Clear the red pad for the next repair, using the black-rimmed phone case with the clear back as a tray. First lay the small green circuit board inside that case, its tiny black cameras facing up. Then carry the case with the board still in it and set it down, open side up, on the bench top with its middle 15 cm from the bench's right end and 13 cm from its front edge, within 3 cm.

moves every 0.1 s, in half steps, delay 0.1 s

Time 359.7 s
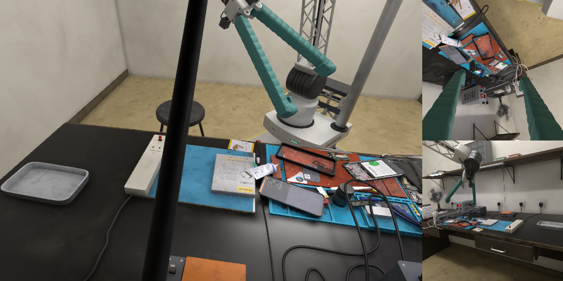C538 R570570395567561459565477572190e589449511

hold
R500500500500498504500
R501500498498496511500
R503498499497492520500
R503498499498488527500
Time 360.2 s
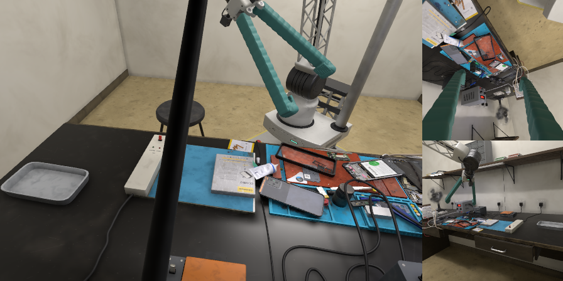C538 R570570395563567461564484576190e592448512

R504500498498484534500
R505498496497480540500
R505498496495478546500
R505498496495476546500
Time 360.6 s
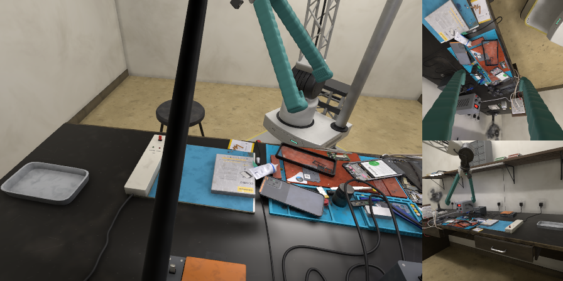C538 R571570394549581467555501584190e604446518

R505498496493476545500
R503498495493474542500
R504496498493474542500
R503498495493472542500
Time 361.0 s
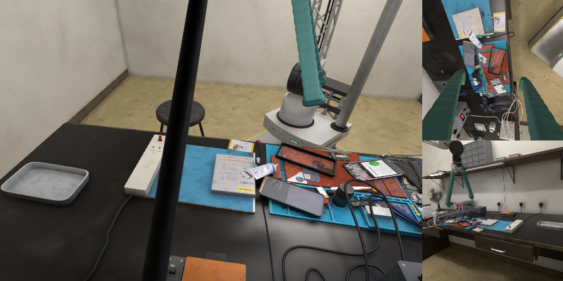C538 R572570393524593471530521593190e615444527

R505496496493472542500
R505500496494470541500
R506500494492470540500
R506500494491468537500
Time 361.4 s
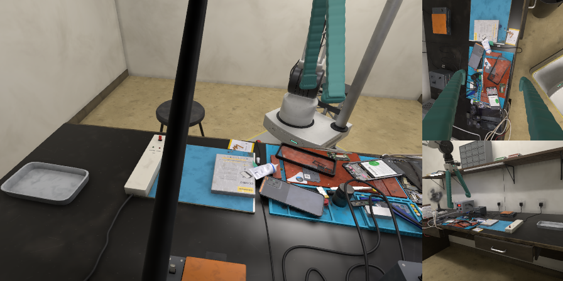C538 R573570392505595470505530595190e623443537

R508500495491466537500
R506502494493466538500
R506502494494466536500
R505504496493466535500
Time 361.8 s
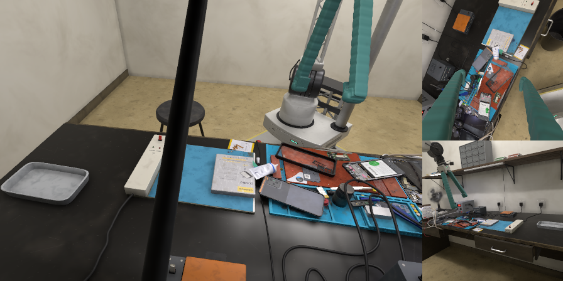C538 R574570391487592464472531591190e626444548

R505504496493464535500
R506502494494464534500
R507506493495464532500
R506506494494464534500
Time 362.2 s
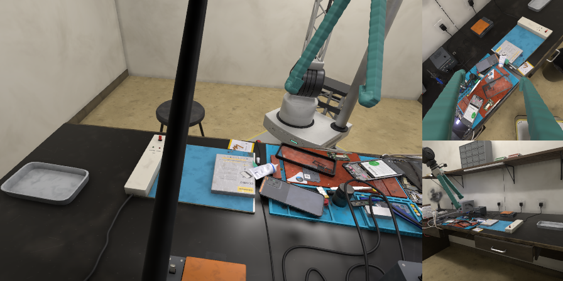C538 R575571389474586455442523578190e627445558

R506506494494462534500
R509506494495462532500
R509506494497464528500
R506506494497470524500
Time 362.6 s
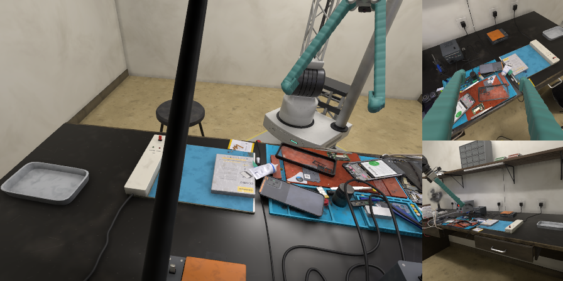C538 R577573388468576443417507555190e627446566

R505504496496476518500
R504504498496482514500
R503502499499488509500
hold
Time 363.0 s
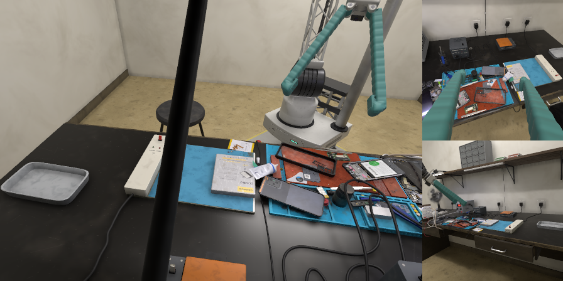C538 R578573387468572438411500546190e628446569

hold
R500500500
R500504500
R500514500e500514500
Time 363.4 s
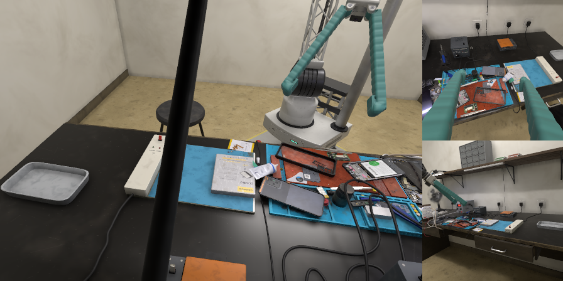C538 R578574387468572438411500545190e628446569

R500528500e500530500
R500542500e500540500
R500550500e499542497
R500550500e499542497
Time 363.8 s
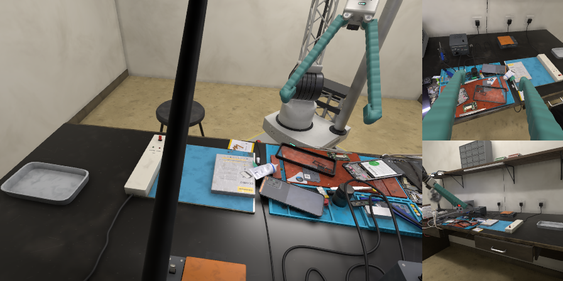C538 R578582387468572438411500545190e628454569

R500544500e500542500
R500542500e500542500
R500542500e500542500
R500544500e500542500
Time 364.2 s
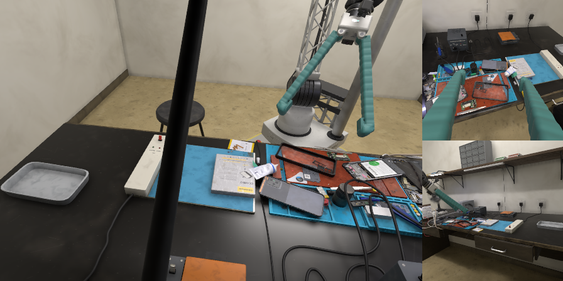C538 R578592387468572438411500545190e628463568

R500542500e500542500
R500542500e500542500
R500540500e499542502
R500540500e499542502
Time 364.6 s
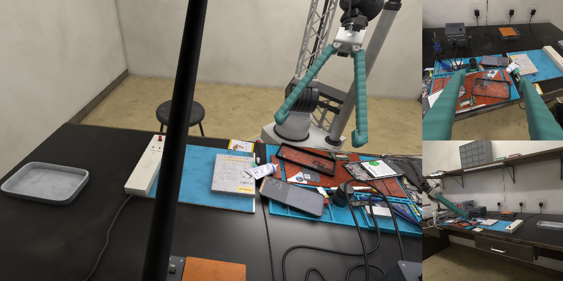C538 R578601387468572438411500545190e628472568

R500538500e501542503
R500530500e500544507
R500516500e501528505
hold
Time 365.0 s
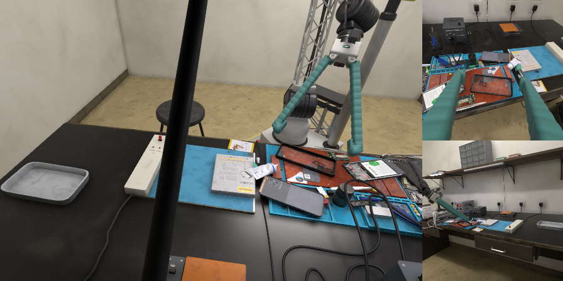C538 R578607387468572438411500545190e628480569

hold
hold
hold
R498502499
R494514491
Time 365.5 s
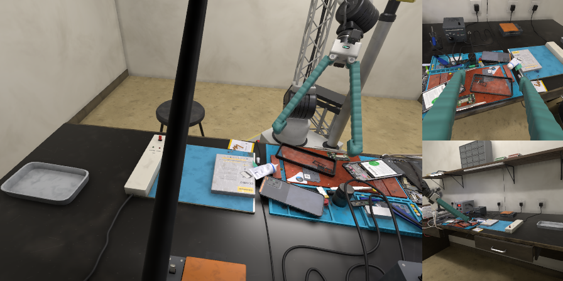C538 R577607387468572438411500545190e628480569

R489528484498502499500
R488538481
R489542487
R494538494
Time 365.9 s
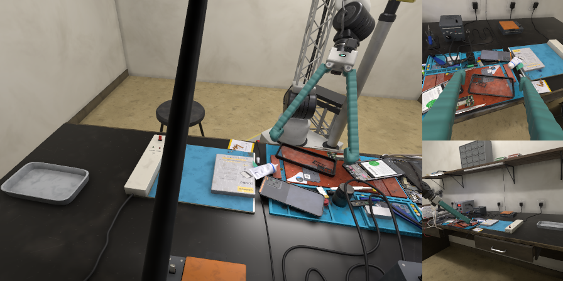C538 R575615384468572438411501546190e627478561

R498530499
R499516502
hold
hold
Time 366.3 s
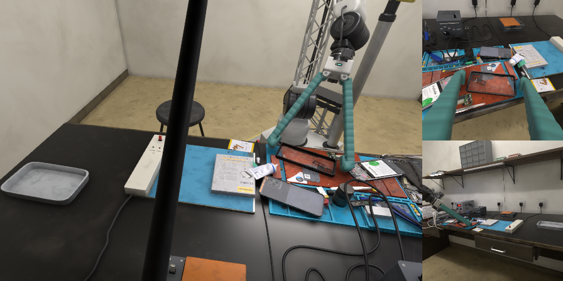C538 R575618384468572438411500546190e627478559

R501500498500500500472
hold
R500500500
hold
hold
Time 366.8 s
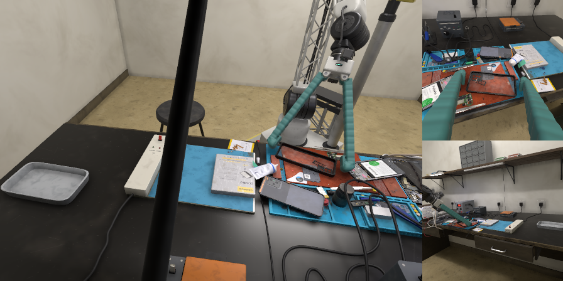C538 R575618384468572438411500546184e627478559

hold
hold
hold
hold
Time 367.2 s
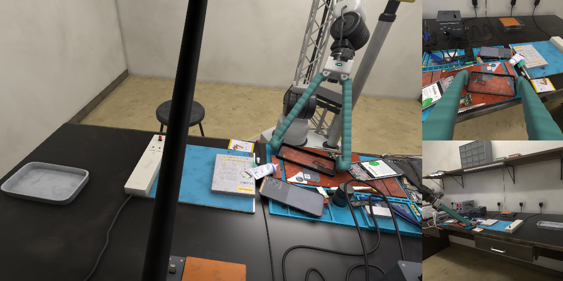C538 R575618384468572438411500546171e627478559

hold
hold
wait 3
R500486500
R500468500
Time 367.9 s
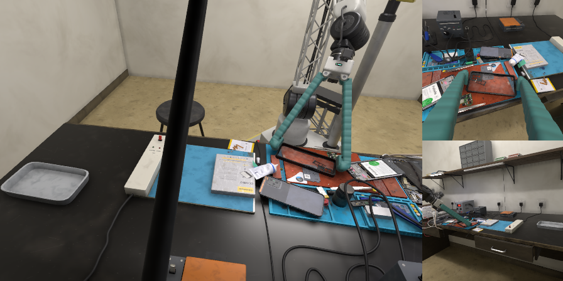C538 R575617384468572438411501546171e627478559

R500448500
R500440500
R500444500
R500460500
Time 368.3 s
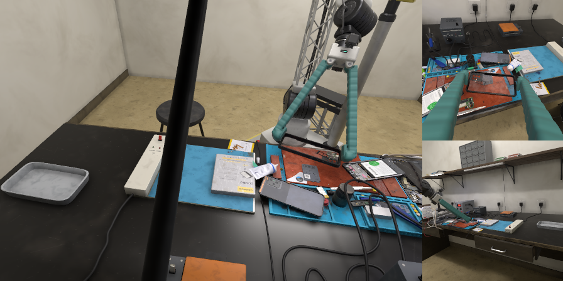C538 R575606384468572438411500546171e628479565

R499478502
hold
hold
hold
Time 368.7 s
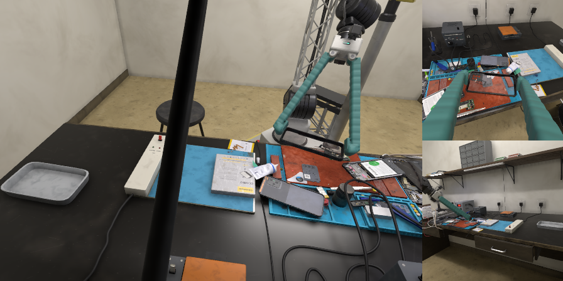C538 R575603384468572438411500546171e628479567

R487492490502500501500
R473482479503500499500
R455474466504500498500
R439470454503498499500
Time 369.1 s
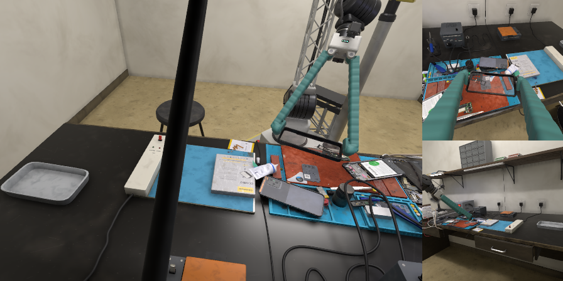C538 R570600380470573439411501545171e629478562

R426482445502494501500
R417494440501492503500
R414500438498490503500
R412504437498490503500
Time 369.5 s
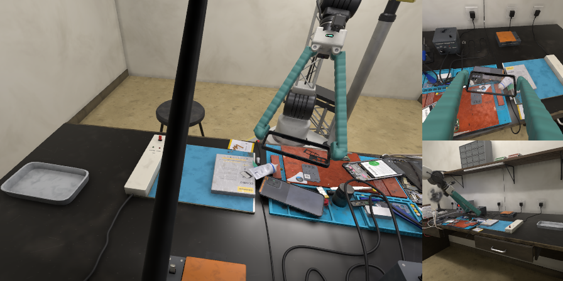C538 R554598366475575439408501539170e626477544

R412504437498490503500
R414506438498490503500
R414504438497488505500
R415504436497488505500
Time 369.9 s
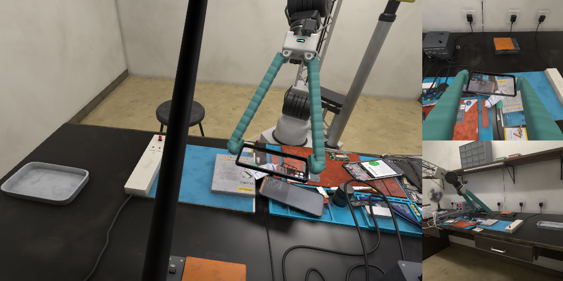C538 R536599353481575437405501530170e616477525

R415504436498490503500
R416504437498490503500
R418504436496488502500
R417504433496488502500
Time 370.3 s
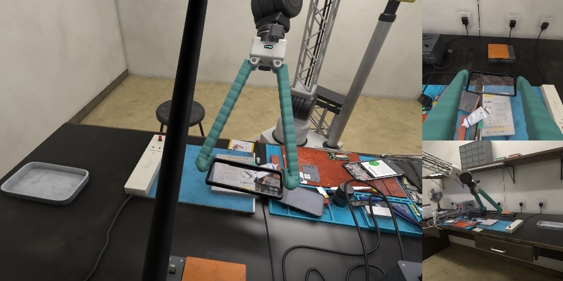C538 R518600339487575436402500521170e602481508

R418508436496490502500
R423514439496490502500
R432528447496492502500
R443544456496494502500
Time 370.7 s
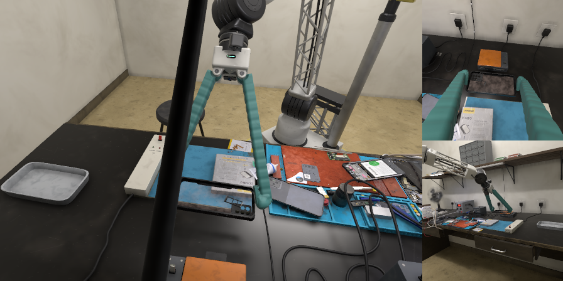C538 R502603326492575435401500512170e587487492

R460556469
R476564481
R487560490
R493548496500500500500
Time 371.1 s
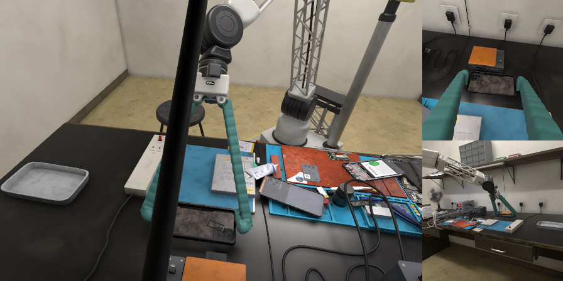C538 R495617321492574433401500511170e580491484

R498536499
R500526500
R500512500
R500504500
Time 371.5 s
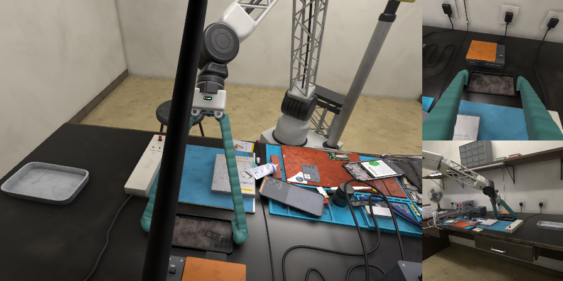C538 R496621321493574433401501510170e578492482

hold
hold
hold
R500504500500500500516
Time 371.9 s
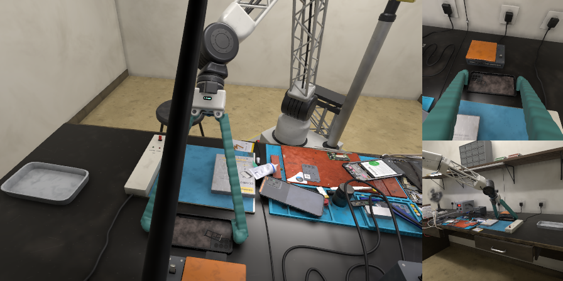C538 R496621321493574434401501510170e577492482

hold
hold
hold
R499502497
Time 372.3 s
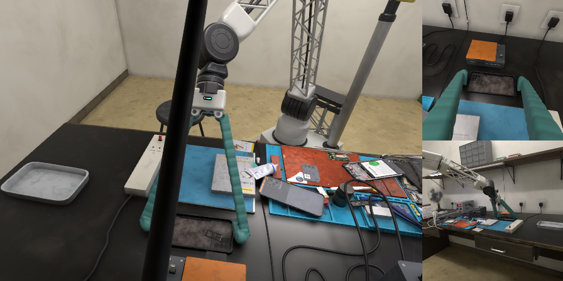C538 R495622321493574434401500511186e578492482

hold
R501490498
R500474500
R505450503
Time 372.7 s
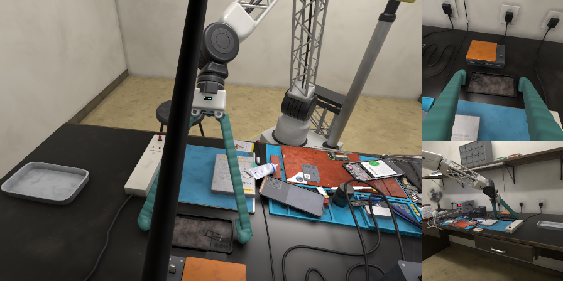C538 R495619321493574433401500511187e578492483

R514428508
R531418519500500500460
R548426532500500500460
R569446544497498501460
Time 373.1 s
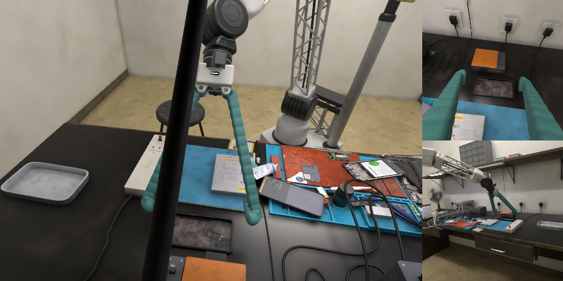C538 R502604325493574433401500511185e586487491

R585470552497498501460
R591488558498498499460
R593494559498498499460
R596496558498496499460
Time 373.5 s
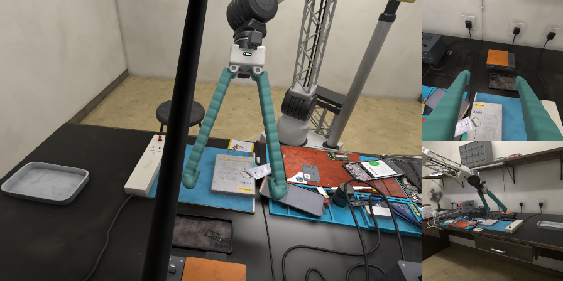C538 R523600338492572431401499510146e600481507

R596496558499496497460
R595498560499496497460
R596498558499496497460
R595496560499496497460
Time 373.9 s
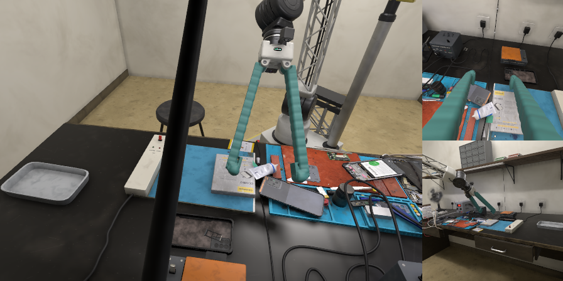C538 R540599349493570429400499509115e614478524

R596498558501496498460
R596498558501496498464
R596498558499496497500
R593496559499496497500
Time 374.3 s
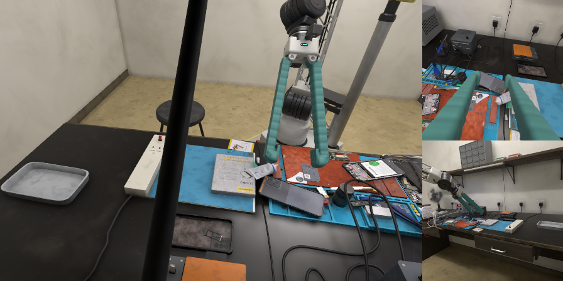C538 R560599362493568427400499508079e626477542

R595498560499494497500
R594500557499494497500
R592502556499496497500
R589508554
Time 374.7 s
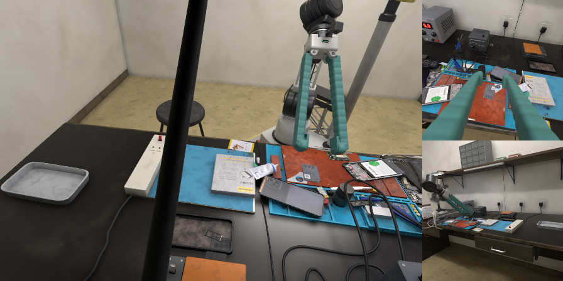C538 R583599376494567426400499507070e634479562

R583514553501496498500
R574522548
R568528542
R561530535
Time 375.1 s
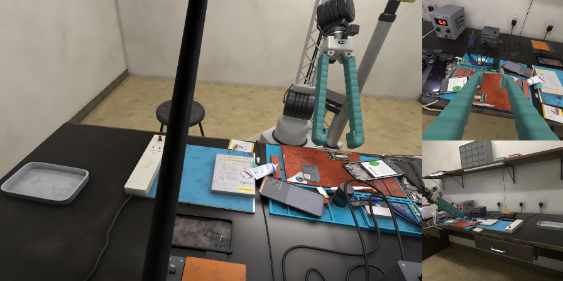C538 R596603385494566425400499506070e634482577

R548524529
R531516519
R514506508
R504502500501498498500
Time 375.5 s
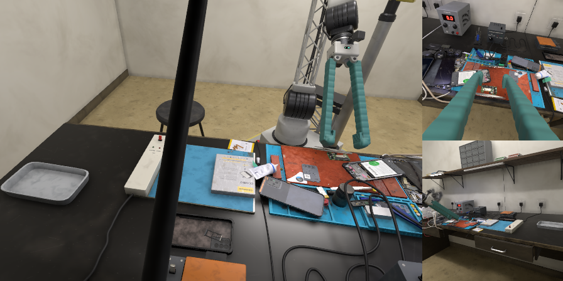C538 R603607390495567426400499506070e633483582

hold
hold
R502518501
R502536501
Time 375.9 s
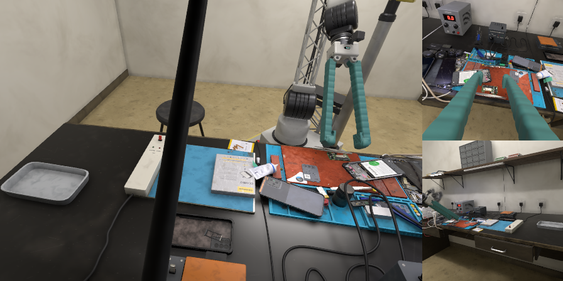C538 R603609390496567426400500505070e633482581

R500542500
R500534500
R499530502
R500524500
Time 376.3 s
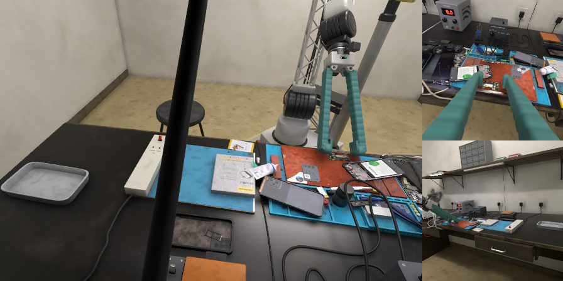C538 R603616390496567426400500505070e632481577

R498514499
hold
hold
R493504500
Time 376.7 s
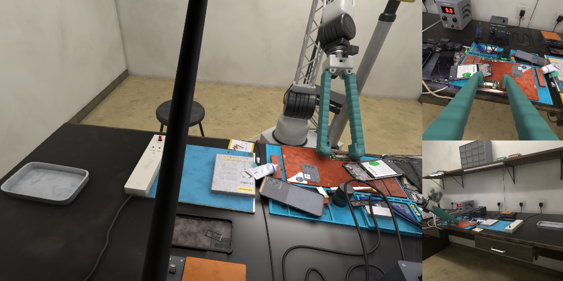C538 R603617390496567426400500505070e632481576

R487502502
R483502501500500500500
R481502500
R479502499
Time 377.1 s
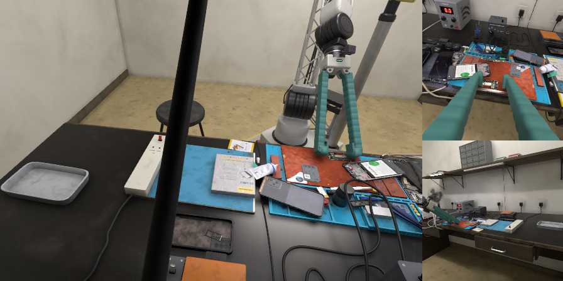C538 R601617390497567426400501505070e634481575

R479504499
R478504501
R477504500
R478504498
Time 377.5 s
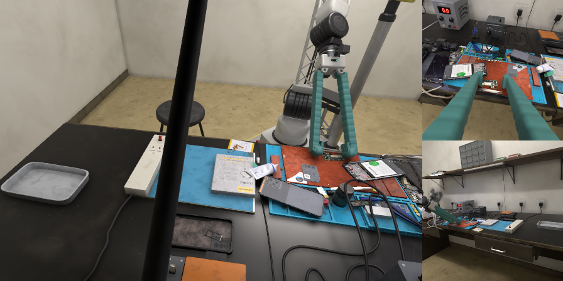C538 R596617390497567425400501505070e635481573

R479504499
R479504499
R479502499
R489488498501500503500
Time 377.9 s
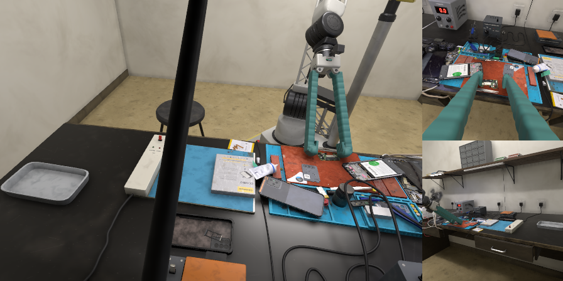C538 R593617390498567425400502505070e636480571

R501472498502496504460
R508466498509486508460
R512474500516476512460
R511484502520472513460
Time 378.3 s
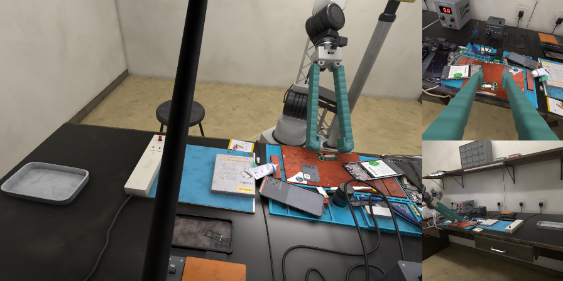C538 R594611389501571430400496495061e637481571

R509490501520468510460
R509494501518466509460
R511496502516466508460
R512496500515466507465
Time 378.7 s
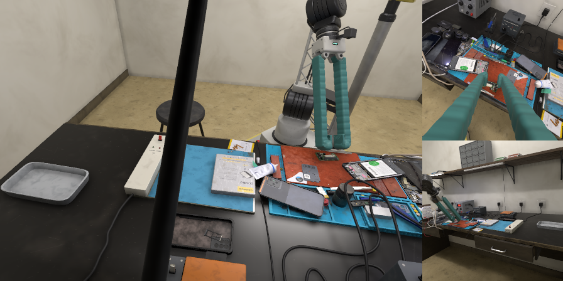C538 R596609390511580441405491471026e634479562

R512496500514464504500
R512496500513462501500
R513494498513462501500
R513496498511462502500
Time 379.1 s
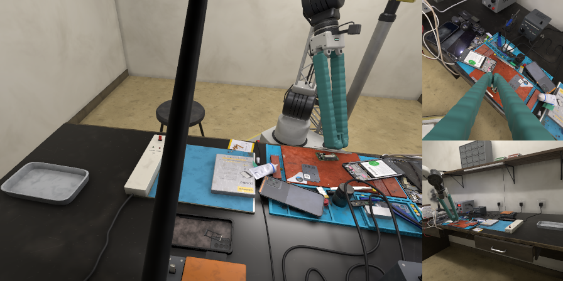C538 R599608390523587456418493443000e628477549

R513496501507462500500
R512496500507462497500
R512496500508460495500
R512496500506460494500
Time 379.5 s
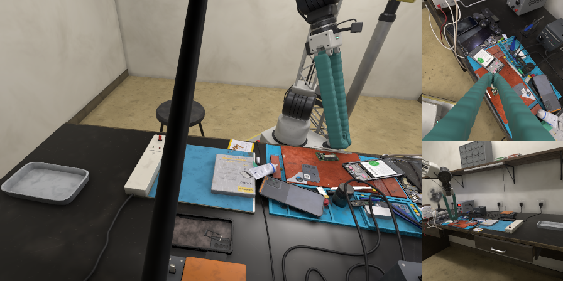C538 R601607390534588467435496424000e622477535

R513496501504462493500
R513496501502462492500
R513496498501462491500
R512494500500462488500
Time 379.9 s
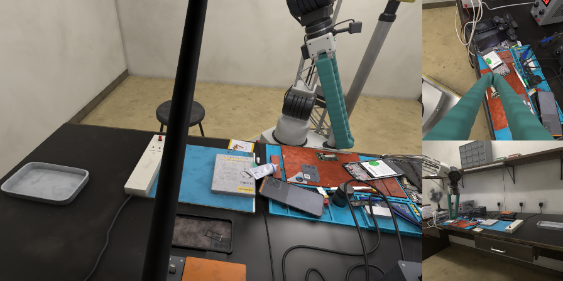C538 R604606391545587479458500409000e614478521

R512494500498462487500
R512496500498462485500
R512496500498464485500
R509496501497470486500
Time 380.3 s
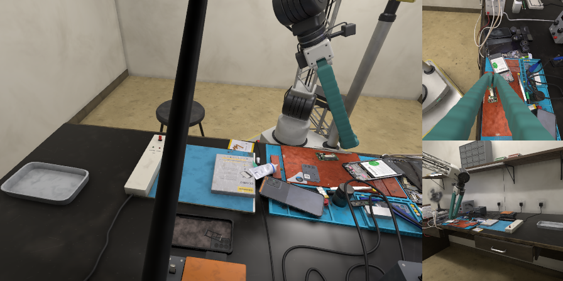C538 R606605391556582492484501401000e606480507

R508496502496478488500
R504498500498488492500
hold
hold
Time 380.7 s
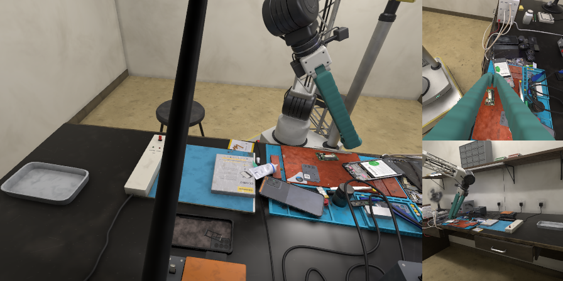C538 R607604391561579497495500400000e603482501

hold
R499516502500494500500
R500532504500488500500
R501542503500486500500
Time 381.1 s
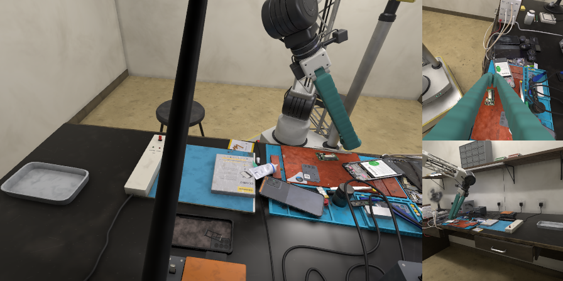C538 R607608391562579499499500400000e601483498

R500542504500486500500
R499538502500490500500
R500530500
R500520500
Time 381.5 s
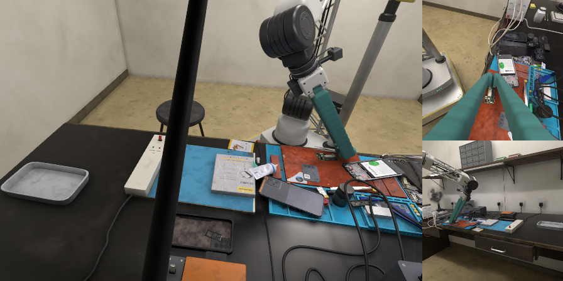C538 R607616391562578504506500400000e599485492

R500518500
hold
R500508500
hold
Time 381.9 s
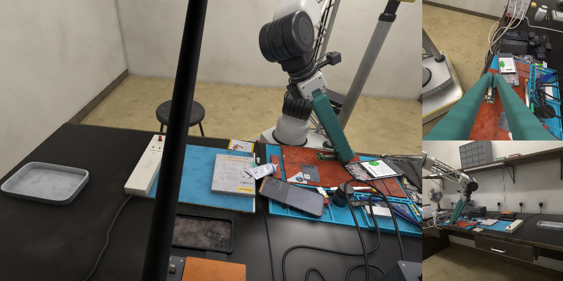C538 R607617391562579504506500400000e598485492

hold
R496506500500502500500
R489504498500506500500
R482504496500514500500
R476504493500522500500
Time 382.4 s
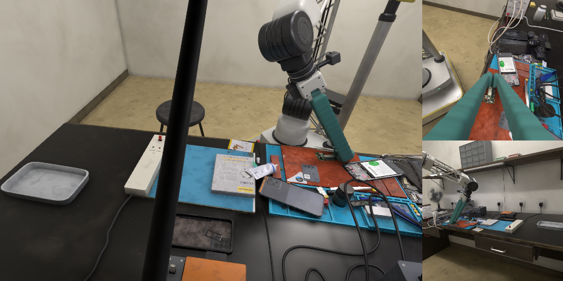C538 R606617391562578502503500400000e598484494

R472504492499524502500
R470506496501520503500
R468506499501514503500
R468506502
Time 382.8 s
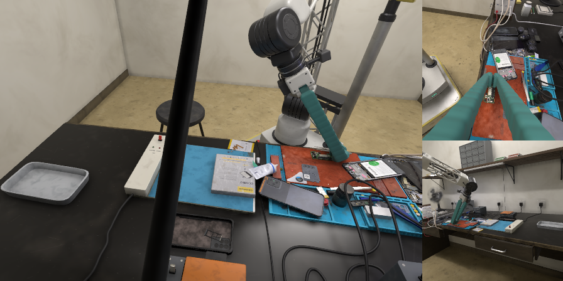C538 R601617390562578492487500401000e598483499

R467506504
R466508505502498501500
R468508506501496503500
R471508506502494504500
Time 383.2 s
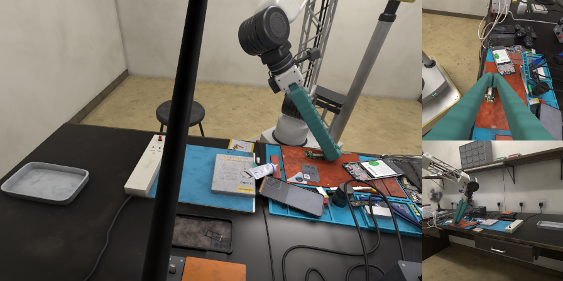C538 R596616391563578492487500401000e596484497

hold
R490510501501500503500
hold
R495508501
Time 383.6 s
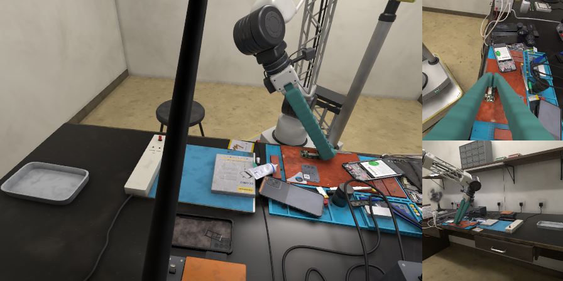C538 R593616391562578493489500401000e595484497

hold
R497506501
R500502500
R505500499500502500500
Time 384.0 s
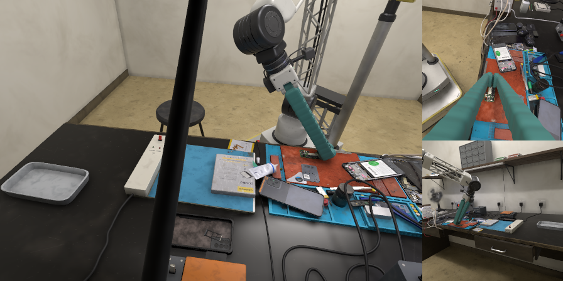C538 R593616391561579493489500401000e595484497

R510496499500504500500
R508498498
R503506499
R495512501500498500500
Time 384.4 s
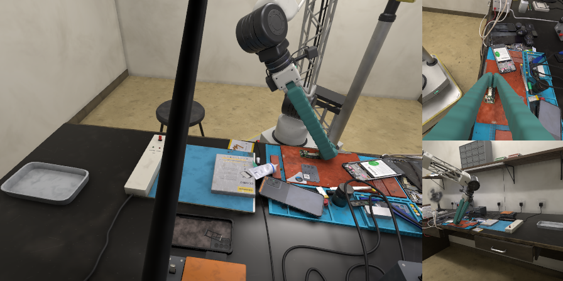C538 R594617391561579492488500401000e596484498

R485506505500494500500
R477504507500492500500
R471504506500494500500
R467506504
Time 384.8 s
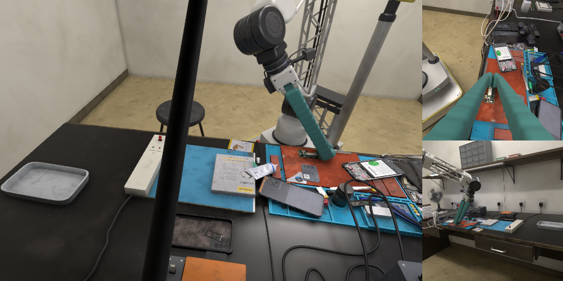C538 R591617392561579495492500400000e594485495

R468506502500504500500
R474506500500506500500
R484508500501504503500
hold
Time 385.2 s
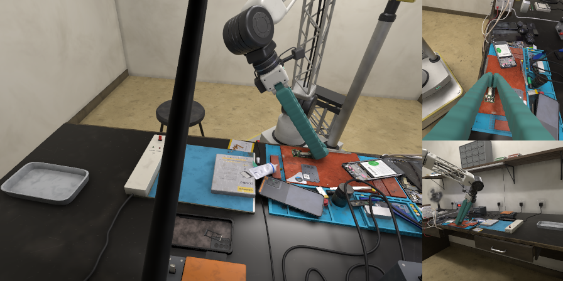C538 R587617392562578493490499401000e592485495

hold
R503500499
R507494500
R507500500
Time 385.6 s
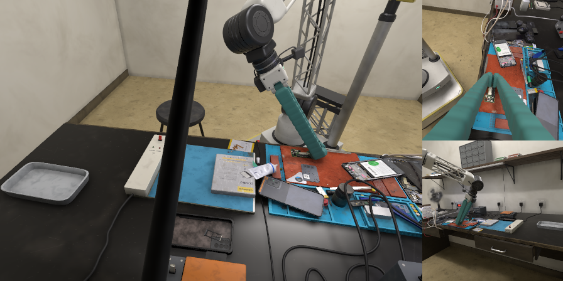C538 R587616392561579493489500401000e593485496

R500508500
R488510500500504500500
R478504501500508500500
R468504502500508500500
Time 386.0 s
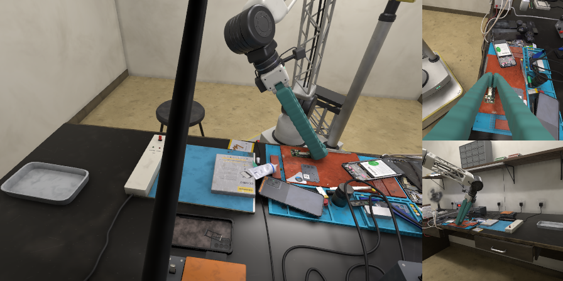C538 R587617392561579492488500401000e592485496

R466506505
R467508508502496501500
R470508510502492501500
R478508505502494501500
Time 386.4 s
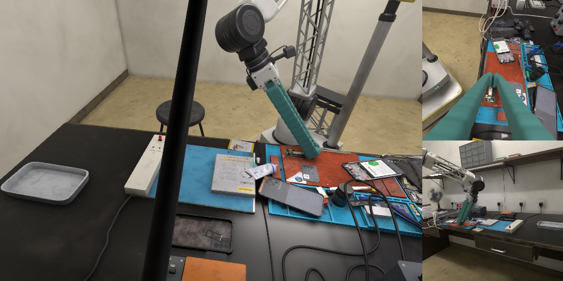C538 R581617393562578492488500401000e589486494

hold
R495508501
hold
hold
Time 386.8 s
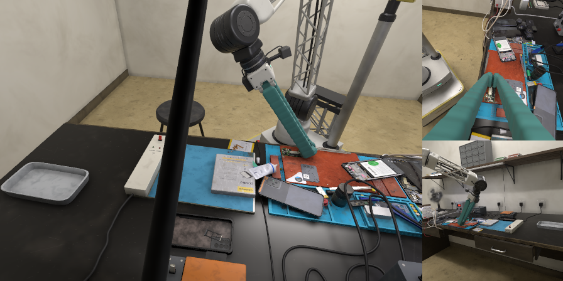C538 R579617393562578493489500401000e588486494

R500490500
R503474499501504503500
R501468498503514507500
R495474497507526511500
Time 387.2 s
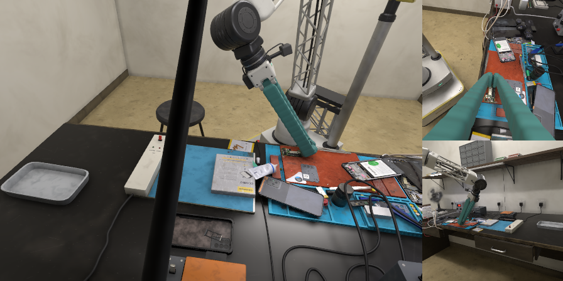C538 R579613393561579492487500401000e591485497

R491486495508534514500
R490494494506536513500
R488498493504536512500
R485498493504538512500
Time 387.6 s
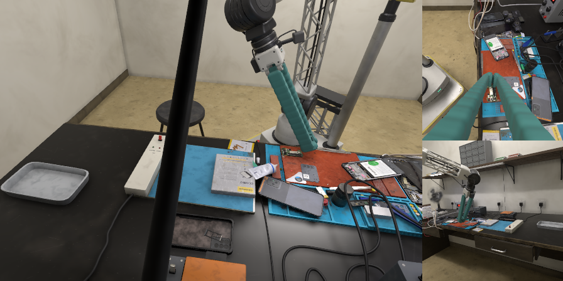C538 R577611391549585482461503408000e600481508

R487496494503538511500
R487498494501538510500
R487498494499538509500
R487496494498538508500
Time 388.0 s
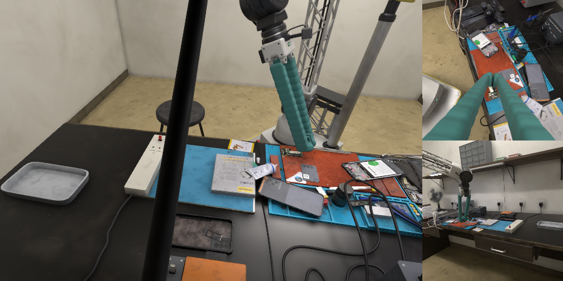C538 R575611390539588473439502421000e609478519

R487496494496538507500
R487496494496538507500
R487496494495538504500
R487496494493538503500
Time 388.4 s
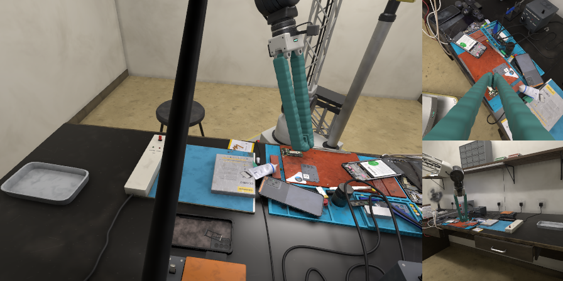C538 R572610389525588460418498443000e617477530

R487494494492538502500
R488494493490538501500
R488496493488538500500
R487498494487538499500
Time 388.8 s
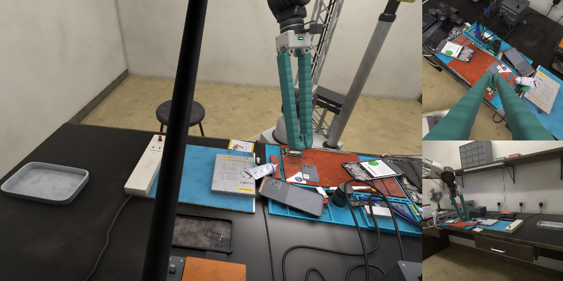C538 R570609387514586451407495465000e625477541

R486498496488536497500
R487496494486536496500
R487498494484534495500
R490496496483532494500
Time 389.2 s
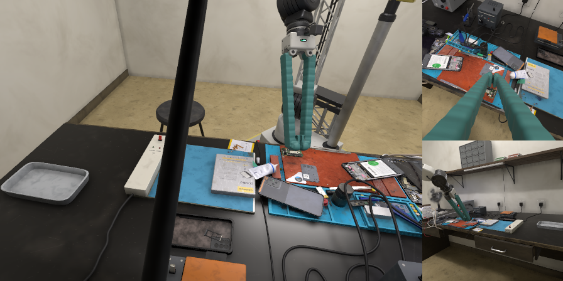C538 R567608386502580441400496491000e631477550

R490500496484528495500
R494498499489522495500
R496500500
hold
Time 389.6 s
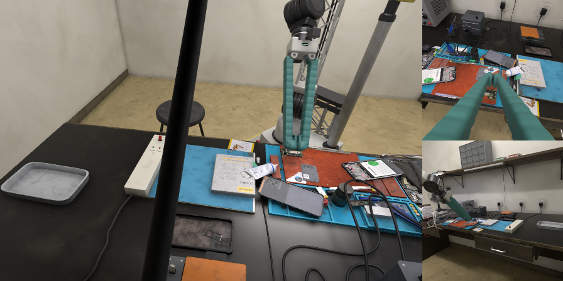C538 R565608385494574434400500510000e634478555

hold
hold
R498516499
R497530501
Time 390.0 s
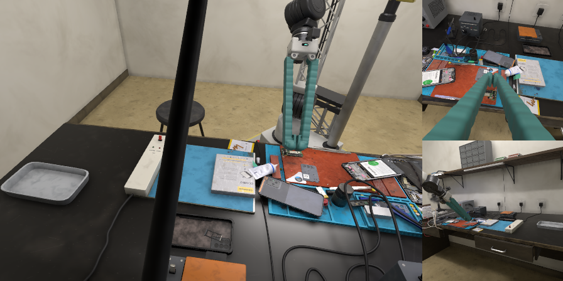C538 R565609385494574434400500510000e634478555

R497536501
R497532501
R498528499
R499522502
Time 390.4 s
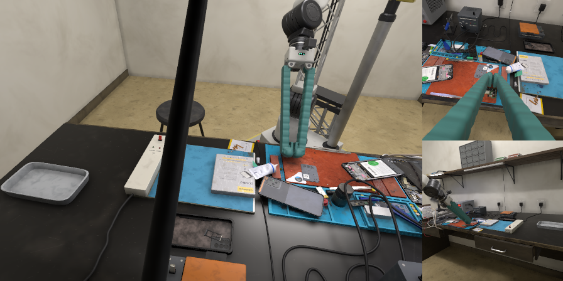C538 R564617385494574433400500510000e632478551

hold
R500506500
hold
hold
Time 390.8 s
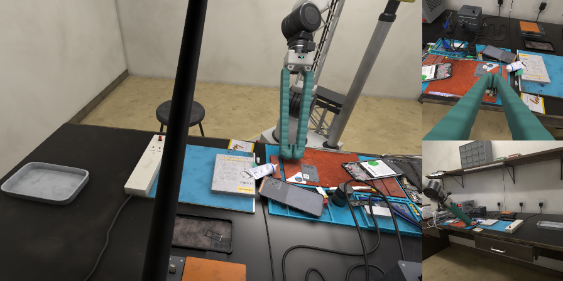C538 R564617385494574433400500510000e632477551

R501504505500504500500
R500504512500508500500
R499506513502514501500
R495506511503518499500
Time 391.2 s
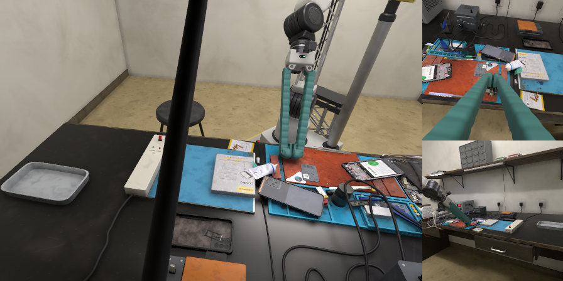C538 R564617387489574434401500516000e633478554

R495506511504520498500
R496506510504520498500
R498506508503518499500
R498506508501516498500
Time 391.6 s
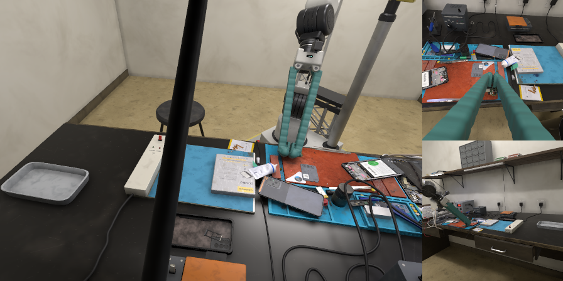C538 R563617388480576438405500530000e632478557

R499506509501516498500
R499506509503516499500
R499506509504518498500
R499506509502518497500
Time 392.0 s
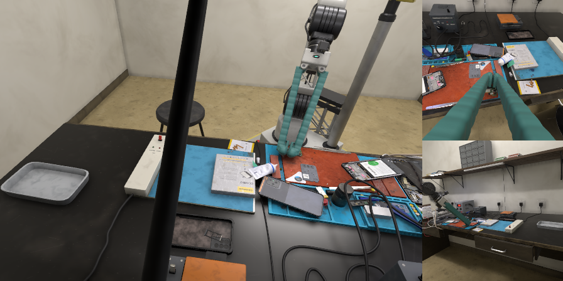C538 R562617390471576442410500544000e631478559

R499506509502518497500
R498506511502520497500
R497506512504524498500
R499506513504526498500
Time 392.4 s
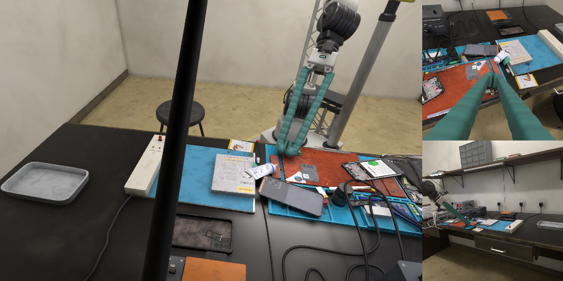C538 R561617391464577447417500556000e629478558

R498506515503532495500
R497506517503536495500
R498506518503538495500
R498506518503538495500
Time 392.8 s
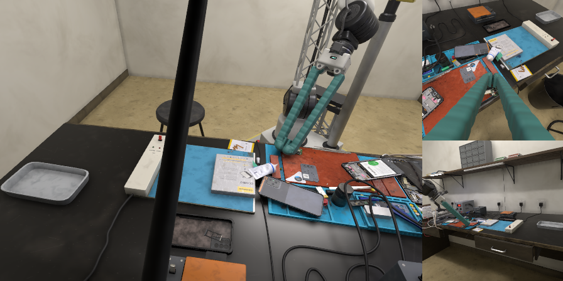C538 R561617394454579459433500575000e625477552

R500506516503532495500
R501506514502526497500
R501504510500516496500
hold
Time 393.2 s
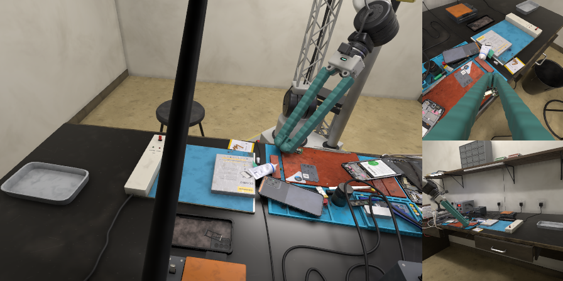C538 R561617397449580469448500586000e624477545

hold
R501504503
hold
R497492501
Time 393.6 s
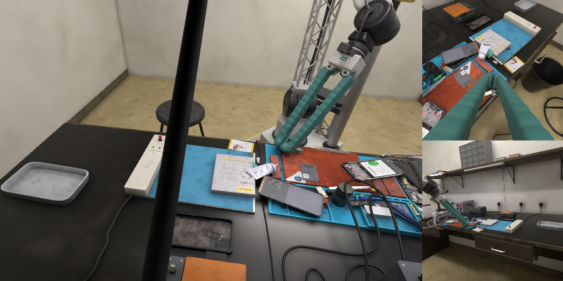C538 R561617397450581469449500586000e624477545

R496480500503498499540
R498476499505486496500
R504484500509474494500
R506492501509468494500
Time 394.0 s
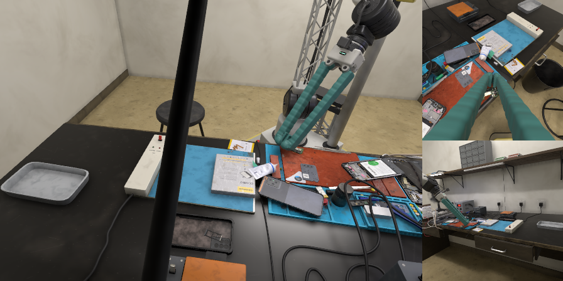C538 R561613397456584467438498578001e625477549

R509498501509466494500
R510498504509464494500
R511500502506464494500
R510500504506464494500
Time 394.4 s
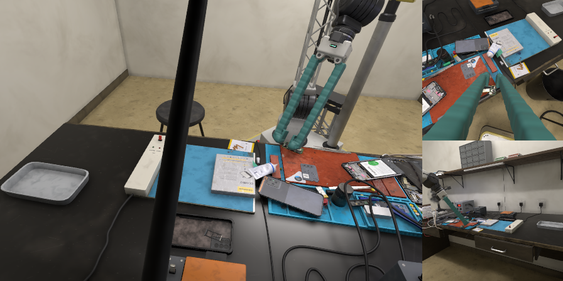C538 R563613397470588462420498560035e627478553

R510500504505462496500
R511500502502462497500
R511500502500462496500
R509500501499462497500
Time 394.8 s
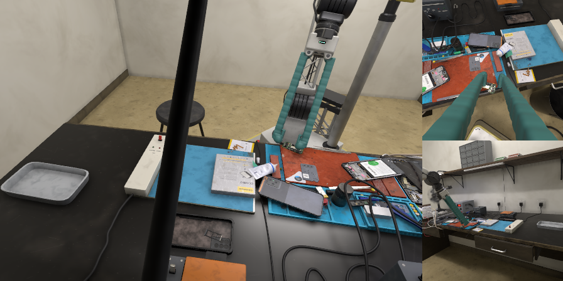C538 R565613398483589458408500538040e630478555

R509500501499464497500
R510500504498464499500
R510500504496462500500
R511500502494462499500
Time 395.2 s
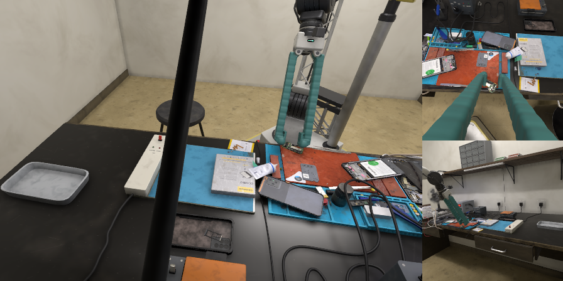C538 R567613398496588453401502512040e632478553

R511500502494464499500
R511500502491464499500
R511500502490464501500
R511504502489466503500
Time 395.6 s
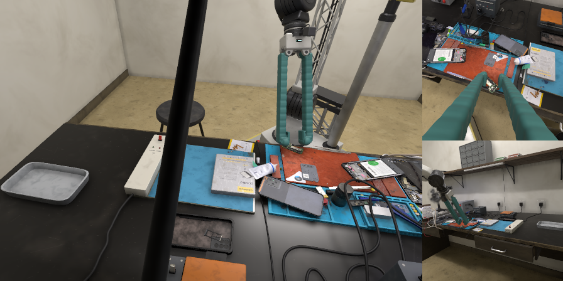C538 R570613398511585448401503485040e631477549

R510504504487468502500
R506510501490476501500
R503516499495484501500
R503518499
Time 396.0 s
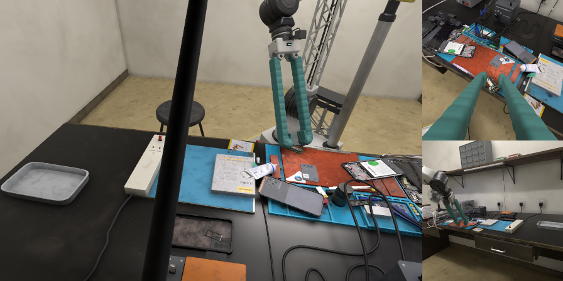C538 R571615398520581444406500467040e629477544

R501518503
R500512500503506499500
R498506499504516500500
R498506499504526500500
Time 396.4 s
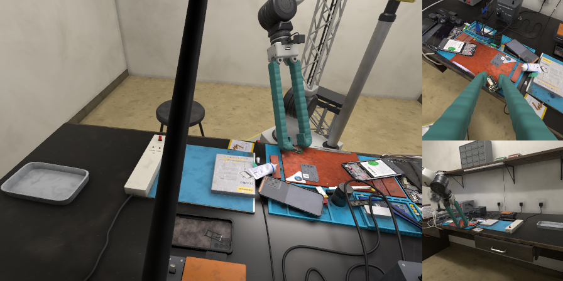C538 R571617399517581445404500471040e629477545

R499506502504532500500
R497506501504536500500
R497506501503538499500
R498504499500538500500
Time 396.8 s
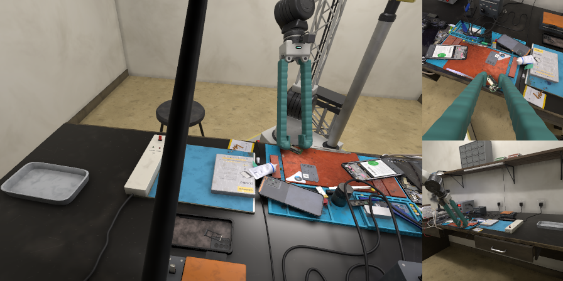C538 R570617399503583445400500495040e634478554

R498504499497538501500
R498504499496536500500
R500506500496532500500
R500504500496528500500
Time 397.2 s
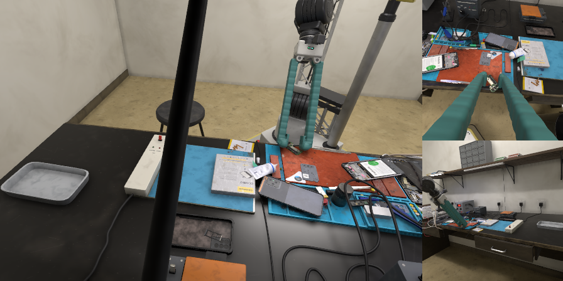C538 R570617399488583445402499521040e636479563

R500504500496524500500
R501504498494520499500
hold
hold
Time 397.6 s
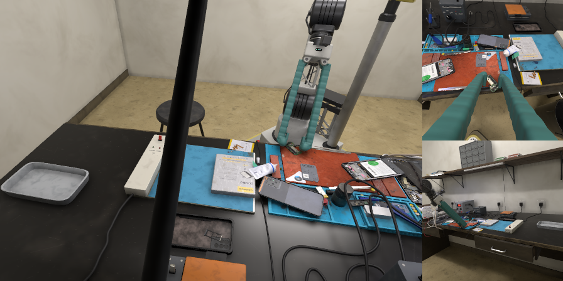C538 R570617399480581445406500534040e635480567

hold
R500506500501508498500
R500506500501514498500
R502506501502520497500
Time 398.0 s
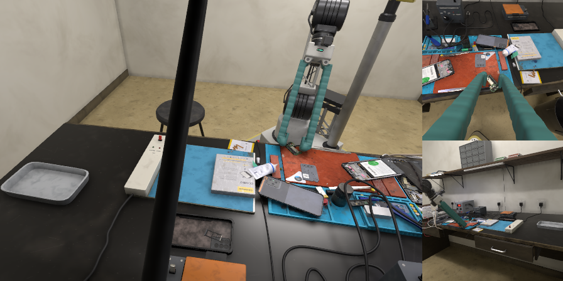C538 R569617399476581447408500540040e634479566

R502506501502524497500
R502506501501528498500
R500506500501530498500
R500506500500530500500
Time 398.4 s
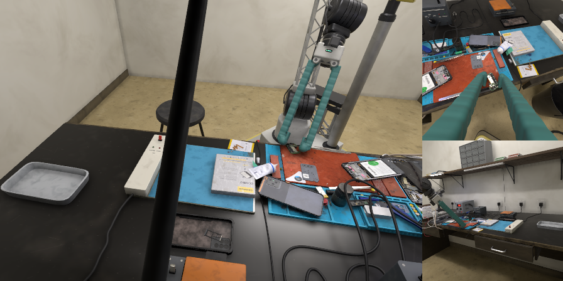C538 R570617400468582453417500556040e629479565

R497506501497532501500
R497504501497530501500
R497504498497524501500
R497504498499518502500
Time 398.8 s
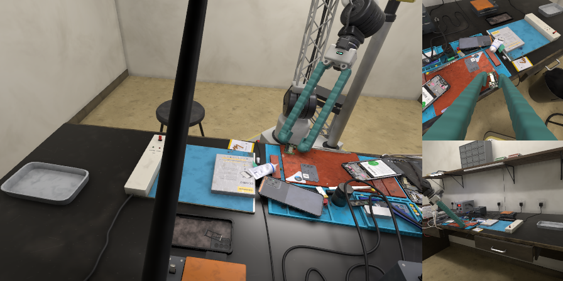C538 R570617400458581459430500572040e626478560

hold
hold
hold
hold
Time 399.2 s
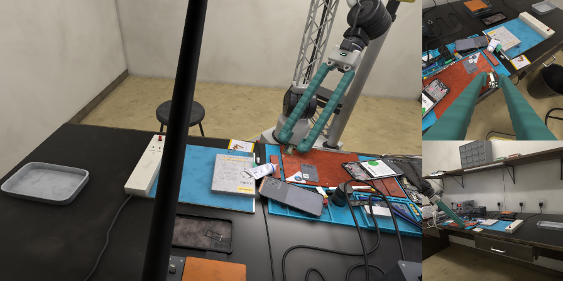C538 R569617400457581461433500574040e625478559

hold
R498498499
R498490499
R499478497500498500500
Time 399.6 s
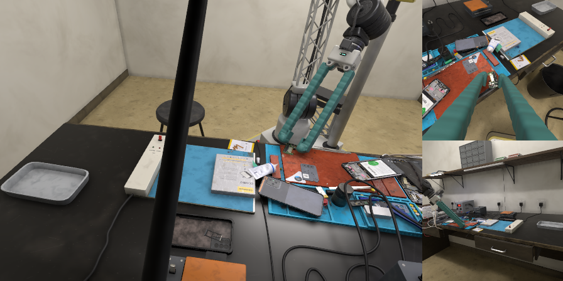C538 R569617400457581461433500574040e625478559

R500468496500494500509
R504474490501484498500
R506486483501474498500
R506494478498468499500
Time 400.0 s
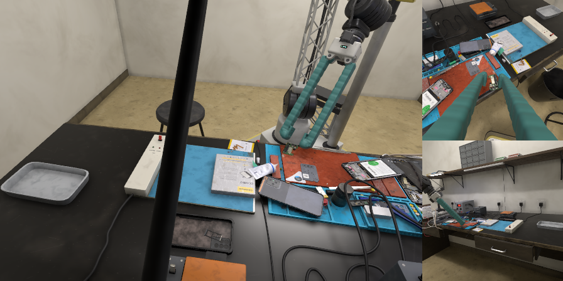C538 R570612398462582457425501566044e627479562

R506498478498466499500
R505498480496466500500
R505496480495468501500
R506496483493472503500
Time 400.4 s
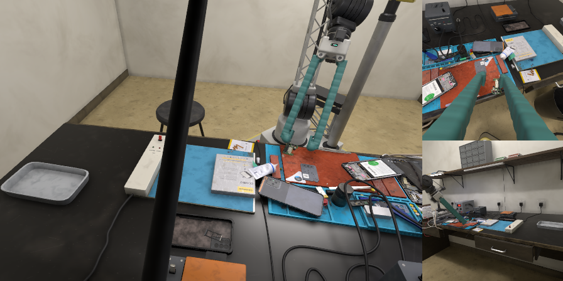C538 R571611394475581447411502546049e631479565

R506498483493474503500
R505498484493474503500
R504498486493476503500
R504500486495478504500
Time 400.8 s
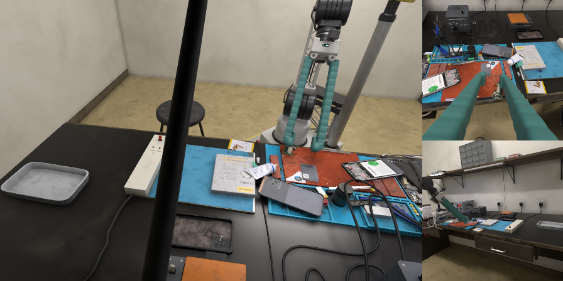C538 R573611390484578440404503529049e634479564

R504500486494478506500
R504498486492478505500
R503498488492480505500
R501500491493488503500
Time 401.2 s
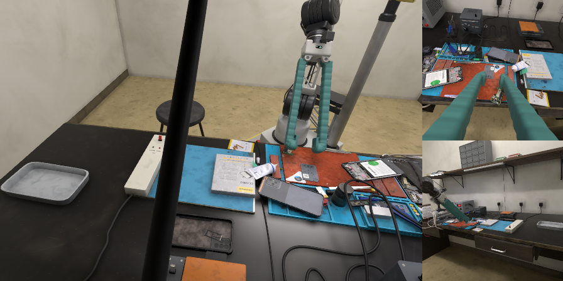C538 R574611387492575434401501513049e635479561

R502500497497494501500
hold
R500500500
hold
R500504500
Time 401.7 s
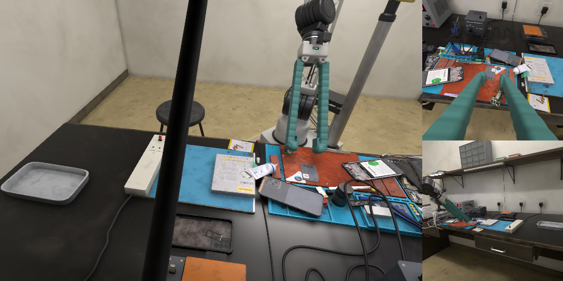C538 R574611387493574433401500511049e635479561

R501516498500502500500
R501528498
R501528498
R502524501
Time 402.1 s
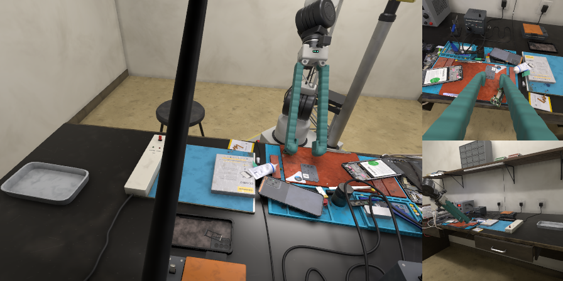C538 R574615386493574433401500512049e634478559

R504516505
R506508506
R510504506
R513504506
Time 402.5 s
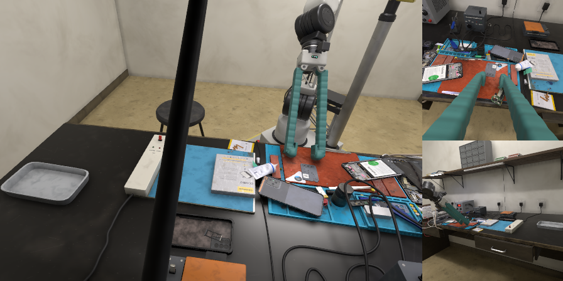C538 R575617387492574433401500512049e634478559

R516504505
R518504504
R518504504
R517504503
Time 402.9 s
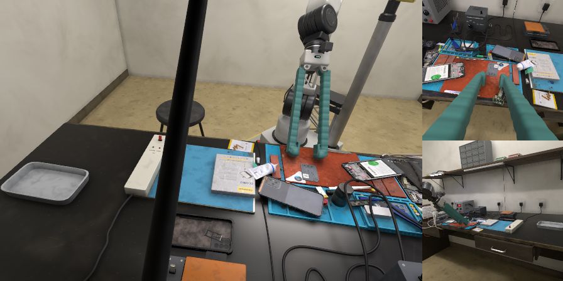C538 R577617388492574433401500512049e634479562

R518504504
R516504505
R510504504
R505504503
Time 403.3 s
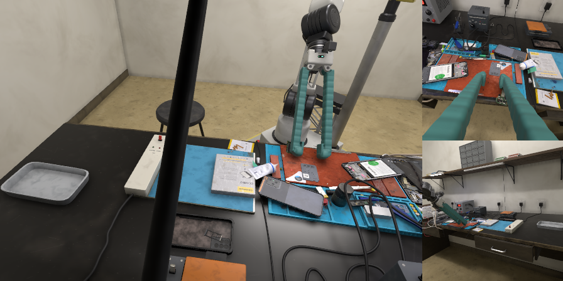C538 R580617389492574433401500512049e634479563

hold
hold
hold
R501490498
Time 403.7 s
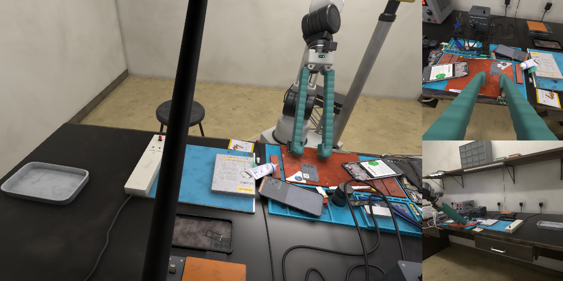C538 R580617389492574433401500512049e635479563

R501478498
R493468507
R485470521497500501500
R478480536495500501500
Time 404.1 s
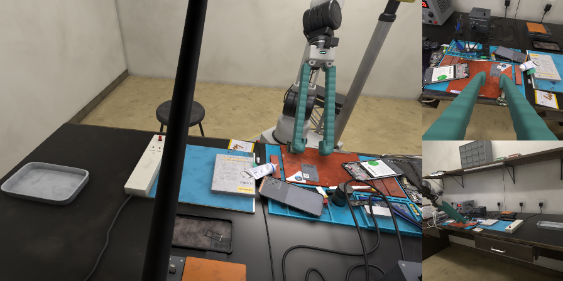C538 R579612391493574433401500511049e637480567

R473490549495502501500
R472494553495502501500
R470496552495502501500
R476498544
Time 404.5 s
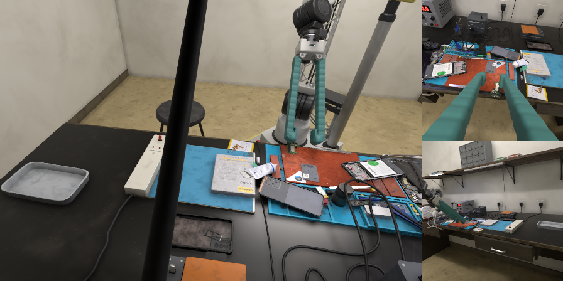C538 R574610400493570429401501511049e647482572

R482502533499502502500
R490502517
hold
hold
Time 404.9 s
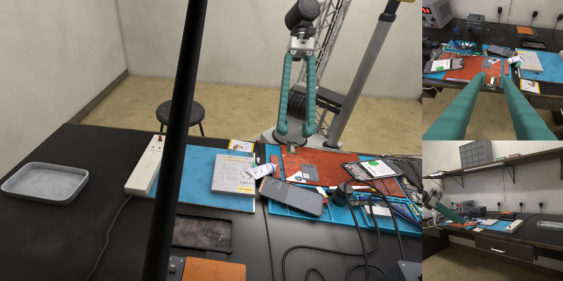C538 R571609405492569428401501512049e651483573

R499500502502500501500
R500500500
R502508501
R504520500
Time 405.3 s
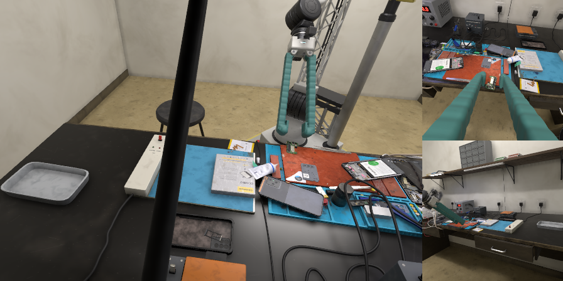C538 R571610405492569428401500512049e650483574

R506528501500498500500
R504530500
R502526501
R502524501
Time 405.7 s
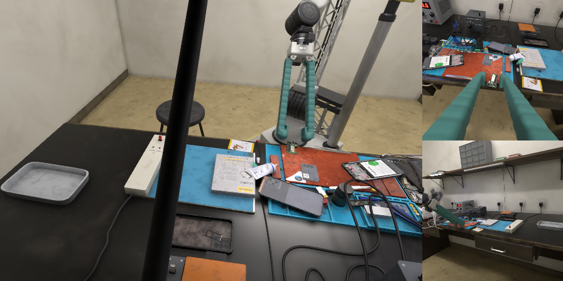C538 R572616406492569428401500511049e649482571

R497520501
R493514500
R493506500
hold
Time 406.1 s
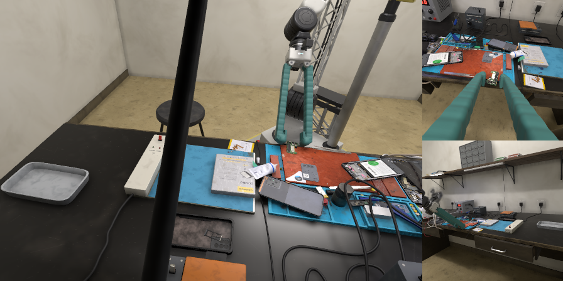C538 R571619406492569428401500511049e648481569

R497500501
hold
R500500500500500500483
hold
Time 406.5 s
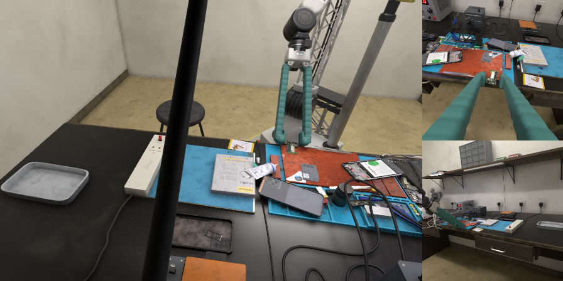C538 R571619406492569428401500511049e647481569

hold
hold
hold
hold
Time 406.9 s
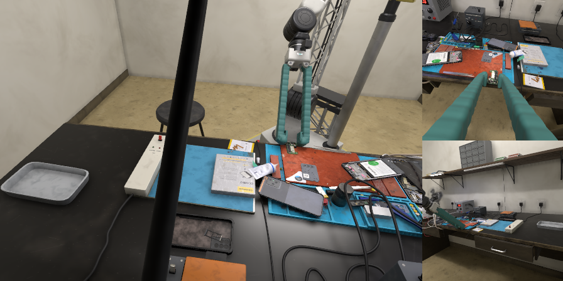C538 R571619406492569428401500511036e647481569

hold
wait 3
R500490500
R498478499
R499464490
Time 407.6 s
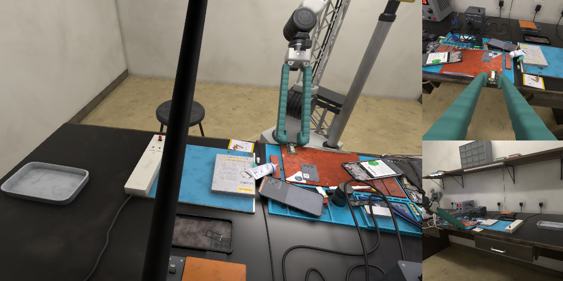C538 R571618406492569428401500511036e648482570

R497460482
R498464480
R500474484
R501486491497500501500
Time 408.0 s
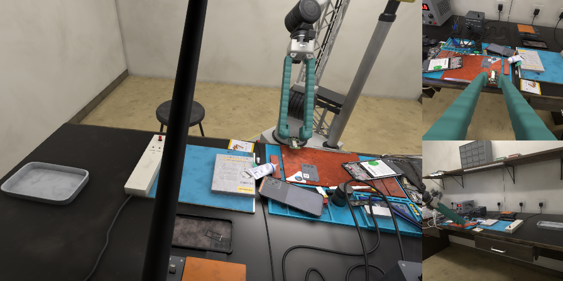C538 R570610402492570429401500511036e648482571

hold
hold
hold
hold
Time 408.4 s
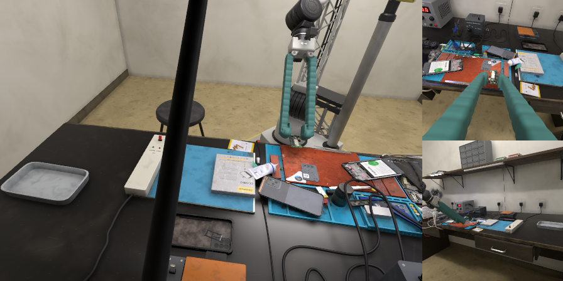C538 R570609402492569428401500511036e648482571

R487486494
R475474487
R459464475
R447458463
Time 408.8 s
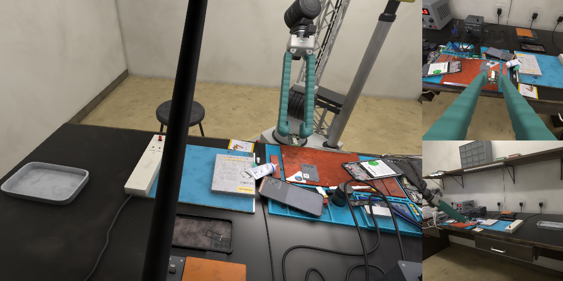C538 R567605400493569428401500511036e646481567

R435466449502500501500
R428478437502502501500
R425492431502502501500
R423496430502502501500
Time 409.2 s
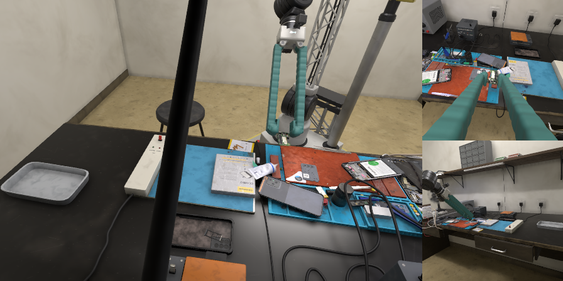C538 R553599388493572431401501511036e635478552

R423500427502500501500
R425502426502500501500
R424502425
R423500427499502502500
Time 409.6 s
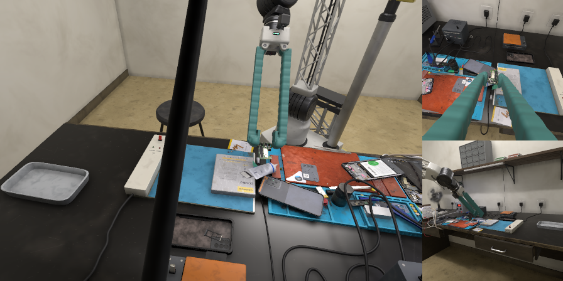C538 R535600371494574433401501510036e619477533

R423500427501502503500
R424502425502502501500
R424502425502502501500
R424502425
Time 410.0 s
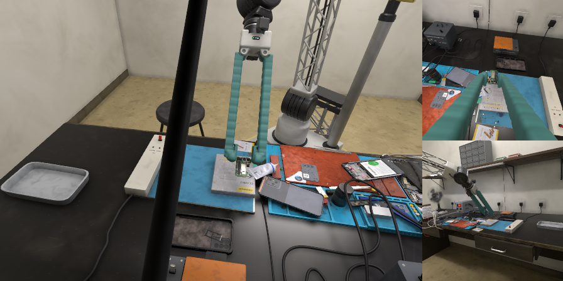C538 R518600355494577436401501510036e604479515

R426502429499500502500
R430506431499500502500
R434512436499502502500
R439518442499502502500
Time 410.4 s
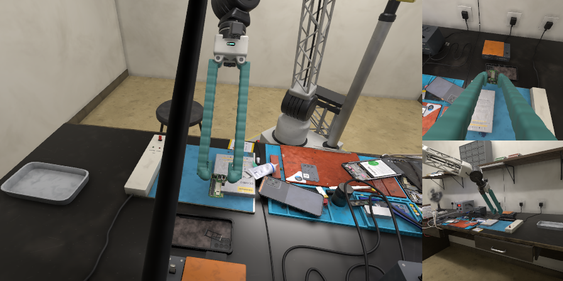C538 R505601342495578438401501510036e590484499

R447526449
R454530456
R464528464
R472520473
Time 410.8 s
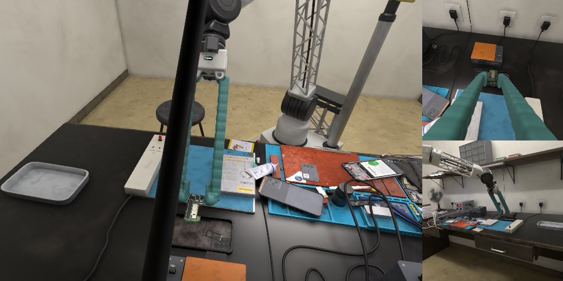C538 R494607331494578438401501510036e581489489

R485512486
hold
hold
R500502500
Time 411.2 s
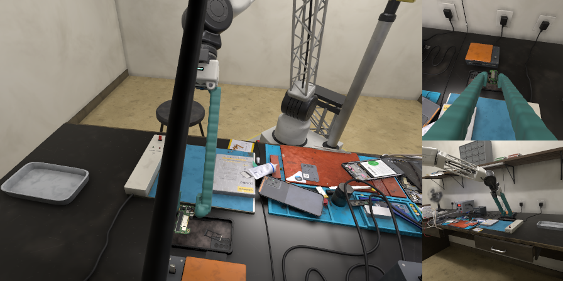C538 R491609329493577437401500511036e579490488

hold
R500506500
R501516503
R500528504
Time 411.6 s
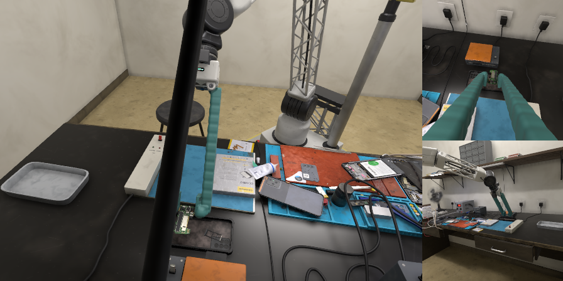C538 R491610329493578437401500511036e579490487

R500530504
R499528502
R500524500
R500520500
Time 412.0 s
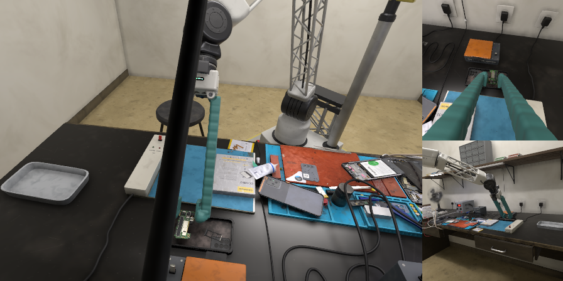C538 R491617329494577437401500511036e578491486

R500514500
R500510500
hold
hold
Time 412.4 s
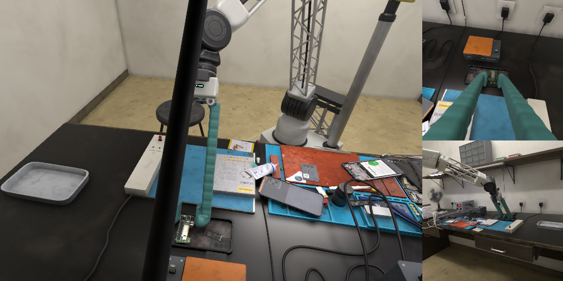C538 R491619329494578437401500511036e577491486

hold
R500500500500500500510
hold
hold
hold
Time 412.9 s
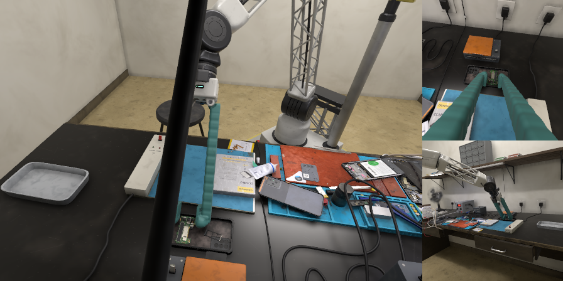C538 R491619329494578437401500511045e577491486

hold
hold
R500492500
R500480500
R501470498500500500540
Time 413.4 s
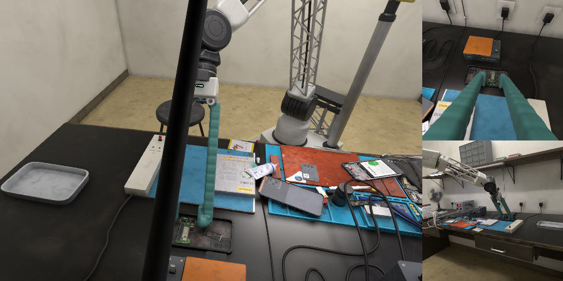C538 R491617329494578437401500511046e578491486

R503470495497500501540
R506478490495500501540
R508486486493500500540
R508492484493500500540
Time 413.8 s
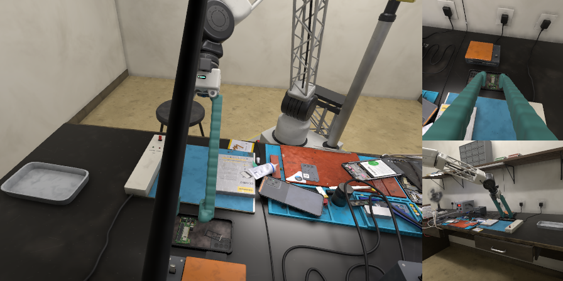C538 R493612327493575435401500511054e579490487

R508494484493500500540
R508494484493500500540
R509494485492500502540
R509496485492500502540
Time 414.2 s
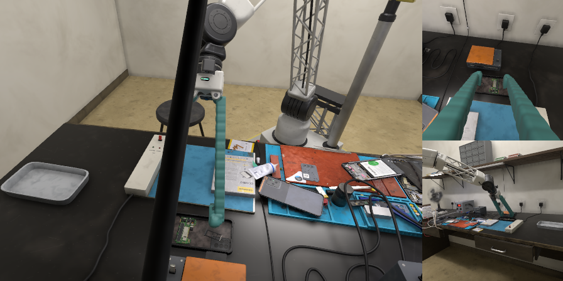C538 R494611323492572431401500511090e580490488

R509496485493500500540
R505498489495500501540
R501498494497500501540
R501498498498500499540
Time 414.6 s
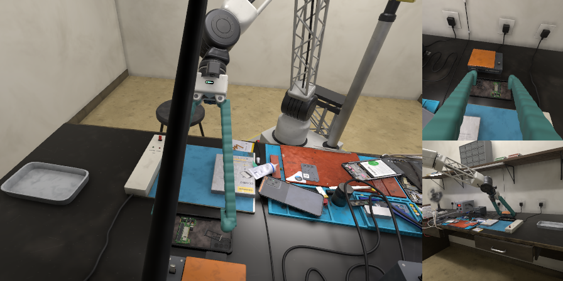C538 R495611321492570429401500511126e581489488

R500500500498500499540
R499500502500500500540
R499500502500500500540
R500500500500500500540
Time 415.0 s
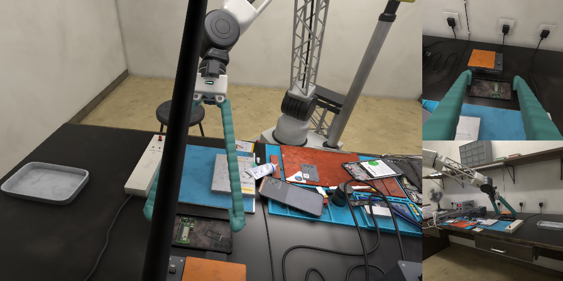C538 R495611321492569428401500511157e581489488

R500500500500500500532
hold
hold
hold
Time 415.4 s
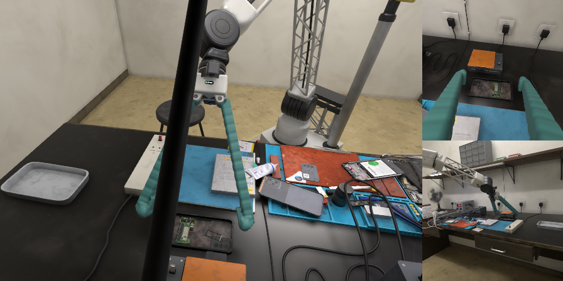C538 R495611321492569428401500511189e581489488

R500514500
R500528500
R500536500
R500534500
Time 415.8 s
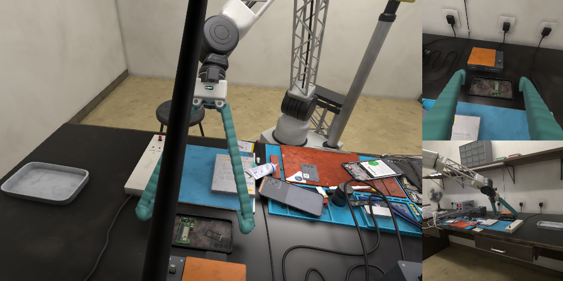C538 R495616321492569428401500511189e580490486

R500532500
R502526501
R499514502
hold
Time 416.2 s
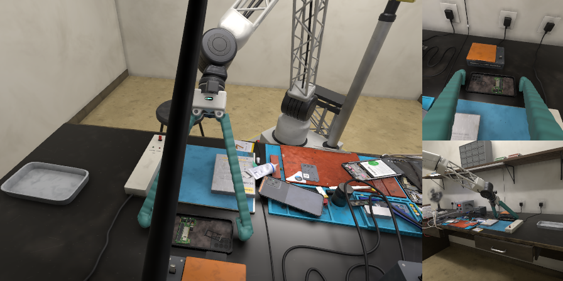C538 R495621321492569428401500511189e578491485

R500500500
R500498500500500500472
hold
R500500500
hold
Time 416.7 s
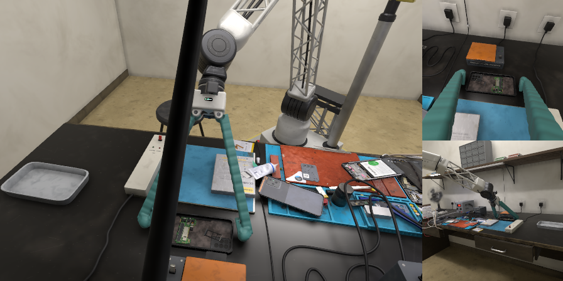C538 R495621321492569428401500511183e578491485

hold
hold
R500500500
hold
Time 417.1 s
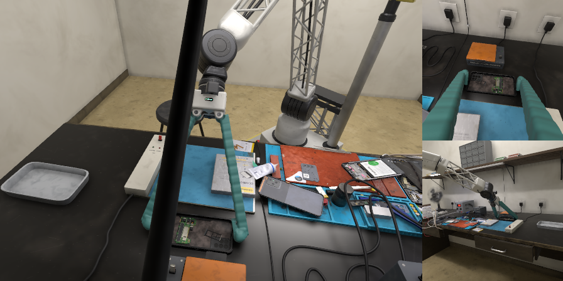C538 R495621321492569428401500511170e578491485

hold
hold
hold
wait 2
R500486500
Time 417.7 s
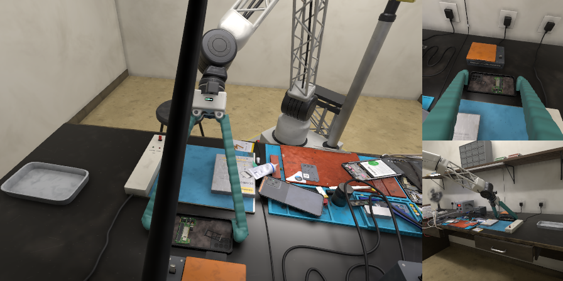C538 R496621321492569428401500511170e578491485

R500468500
R500448500
R500440500
R500444500
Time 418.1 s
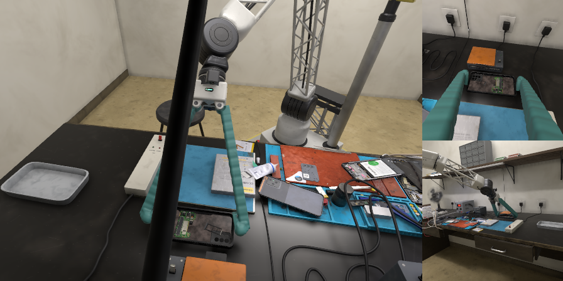C538 R495612321492570429401500511170e581490488

R500456500
R500478500
hold
R500500500
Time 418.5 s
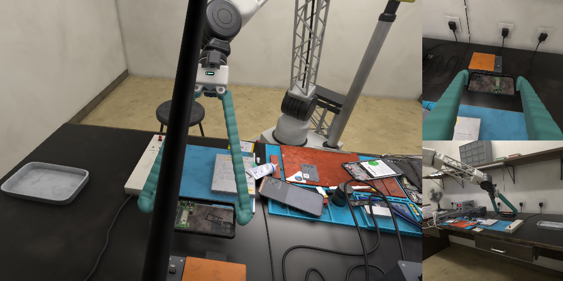C538 R495606321492569428401500511170e582489489

hold
hold
R487492511
R472482523
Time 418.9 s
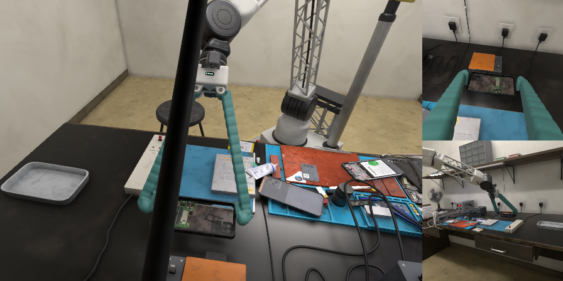C538 R494606322492569428401500511170e582489490

R456474537
R443474547500502500500
R431478556500504500500
R424488559502508501500
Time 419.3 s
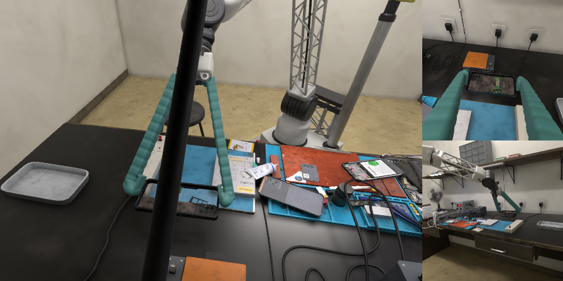C538 R483600331492569428401501512170e578488494

R423498561502510501500
R422500562502512501500
R423500565502512501500
R424500564502512501500
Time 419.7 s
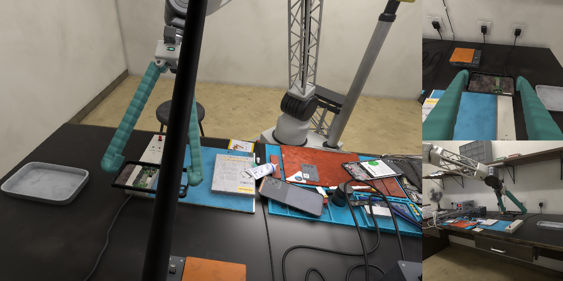C538 R466600344487569429402501519170e574489498

R422500562501512503500
R422502562502512501500
R422500562502512501500
R422500562502512501500
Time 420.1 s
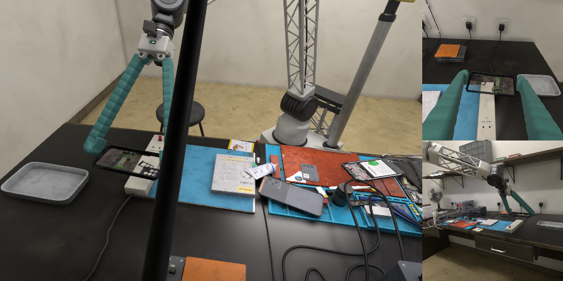C538 R449600358482569430403502526170e569489501

R422498562501512503500
R421500564501512503500
R421502564503514502500
R422502562502514501500
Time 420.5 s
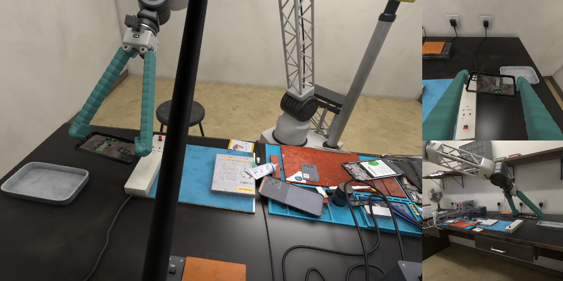C538 R432600371477569432406501533170e564490504

R422500562502512501500
R422500562501512503500
R426506560501512503500
R431514556501510503500
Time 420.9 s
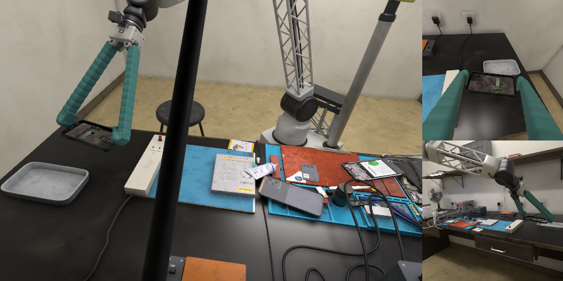C538 R416601384471569434409501540170e558492507

R440530548502508501500
R453544539502506501500
R467556527
R479560520502504501500
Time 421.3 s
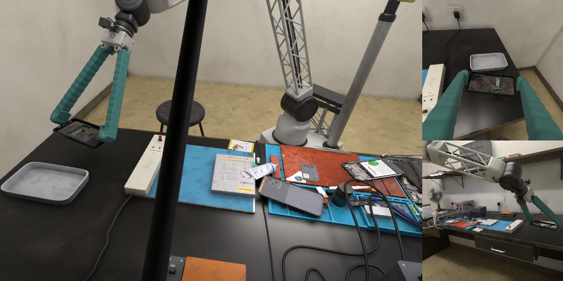C538 R405609392469569435410501543170e551495508

R487556511
R494546506
R499536502
R500526500
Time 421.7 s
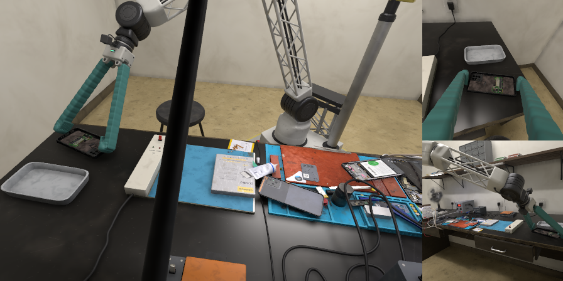C538 R403619394468569435410500544170e547497507

R500514500
hold
R500504500
hold
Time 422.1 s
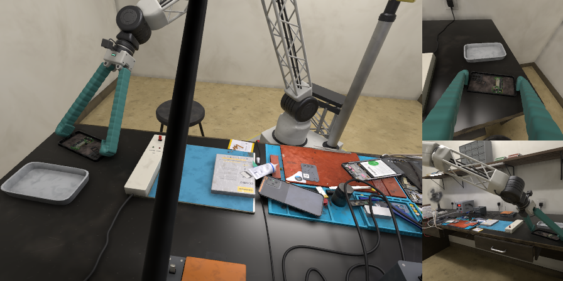C538 R403621394468570436411500545170e547497507

hold
R500504500500500500516
hold
hold
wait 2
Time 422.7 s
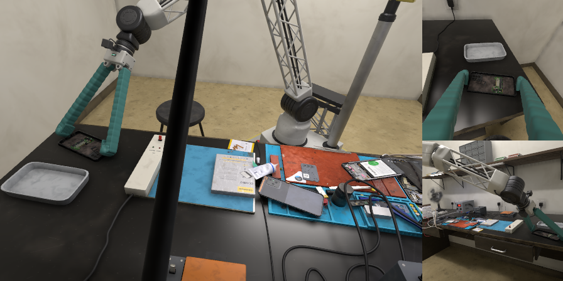C538 R403621394468570436410500544171e547497507

hold
hold
R499500497
R498490499
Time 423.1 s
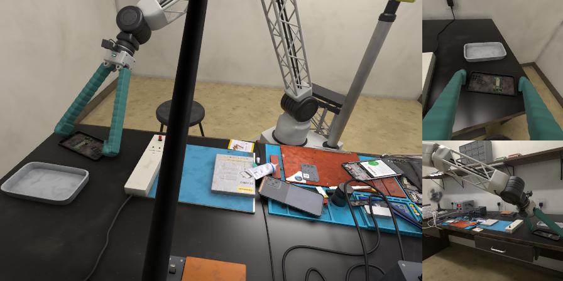C538 R403621394468570436410500545186e546497507

R498476499
R503458507
R511444521
R521434539
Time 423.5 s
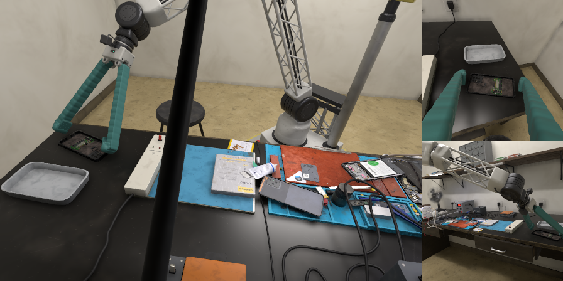C538 R404616395468570436410500545186e550495509

R528434554
R531436561
R532436562
R529446553
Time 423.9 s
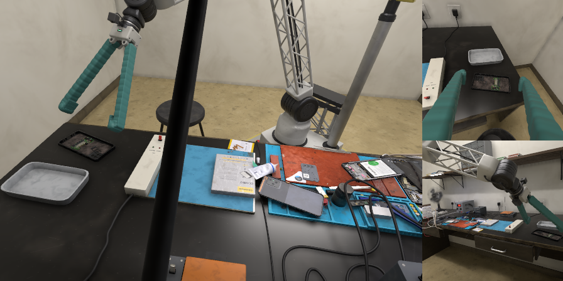C538 R409601406468569435411500545186e561490516

R519460542
R511478523
R505490510
hold
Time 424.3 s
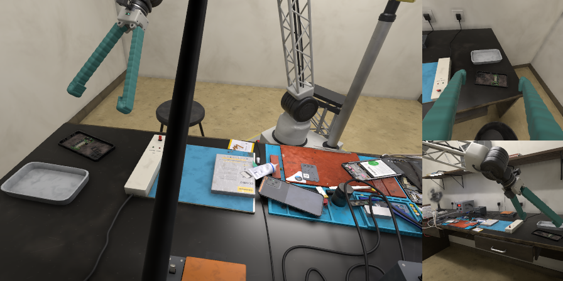C538 R413594414468569436411500545186e565487520

hold
hold
hold
hold
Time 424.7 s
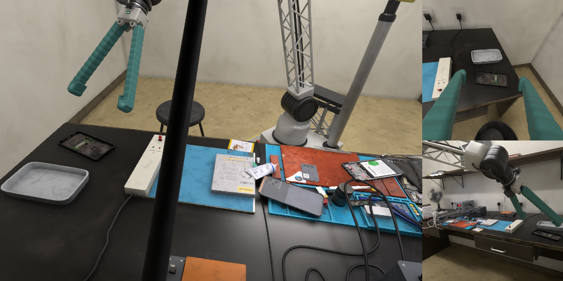C538 R413594414468570436410500544186e565488519

hold
hold
hold
hold
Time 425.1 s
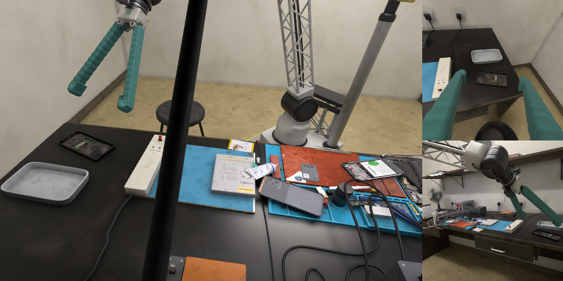C538 R413594414468570436410500544186e565488519

done
